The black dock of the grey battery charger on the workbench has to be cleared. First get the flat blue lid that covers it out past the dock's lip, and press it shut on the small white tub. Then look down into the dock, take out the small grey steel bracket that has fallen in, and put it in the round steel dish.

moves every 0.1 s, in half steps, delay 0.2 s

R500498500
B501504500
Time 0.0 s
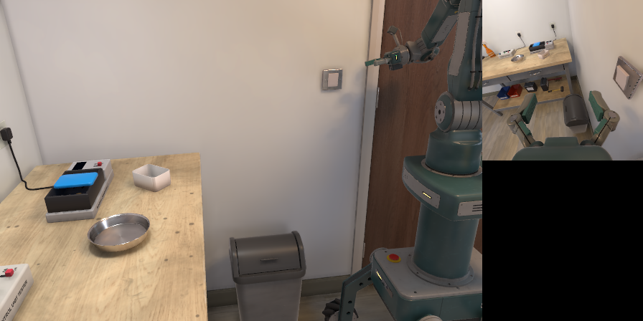C523 R602559594402520491494515599070

B505515500
B510529500
B515543500
B517552500
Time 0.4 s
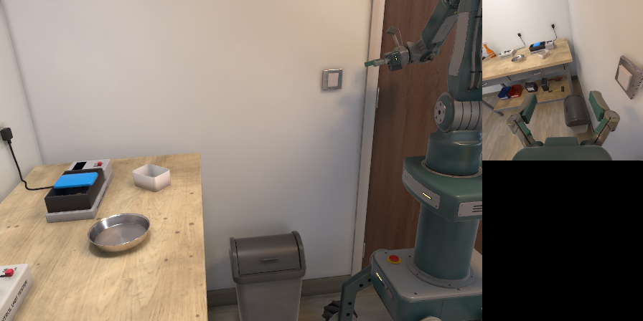C523 R601559591402520491494516599070

B519557500
B519557500
B518551500
B515543500
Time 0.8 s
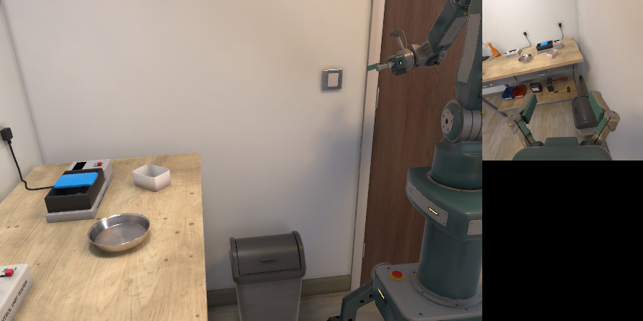C523 R596559566402520491494515599069

B511531500
B506518500
B504506500
B507500500
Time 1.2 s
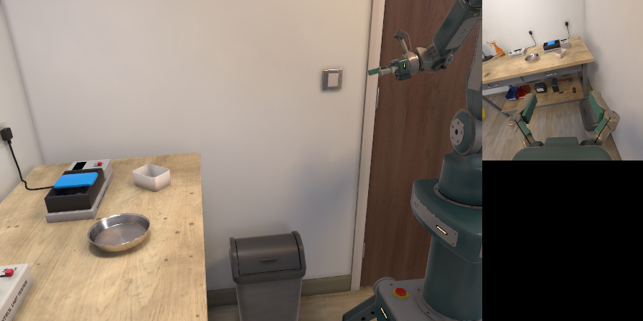C523 R592558548402520491494515599069

B516500500
B526503500
B536506500
B544508500
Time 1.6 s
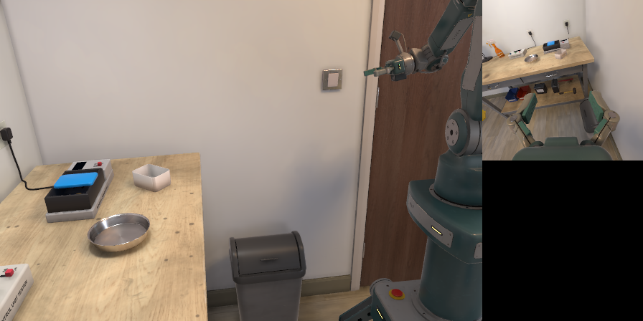C523 R587559549402520491494516599069

B551508500
B558507500
B562506500
B566506500
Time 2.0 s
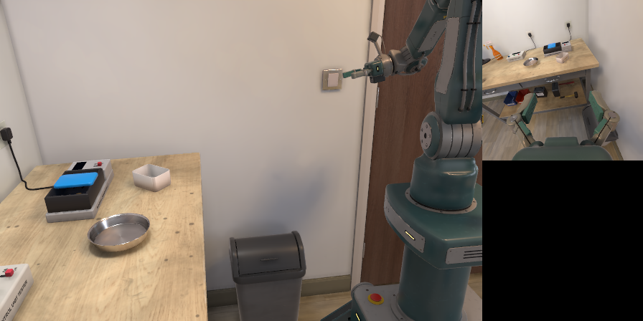C523 R568559543402520491494515599069

B568506500
B569507499
B568507499
B567507500
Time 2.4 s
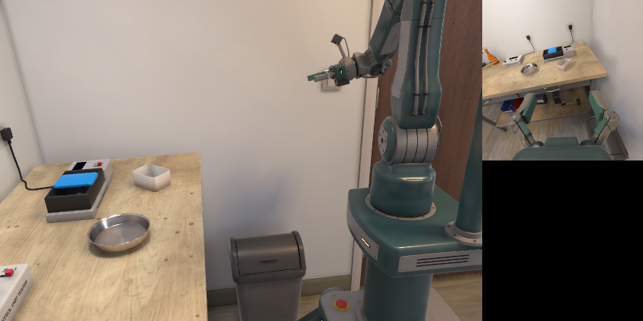C523 R539559538402520491494515599069

B564507500
B560506500
B554506500
B547505500
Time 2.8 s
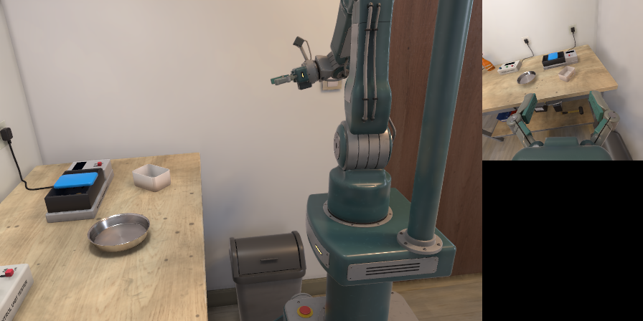C523 R511559533402520491494515599069

B539504500
B530503500
B521502500
B512501500
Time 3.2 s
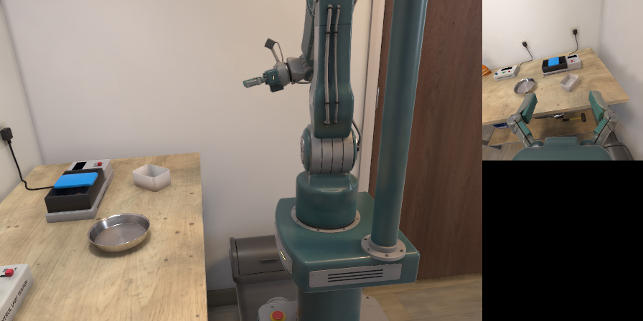C523 R492559529402520491494515599069

hold
hold
hold
hold
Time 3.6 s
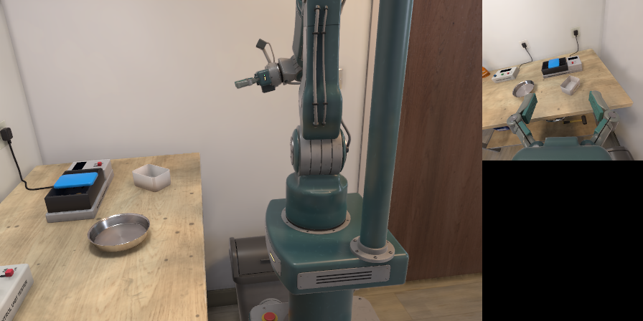C523 R488559528402520491494515599069

hold
R492502499502498499460
R479506496506494498460
R462512494514488495460
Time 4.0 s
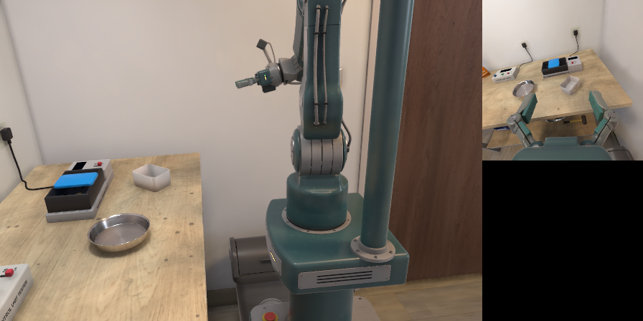C523 R488559528402520491494515599069

R446520491518484491460
R431526489523480490460
R425528487526478491471
R422530487528478491500
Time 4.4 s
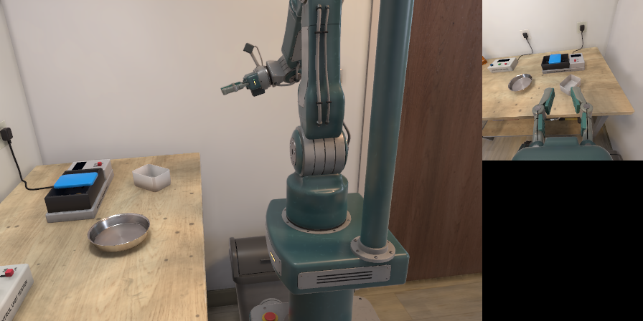C523 R478563527405526484485505599016

R423530488528478491500
R420530488530478493500
R420530488531478494500
R423530488531478494500
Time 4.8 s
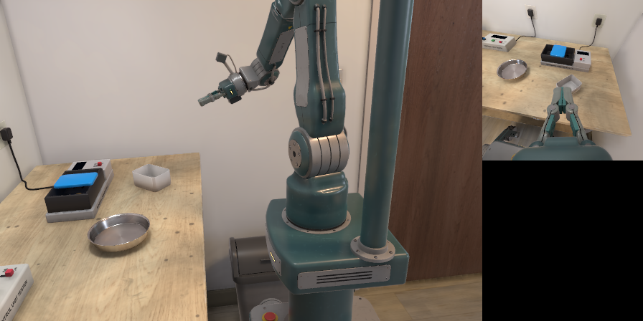C523 R461570524410537475469487594000

R423528488531478494500
R421528490530480497500
R421530490532480498500
R421530490532480498500
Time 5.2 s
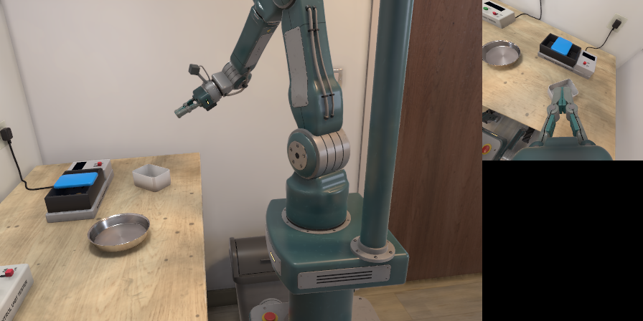C523 R444577521417547470453469582000

R420530488534480499500
R420528488533482500500
R421528490533482500500
R421530490534482502500
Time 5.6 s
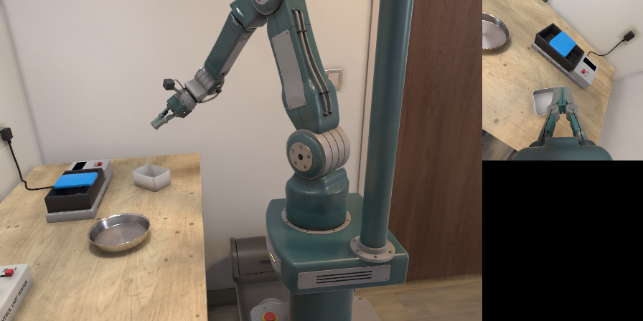C523 R427584518422555470441451565000

R421530490534482502500
R420528488534484502500
R419528489535484503500
R419528489535484503500
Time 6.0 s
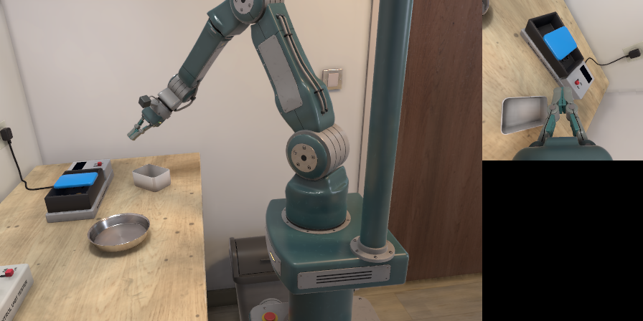C523 R410591515425561474434438543000

R419530489535484503500
R420528488535486503500
R421528490534488504500
R427524490531488504500
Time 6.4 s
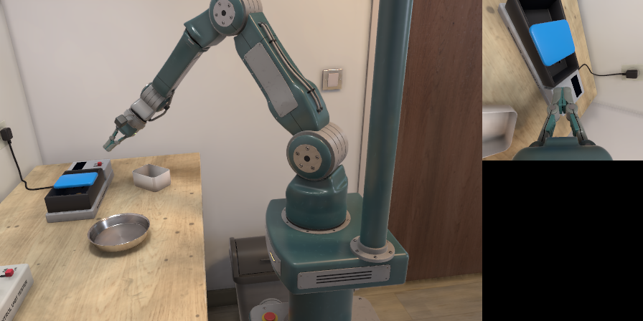C523 R392598513427566481432429517000

R438520492528490504500
R456514496521492504500
R473508498512496503500
R489502499
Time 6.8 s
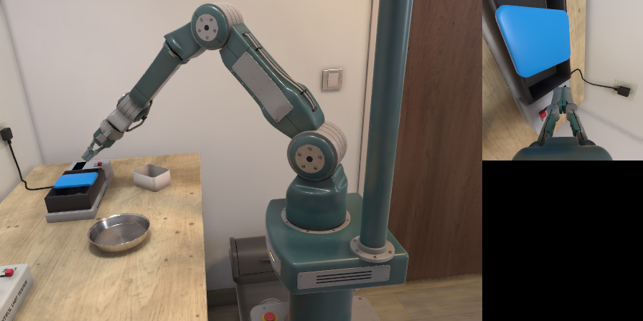C523 R377604510427567490433426496000

R497498500
hold
hold
hold
hold
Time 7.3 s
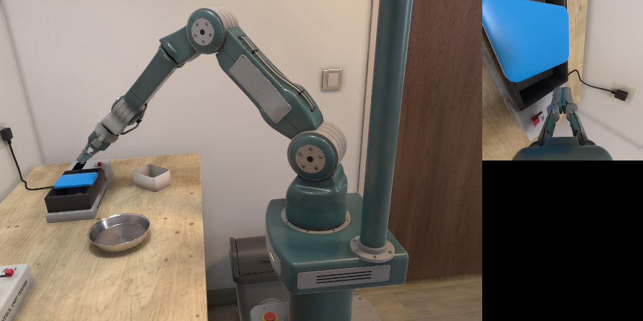C523 R375605510426567491434426492000

R504494499
hold
R504494499
R503496500
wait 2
R498504497
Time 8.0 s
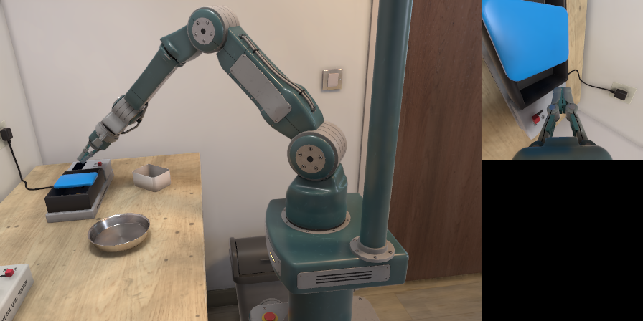C523 R375604510426567491434426492000

R494514495
R486526491
R482534486
R485534477
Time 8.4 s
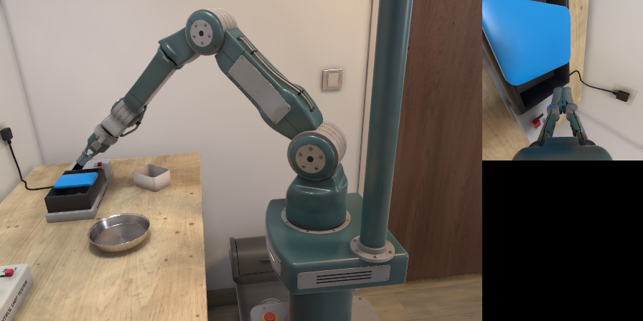C523 R374607510426567491433426492000

R490524470
R497512460
R502502450
R505498444
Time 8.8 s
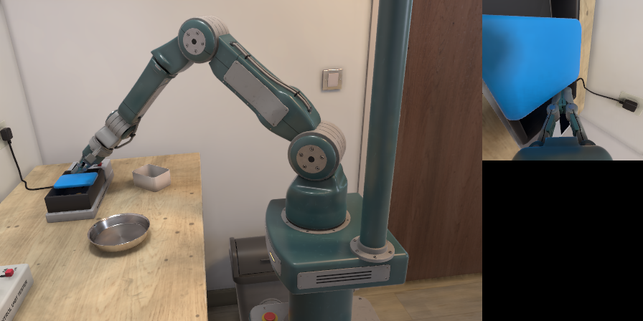C523 R371614505426567491433426492000

R505496444
R504496446
R504496449
R504498462
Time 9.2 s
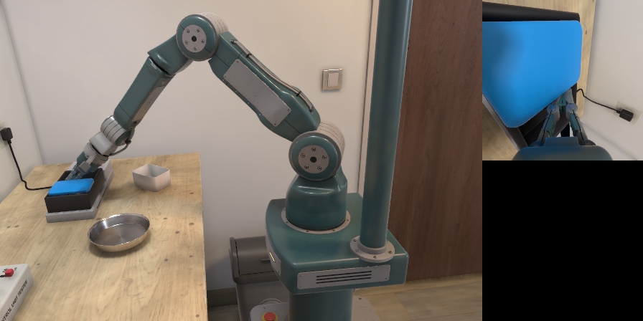C523 R371614493426567491433426492000

R503496475
R501498489
hold
hold
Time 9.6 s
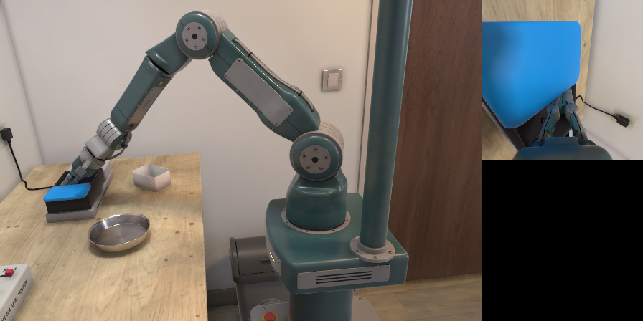C523 R372614486427567491433426492000

R503496500
hold
R501494504
R502492509
R503482510503500500500
R504472509504502499500
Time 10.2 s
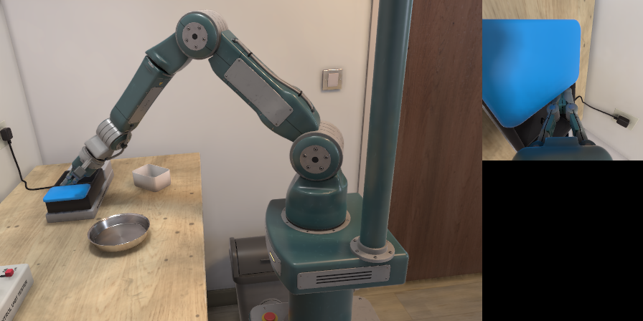C523 R371614486426567491433426492000

R511470501510506493500
R518476494519508488500
R524486489527512489500
R527494489530516493500
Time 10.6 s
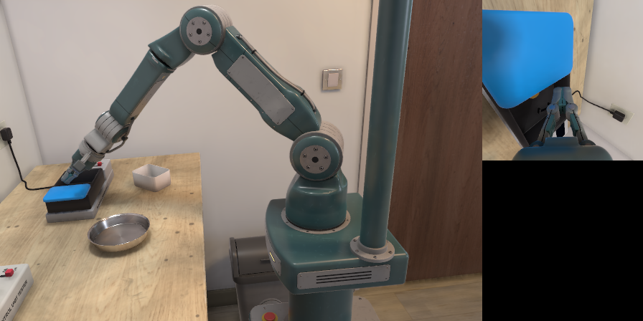C523 R373609487429570497431429490000

R526500491525512496500
R518498491518508501500
R514498495515506503500
R512496496514504505500
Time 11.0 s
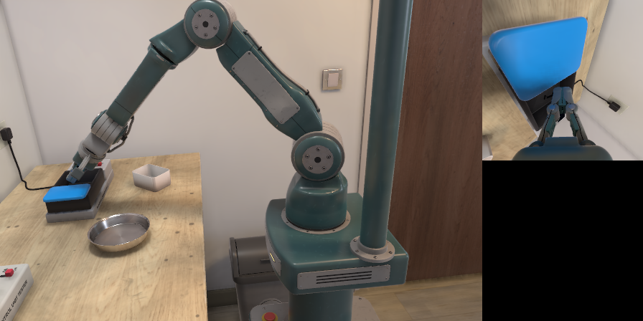C523 R378608485433572517426435483000

R514498495514504505500
R521498491517506509500
R529498488525506516500
R531496484525500523500
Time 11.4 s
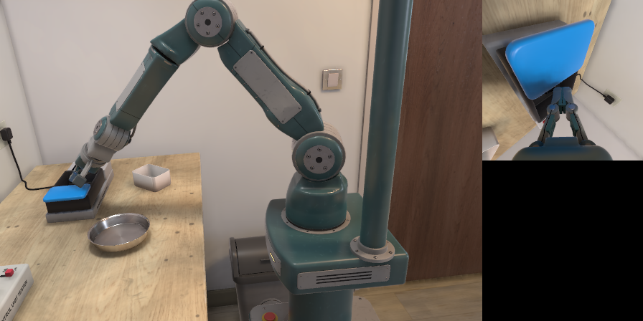C523 R380608484431567527428434479000

R531496484520496530500
R529496483511492534500
R529496483502488536500
R528496484496484534500
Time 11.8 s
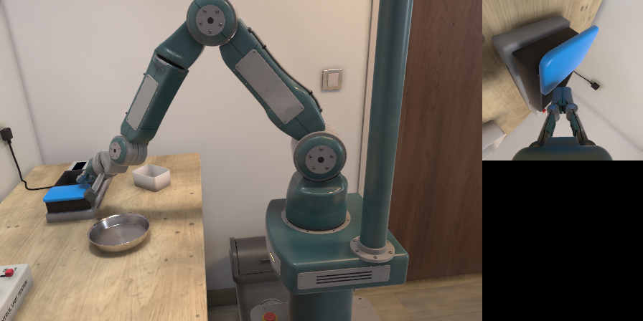C523 R387608481420548536441426467000

R525496486489482531500
R522496486483480528500
R522496486481480527500
R521496489477480525500
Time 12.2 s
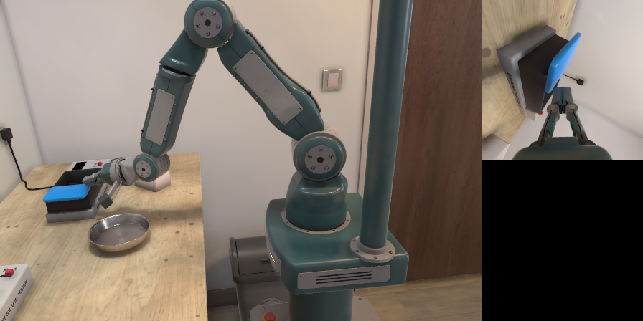C523 R392607477407528524465413466000

R520496490476480521500
R520498490475480519500
R519496488473480518500
R516500491472480516500
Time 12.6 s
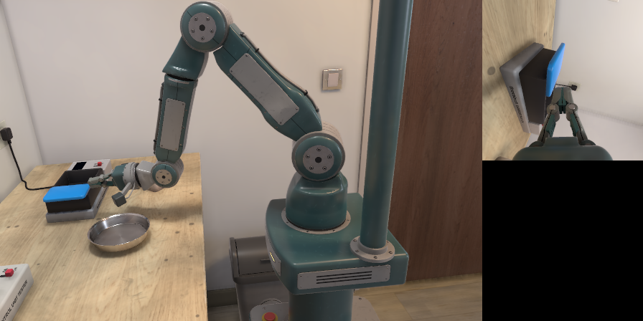C523 R396607474401514506485404478000

R511504491475480514530
R505516494480486510500
R496528495488492507500
R490532497494496502500
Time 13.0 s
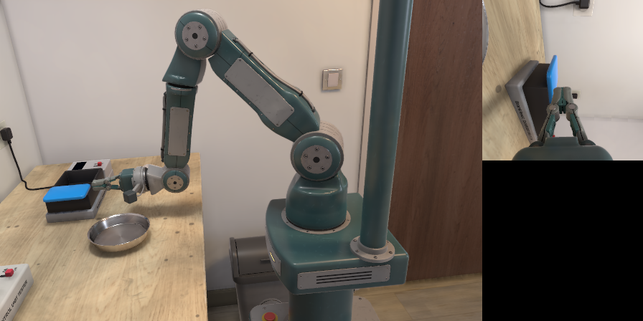C523 R399608472401503490497400496001

R492526499498498501500
R497512500
hold
hold
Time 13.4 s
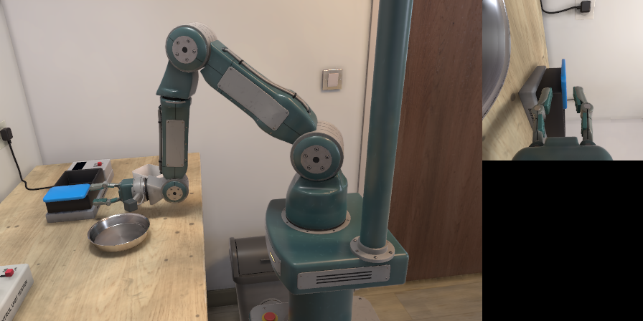C523 R397614471401501487499400500030

R496496501
R487494500
R477492500
R473490501500498500500
R478492501
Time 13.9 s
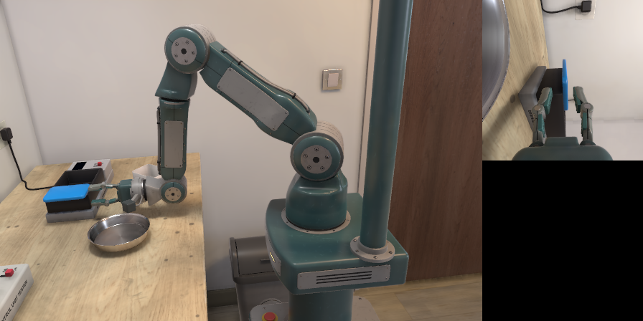C523 R396614471401501487499400500030

R486494501
hold
R500496500
hold
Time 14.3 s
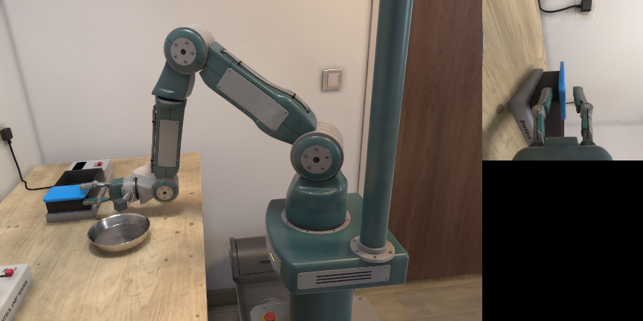C523 R391613471401501486499400500030

R500496500500500500470
hold
hold
R503496500
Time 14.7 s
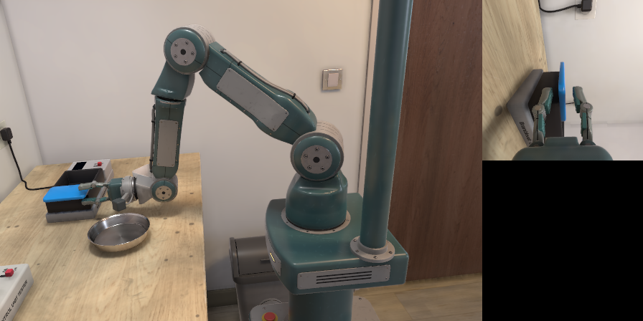C523 R390613471401501486499400500024

hold
hold
hold
hold
R505488504500502497500
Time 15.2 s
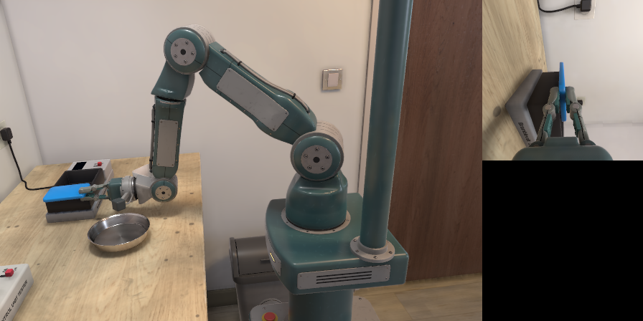C523 R390613471401500486500400500006

R509476508500504497500
R520466520498510497500
R533464533495518496500
R545472549495528496500
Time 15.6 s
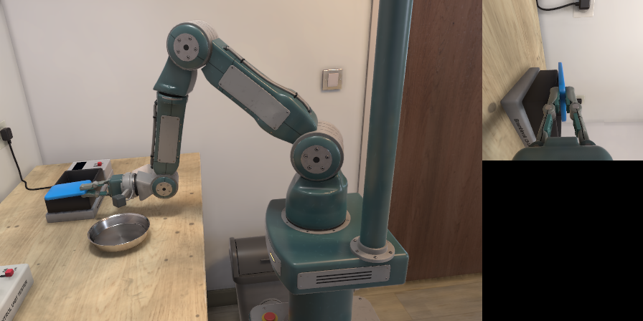C523 R391610472401502488498400500006

R553484560494534495500
R559492563492536493500
R563494565492538493500
R561494567492538493500
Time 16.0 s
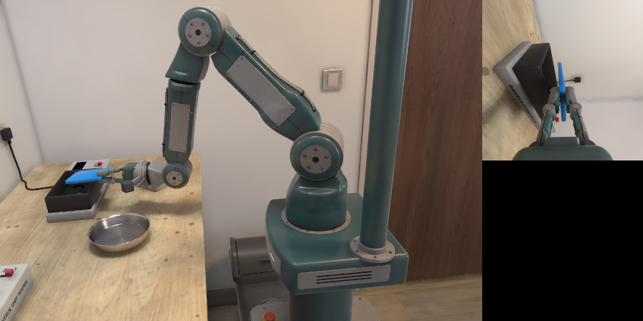C523 R401606483401506509495400505006

R561494567494538492500
R561496567494538492500
R561498564492536493500
R557508557492532493500
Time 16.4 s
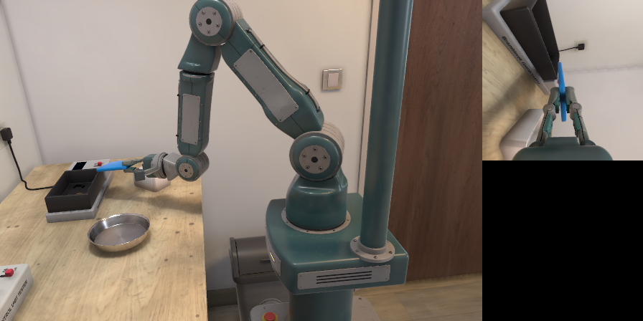C523 R414605497407512535491401512006

R549514551494528495500
R534516537498520497500
R521514524499512498500
R511506511
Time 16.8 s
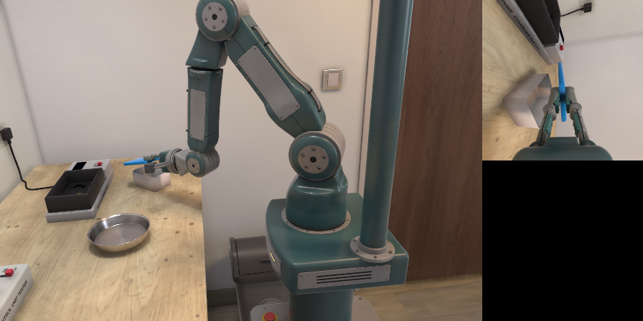C523 R425607509417518553490402519006

R505500504500502500500
hold
hold
R502496499
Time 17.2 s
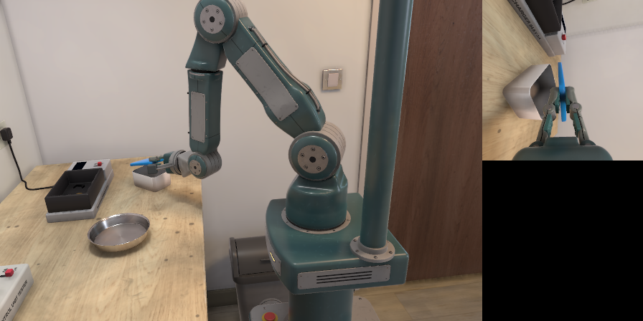C523 R427609511420519556491402519006

hold
R503502500
R502514503
R504518505500500503500
R502514503
R502508499
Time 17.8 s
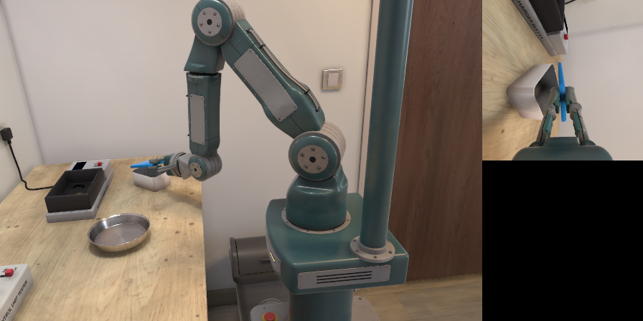C523 R427611511420519556491402519006

R501500492
R503496488
R503494490
R504498495505498496500
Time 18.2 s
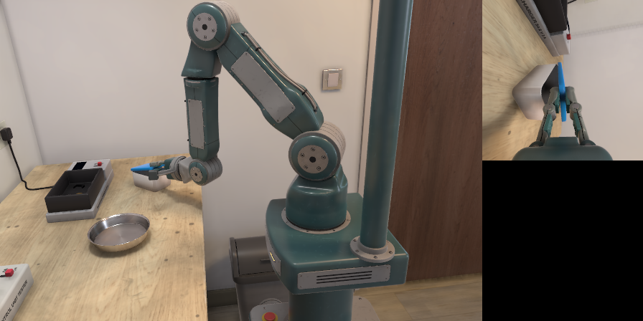C523 R427613510419518556492402519006

R504508499514496489500
R503510500516496488500
R503504500
hold
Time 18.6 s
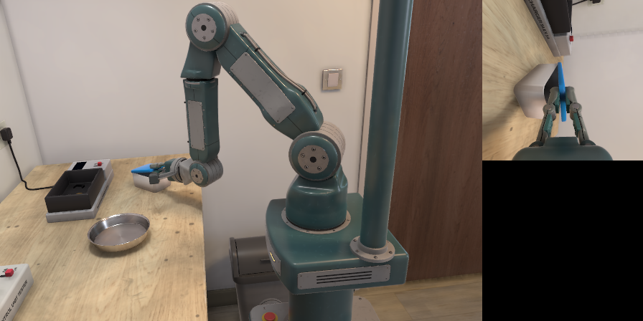C523 R427614509419518556486402512006

hold
R501498502500500500500
hold
hold
hold
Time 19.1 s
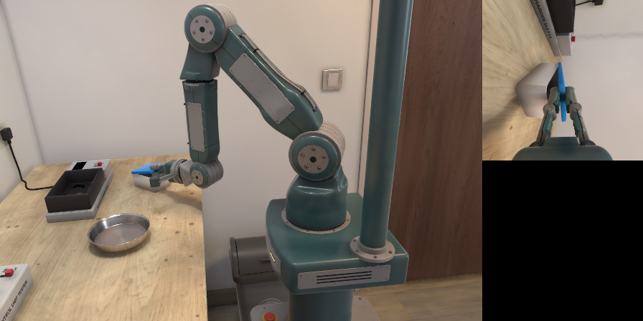C523 R427615509419518556485402510006

R503496500500500500510
R503496500500500500506
hold
hold
R502498499499500498500
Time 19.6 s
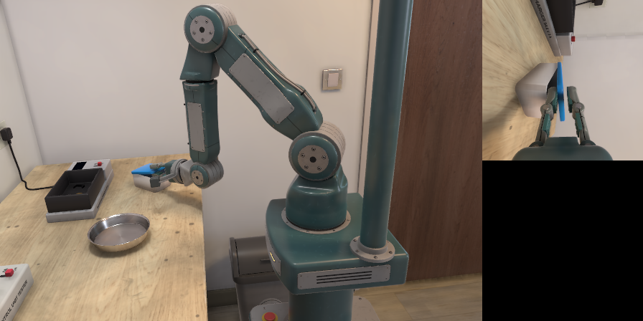C523 R427615510419518556485402510016

R502498499493500490500
R501496502487500483500
R501496502484500479500
R503496500485500477500
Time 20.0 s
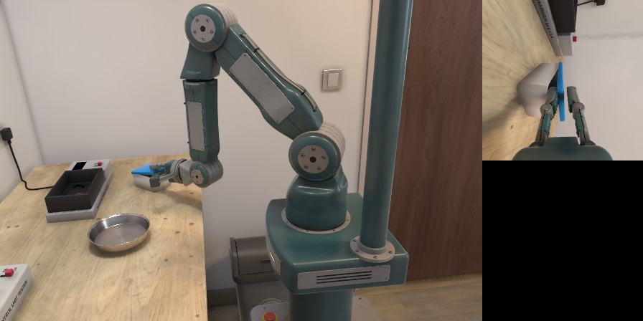C523 R427615509420521556482402512012

R503496500485500477500
R501496502484500479500
R504500499490500487500
R508504497
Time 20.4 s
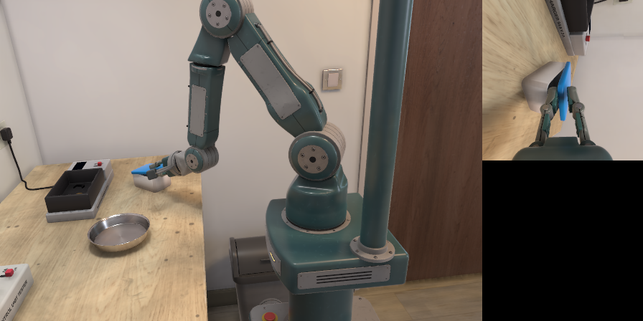C523 R427615510425540552467409523012

R506502495
hold
hold
hold
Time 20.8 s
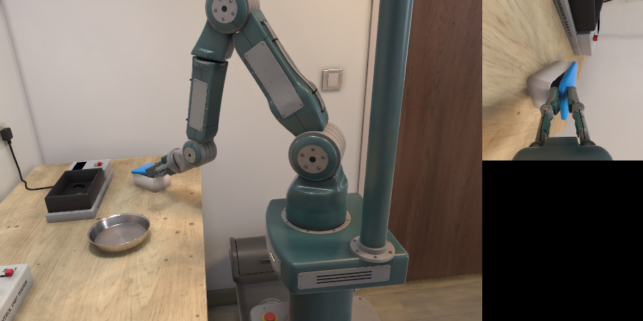C523 R428615509427547550462412527012

R504502499
R506504498500500500506
R506508498
R504510499499500498510
R500508500
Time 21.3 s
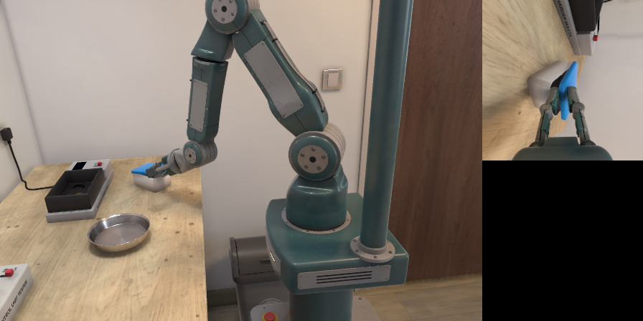C523 R428616509427546550462411526014

R500510500499500498504
R501510502
R504510499
R511510494499500498497
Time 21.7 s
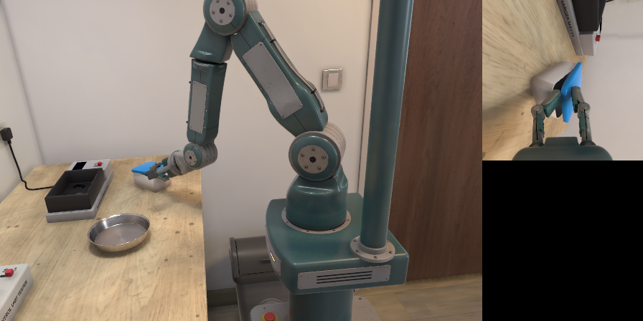C523 R428617509427547550462412527024

R517510489
R516510491498500497496
R511510494498500497508
hold
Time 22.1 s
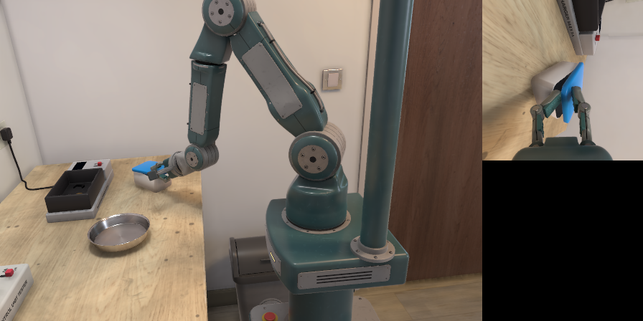C523 R429617508427545551463411526024

hold
hold
hold
R503504500502500503500
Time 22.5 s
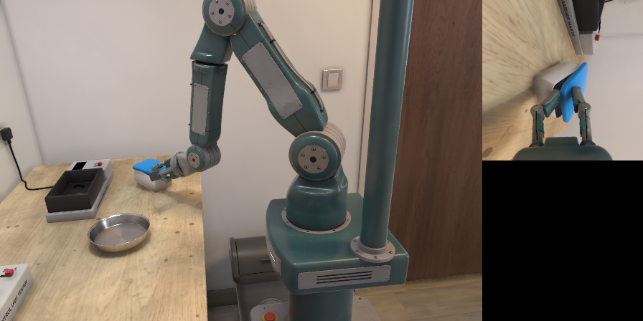C523 R430617508427545551463411526025

R500498500507500510500
R498494501511500514500
R500488503512500516490
R500486503512500519500
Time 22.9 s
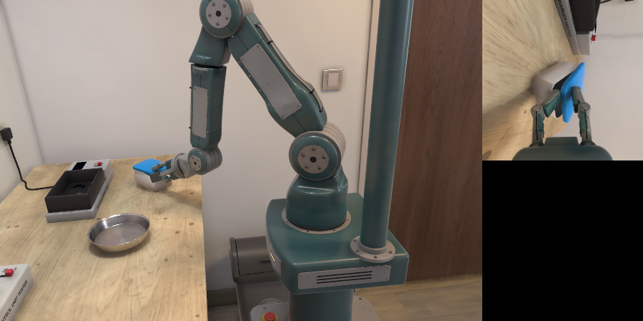C523 R430617508425540552467408523024

R498484501512500519500
R498486501509500516508
R501492502506500508500
hold
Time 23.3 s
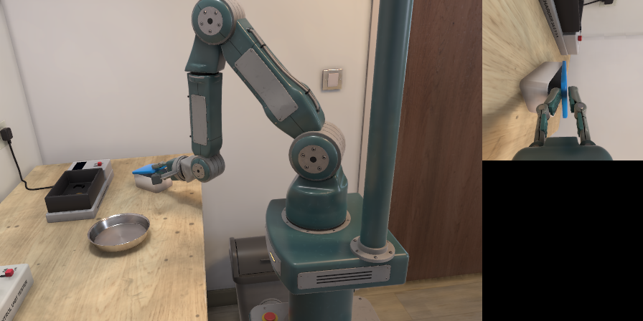C523 R429614508421526555479403515016

hold
R503494500504500505500
R502490499506500511500
R503490498508500514500
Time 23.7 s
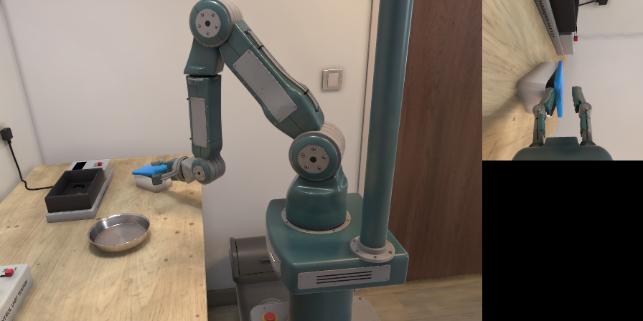C523 R429614508420522556481403513027

R503492498507500512500
R506494498505500506500
R506496498
R506496498
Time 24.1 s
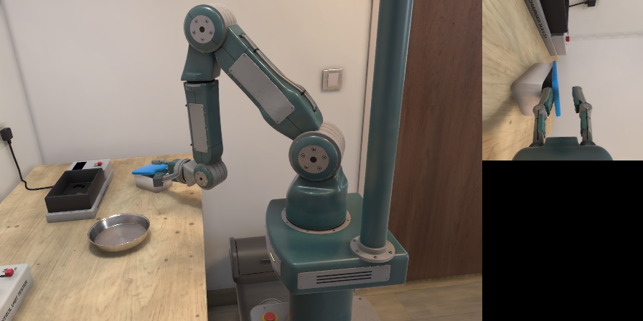C523 R430613508418513556489401508027

hold
hold
hold
R501498502498500497500
R501500502493500490500
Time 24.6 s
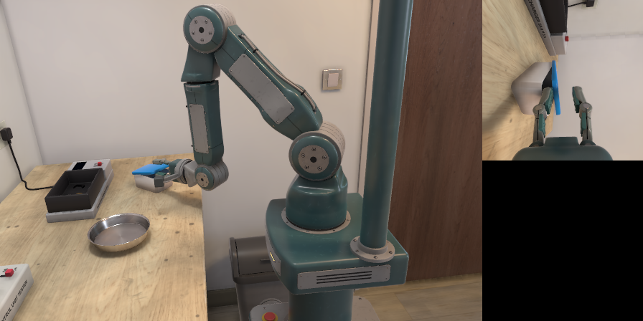C523 R430613507418512556490401507027

R504500499489500486500
R505498496487500483500
R508494497487500480500
R508494497486500478500
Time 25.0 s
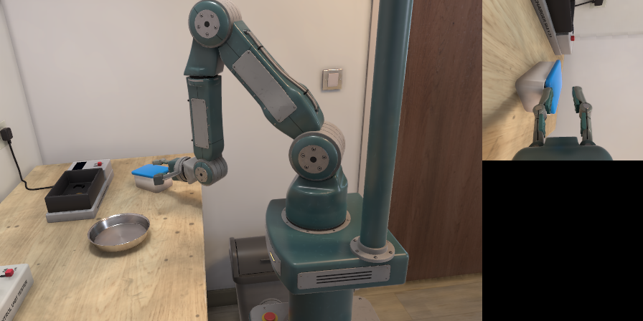C523 R430613507420522555482402513027

R506494498
R503496498496500495500
hold
hold
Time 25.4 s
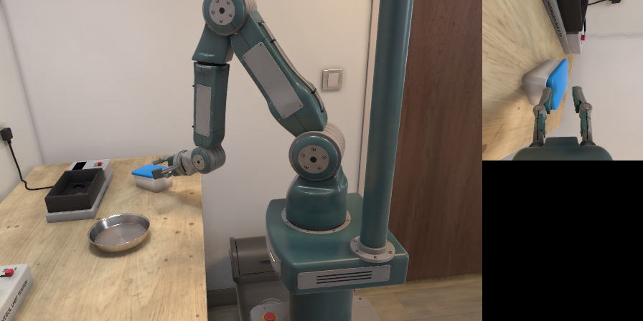C523 R431613507423535553471406520027

R501496502
hold
R501492502500500500472
R500486503
R492480509499500498500
R480476520495500494500
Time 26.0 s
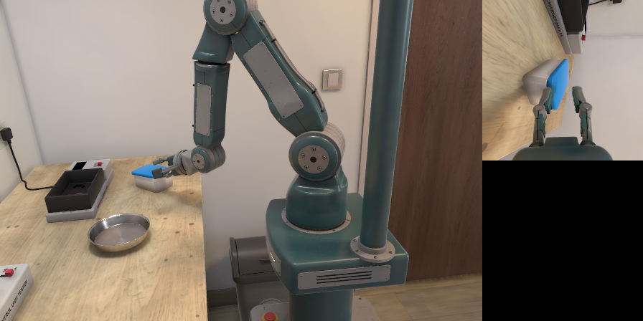C523 R431612507423536553471407520027

R468480534490500487500
R455492550488500481500
R447502559486500478500
R443508564485500477500
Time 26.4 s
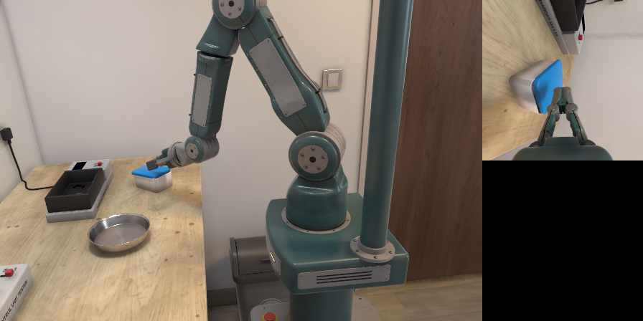C523 R427609511425541552466409524000

R445510563485500477500
R449512554484500479500
R457516543488500484500
R473522531493500490500
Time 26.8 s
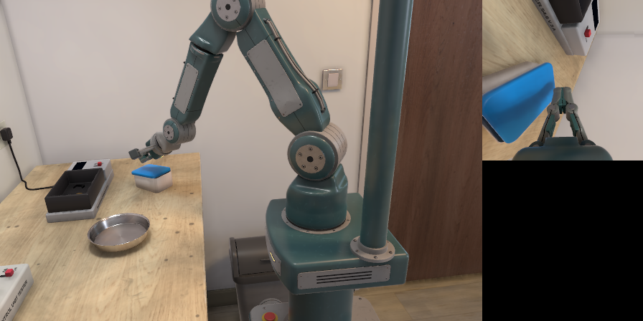C523 R414611524434559546452419533000

R485522517
R493516508
R505508496500500500500
R520502487
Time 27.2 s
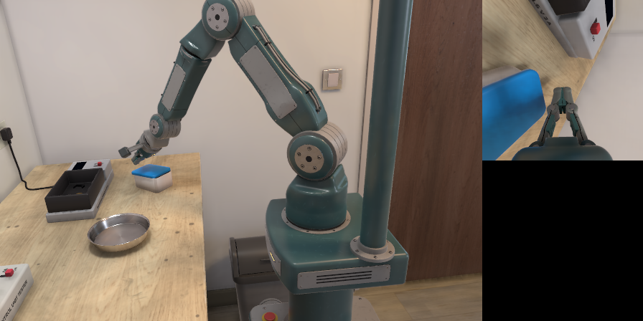C523 R407616531439567542445425538000

R525498483
R517496487
R508492494
R503486498
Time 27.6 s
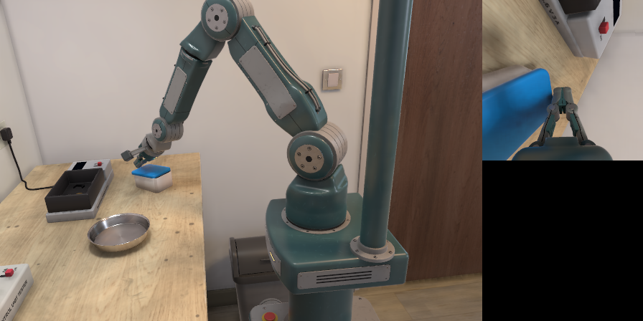C523 R409617529439567542445426538000

R508480497
R519474488
R533476477
R549484465
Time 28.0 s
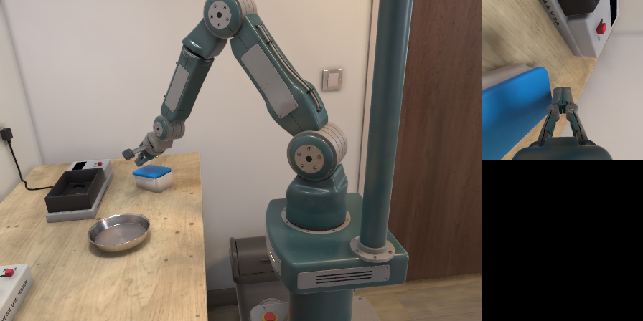C523 R411615528439567542445426538000

R550490464
R539492472
R523496485
hold
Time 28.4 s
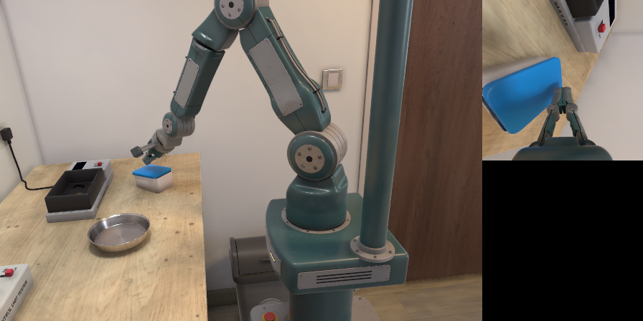C523 R419612522439567542445425538000

hold
hold
hold
R501496502495500496500
R500496503491500492500
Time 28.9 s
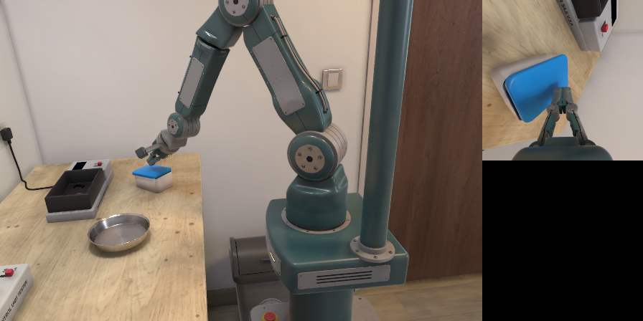C523 R422612520439567542445426538000

R494496505485500487500
R492498506477498483500
R490498507474498479500
R492496506473498475500
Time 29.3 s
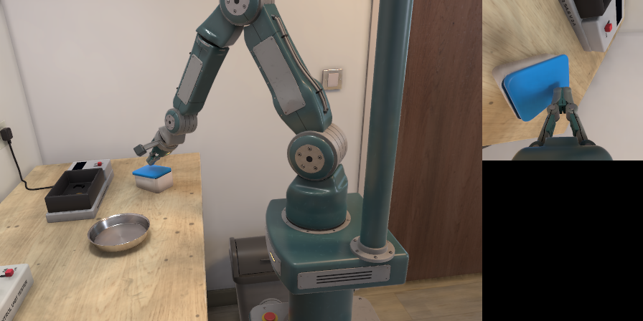C523 R421612520443573538441431543000

R492496506473498475500
R493496508475498474500
R490496507474496472500
R490496507477496473534
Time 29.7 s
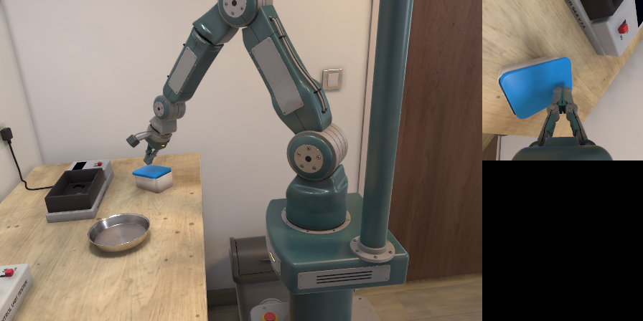C523 R419612522456587521430452553000

R493496508478496471500
R494496505478496471500
R492496506478498469500
R492496506480498467500
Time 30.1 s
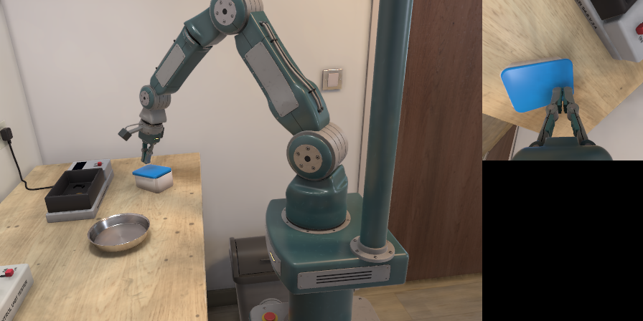C523 R416612523474597504421477557006

R493496508481496469500
R495494506481496469500
R494494505483498468500
R494494505484498467500
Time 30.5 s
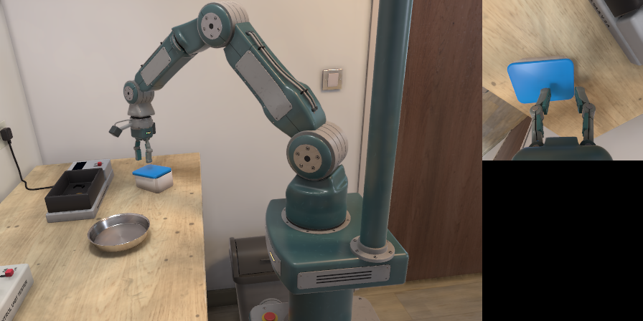C523 R414612525497599488418504557034

R492496506484496467500
R492496506484498467500
R494496505487498467500
R494500505488498469500
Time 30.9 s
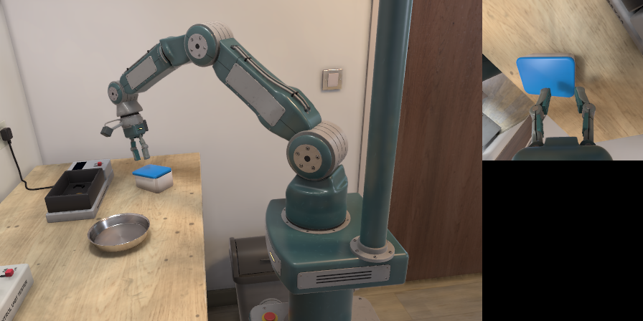C523 R412611526522595477421531553034

R494510505492498476500
R495520504496500485500
R498520501500500493500
R502516499
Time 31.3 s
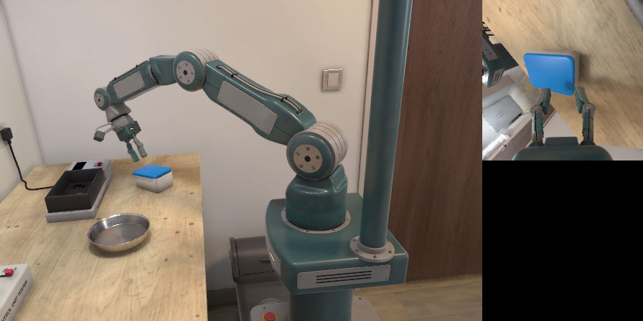C523 R410612527542586470429552548034

R502508499
hold
hold
hold
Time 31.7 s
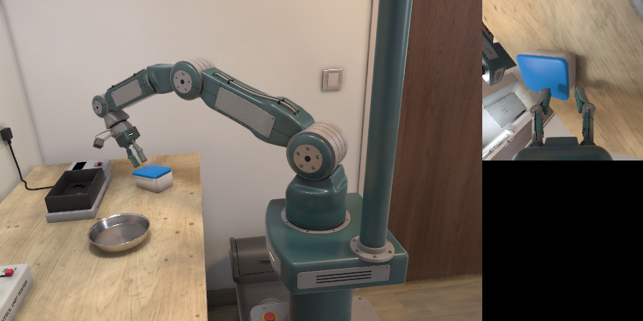C523 R410616528545584470431554548034

hold
hold
R500496497
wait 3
R499504496
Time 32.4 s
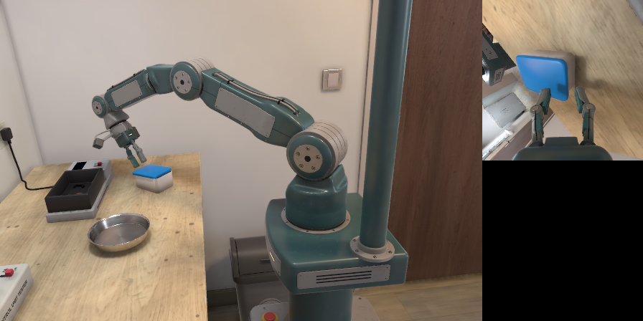C523 R410616528545584470431554548034

R498512494
R498514494
R504508495
R516502488
R527496482
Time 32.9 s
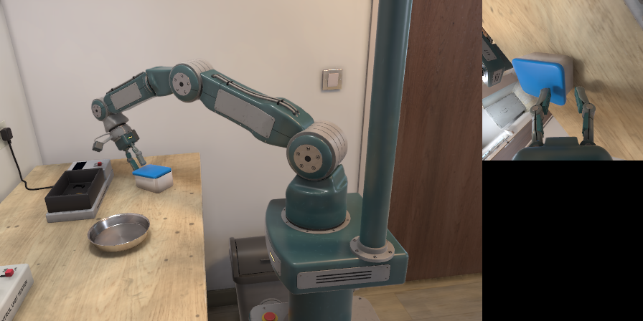C523 R409619527545584470431554548034

R530490480
R525488483
R514492489
R505498496
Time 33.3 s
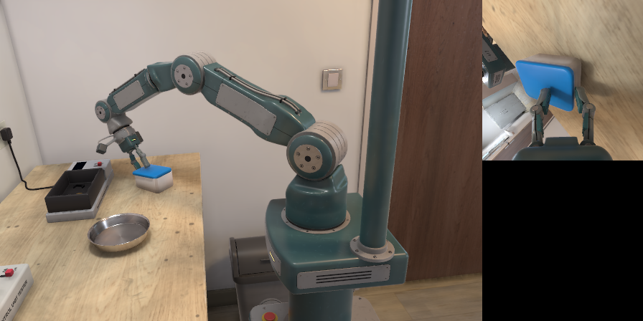C523 R413619524545584470431554548034

R497500502
R492500506
R494498505
R498498501
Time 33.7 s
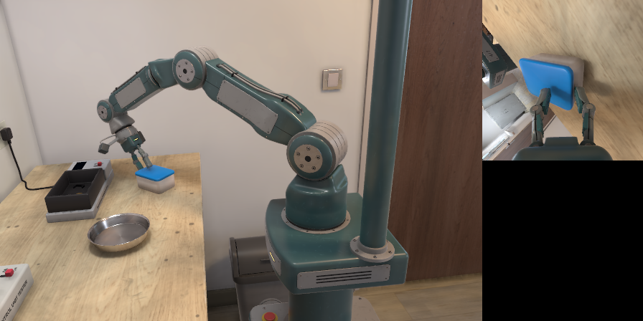C523 R415619523545584470431554548034

hold
hold
R500488500502500503500
R500478500506500508500
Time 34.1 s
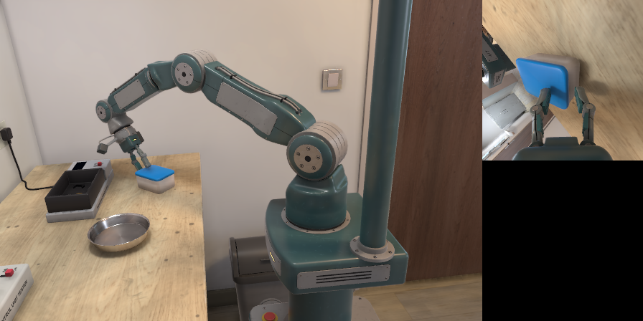C523 R413619524545584470431554548034

R502470499512500516500
R505470496517500522466
R510476493521500527500
R516488491523500527500
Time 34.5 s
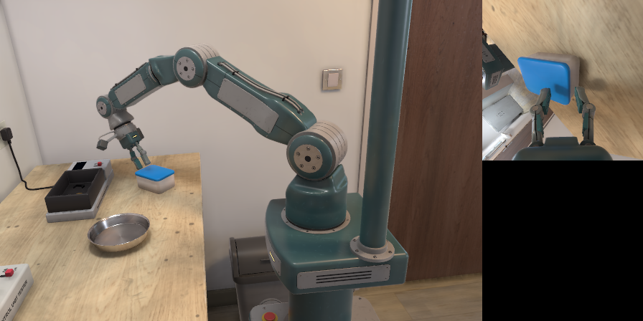C523 R413616524540588473428548550034

R519494488523500527500
R520496487523498530500
R520496487522498531500
R519496488522498531500
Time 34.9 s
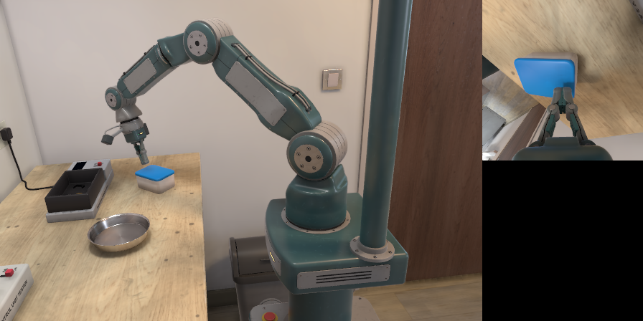C523 R416613523521597488421524556000

R519496488522498531500
R517496487520498533500
R517498487517498529500
R516502488515498526500
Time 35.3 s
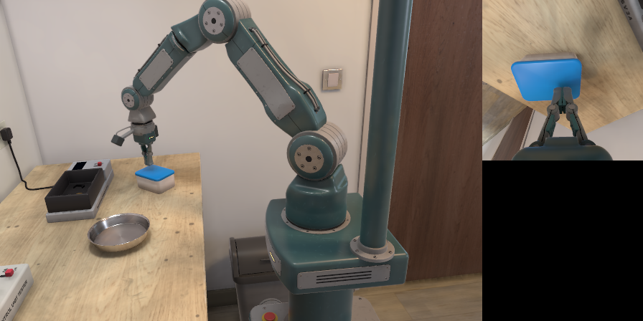C523 R420613520498600504418496557000

R510510493510498520500
R506518495504500512500
R504522499501500504500
R503520500
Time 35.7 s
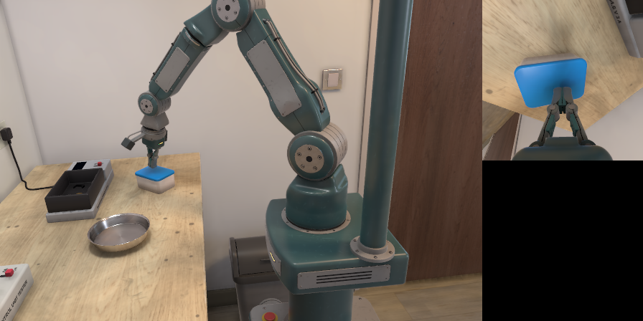C523 R422614518479597515420474554000

R503516500
R503518500
hold
hold
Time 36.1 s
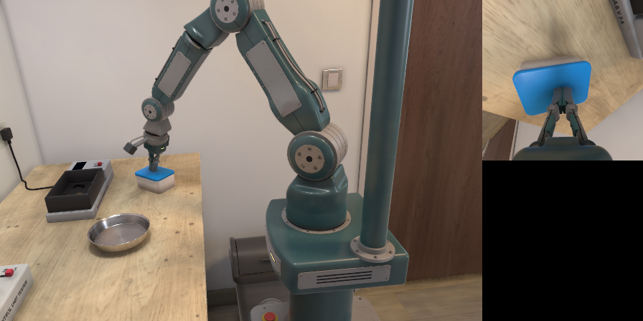C523 R423617518477596516421472554000

R503522500
R503526500
R503530500
R503534500
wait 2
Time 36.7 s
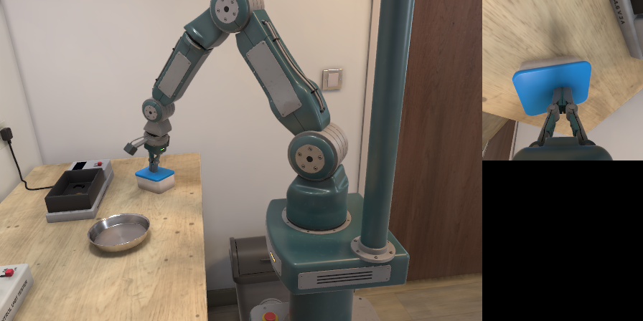C523 R423617518476596516421471554000

R503524500
R502510499
R500488500
R493464498500498497500
R471446495500494497500
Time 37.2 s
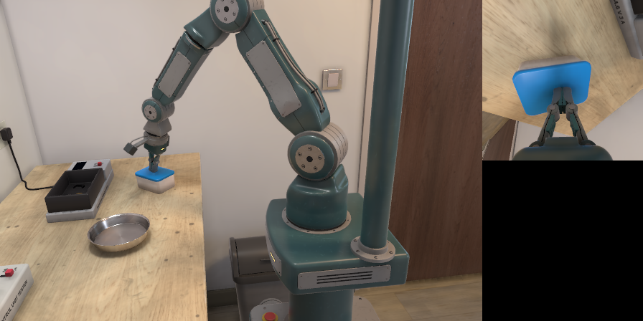C523 R423617518477596516421472554000

R446444489499490496500
R424456483497486492500
R407468478496482488540
R402484477494482482500
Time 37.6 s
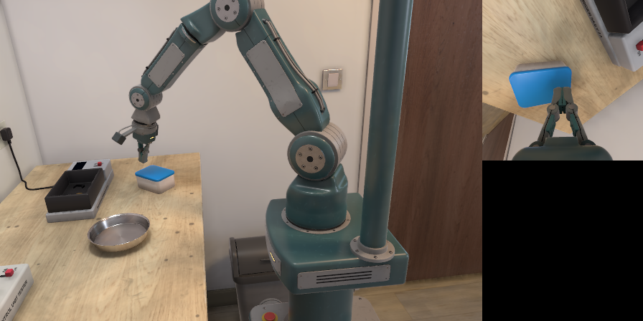C523 R414608516479597514417475550000

R399496477491482479500
R401504475490482480500
R402506477491482484500
R409506479493484488500
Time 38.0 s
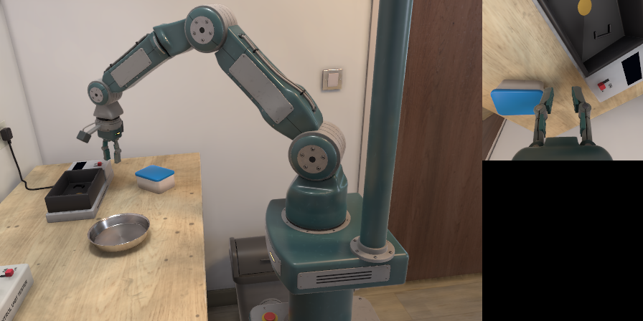C523 R393606511491599506408489539035

R415504482494486492500
R436502486496490495500
R458500492497492500500
R479498496
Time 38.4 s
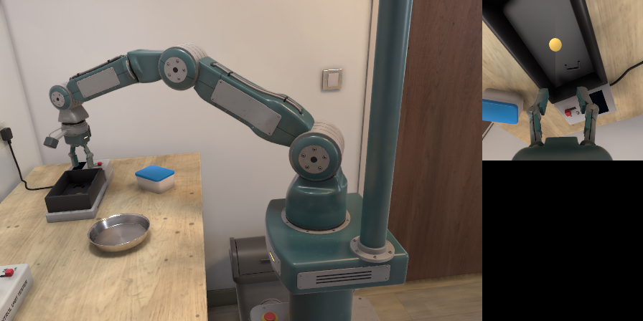C523 R374608506500600501404500528040

hold
hold
hold
hold
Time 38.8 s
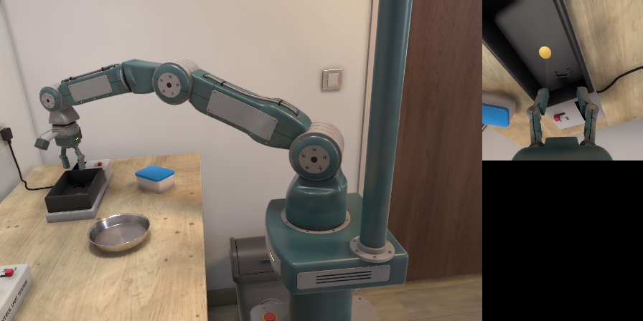C523 R370608505500600500403500525040

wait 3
R502508499500496500497
R503522498500492500500
R503540498500490500500
R503548498500492500500
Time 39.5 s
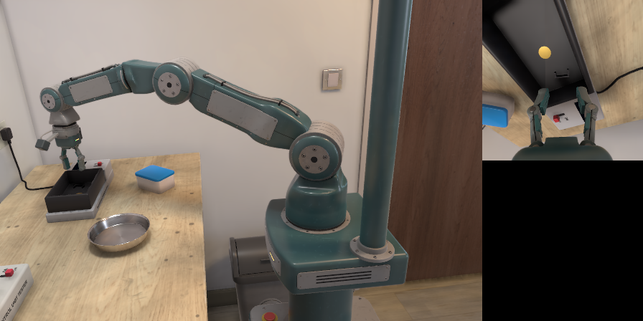C523 R369610505500600500403500524037

R503548498
R502540499500498500500
R502526499
R502512499
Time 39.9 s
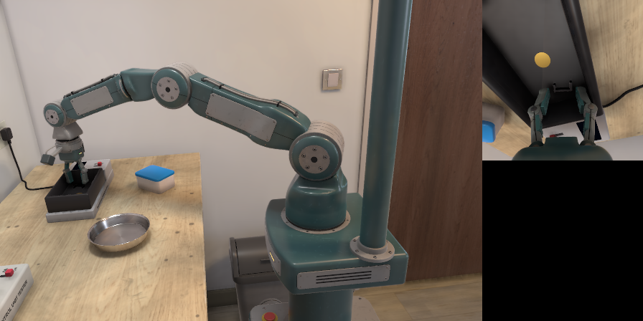C523 R370620504500600500402500519037

R502502499
hold
R503498500500500500463
hold
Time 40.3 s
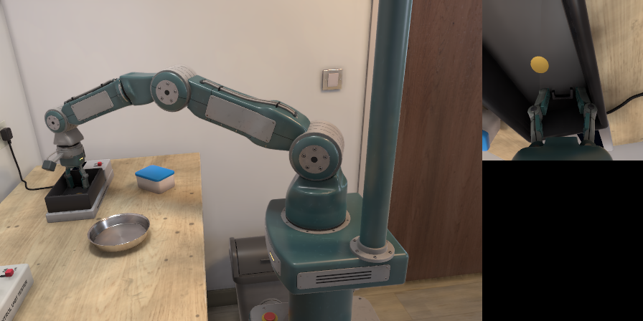C523 R370623504500600500402500519037

R503498500
hold
hold
hold
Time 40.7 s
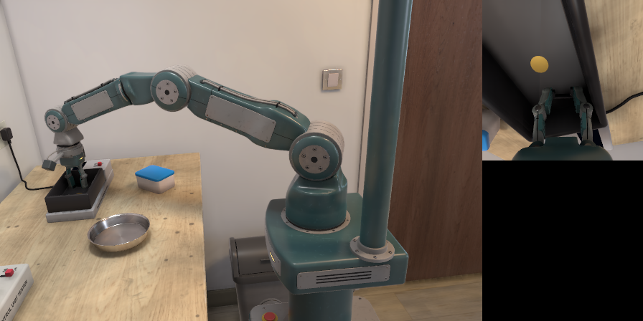C523 R370623504500600500402500519028

R503488500
R504474499
R505450496
R509436488
R525440471500498500500
R541454451500496500500
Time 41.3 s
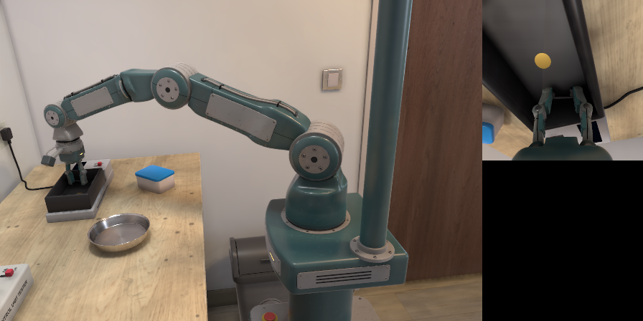C523 R370618504500600500402500519028

R553472434500494500500
R560488421500490500500
R565498417500488500500
R565498417500488500500
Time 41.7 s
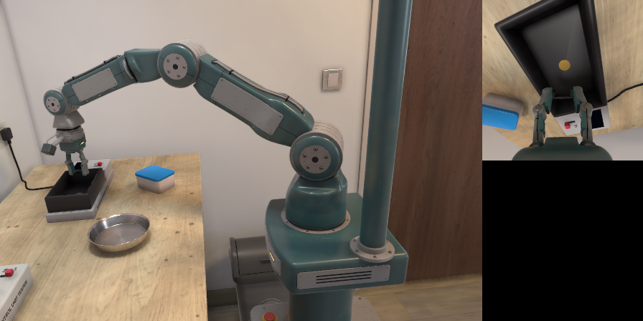C523 R377609495500600500401500516028

R567500416499488498500
R567500416499488498500
R566502419499488498500
R565502420500488500500
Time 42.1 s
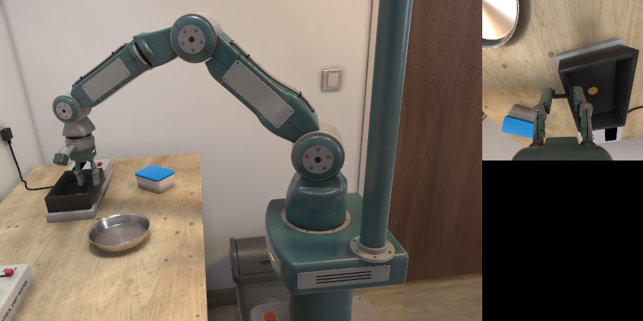C523 R391609477500600500400500508028

R563508421500490500500
R560516424500492500500
R553532431499494498500
R546546442
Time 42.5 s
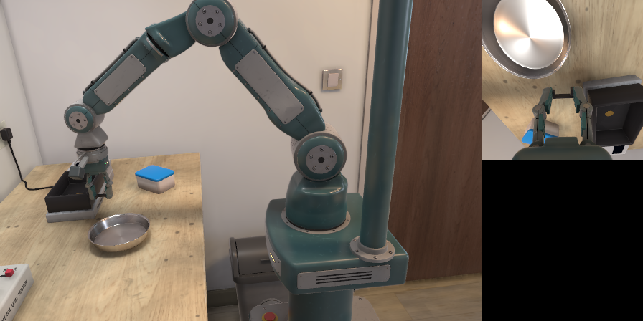C523 R405610460500600500400500499028

R534554459
R523552475498500501500
R511542489
R503530498
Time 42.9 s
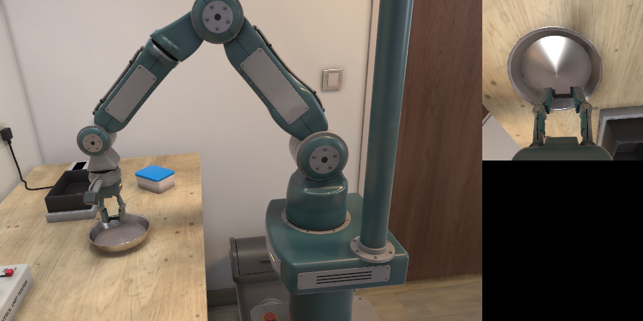C523 R415620447501600500400501497028

R501516502
R502506503
R501502502
hold
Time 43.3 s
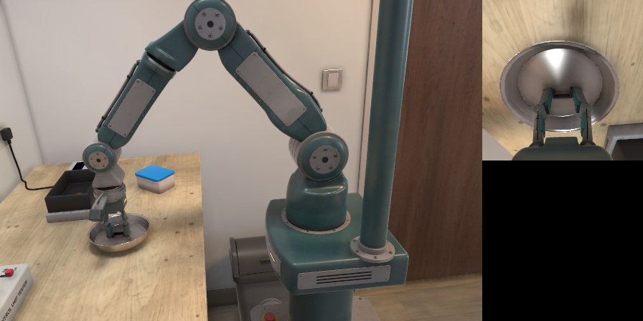C523 R417627446500600500400500497028

hold
R501498502
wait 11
R501498502500500500514
hold
hold
R501496502
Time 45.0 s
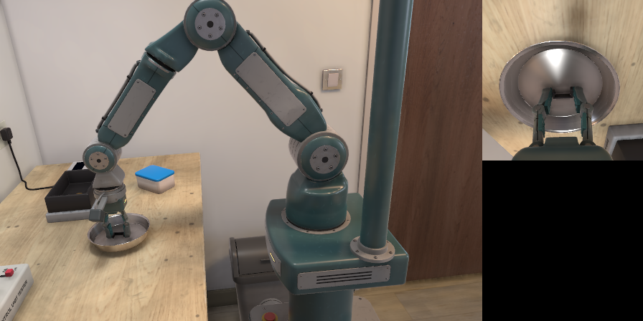C523 R417627446500600500400500497033

hold
R501490502
R501480502
R501462502
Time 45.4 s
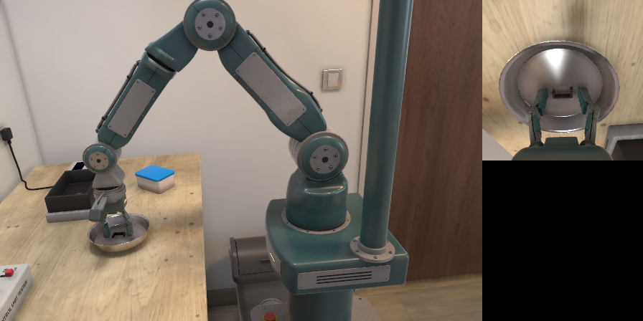C523 R417627446500600500400500497042

R501446502500500503500
R498440501499500511500
R496444501497500520500
R491452502498500527500
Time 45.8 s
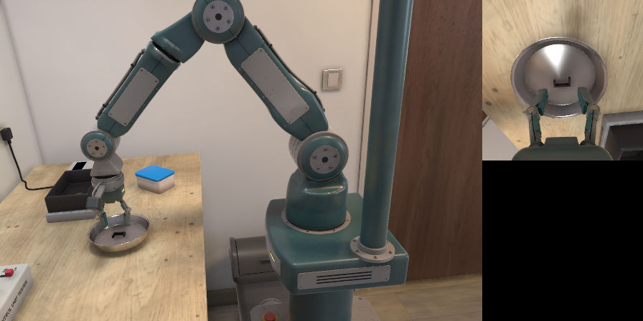C523 R416619446498600500400498497042

R488456501497500532500
R489456499497498535500
R489456499497498535500
R489458499496500534500
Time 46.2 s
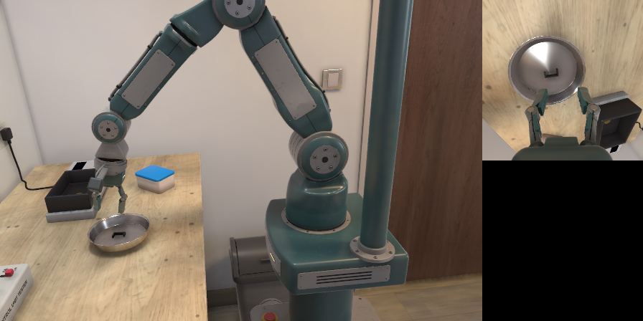C523 R414609446478597498403477497042

R490460500496500531500
R491468502498500524500
R496478501499500516500
R500488500499500508500
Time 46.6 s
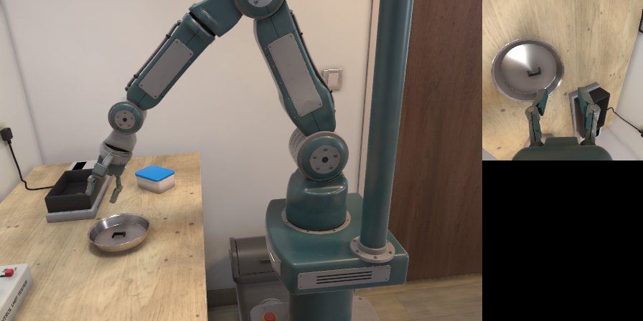C523 R411601445455589495411455497042

R501494502
hold
hold
hold
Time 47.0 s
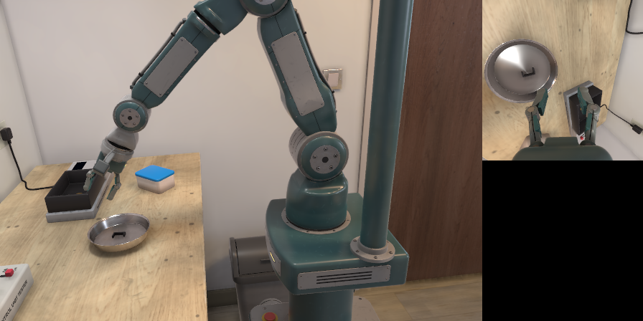C523 R411599445451587495413450498042

hold
hold
hold
hold
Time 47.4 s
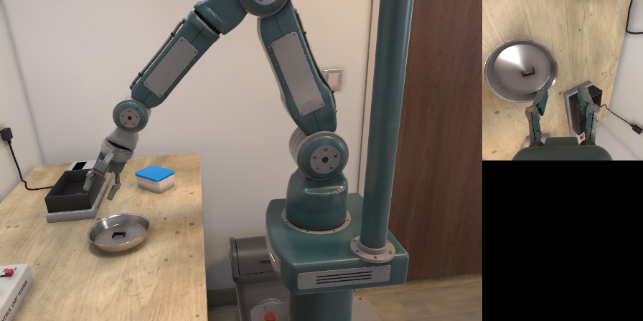C523 R411599445451587495413450498042

hold
hold
hold
hold
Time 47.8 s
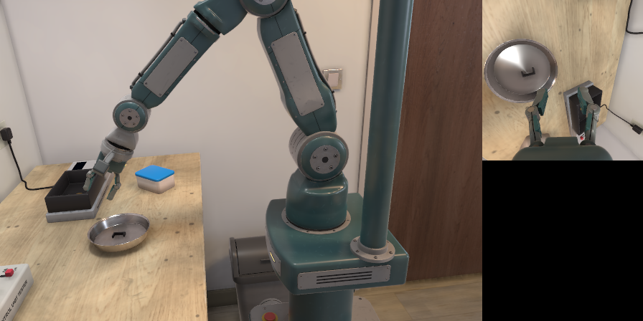C523 R411599445451587495413450498042

done
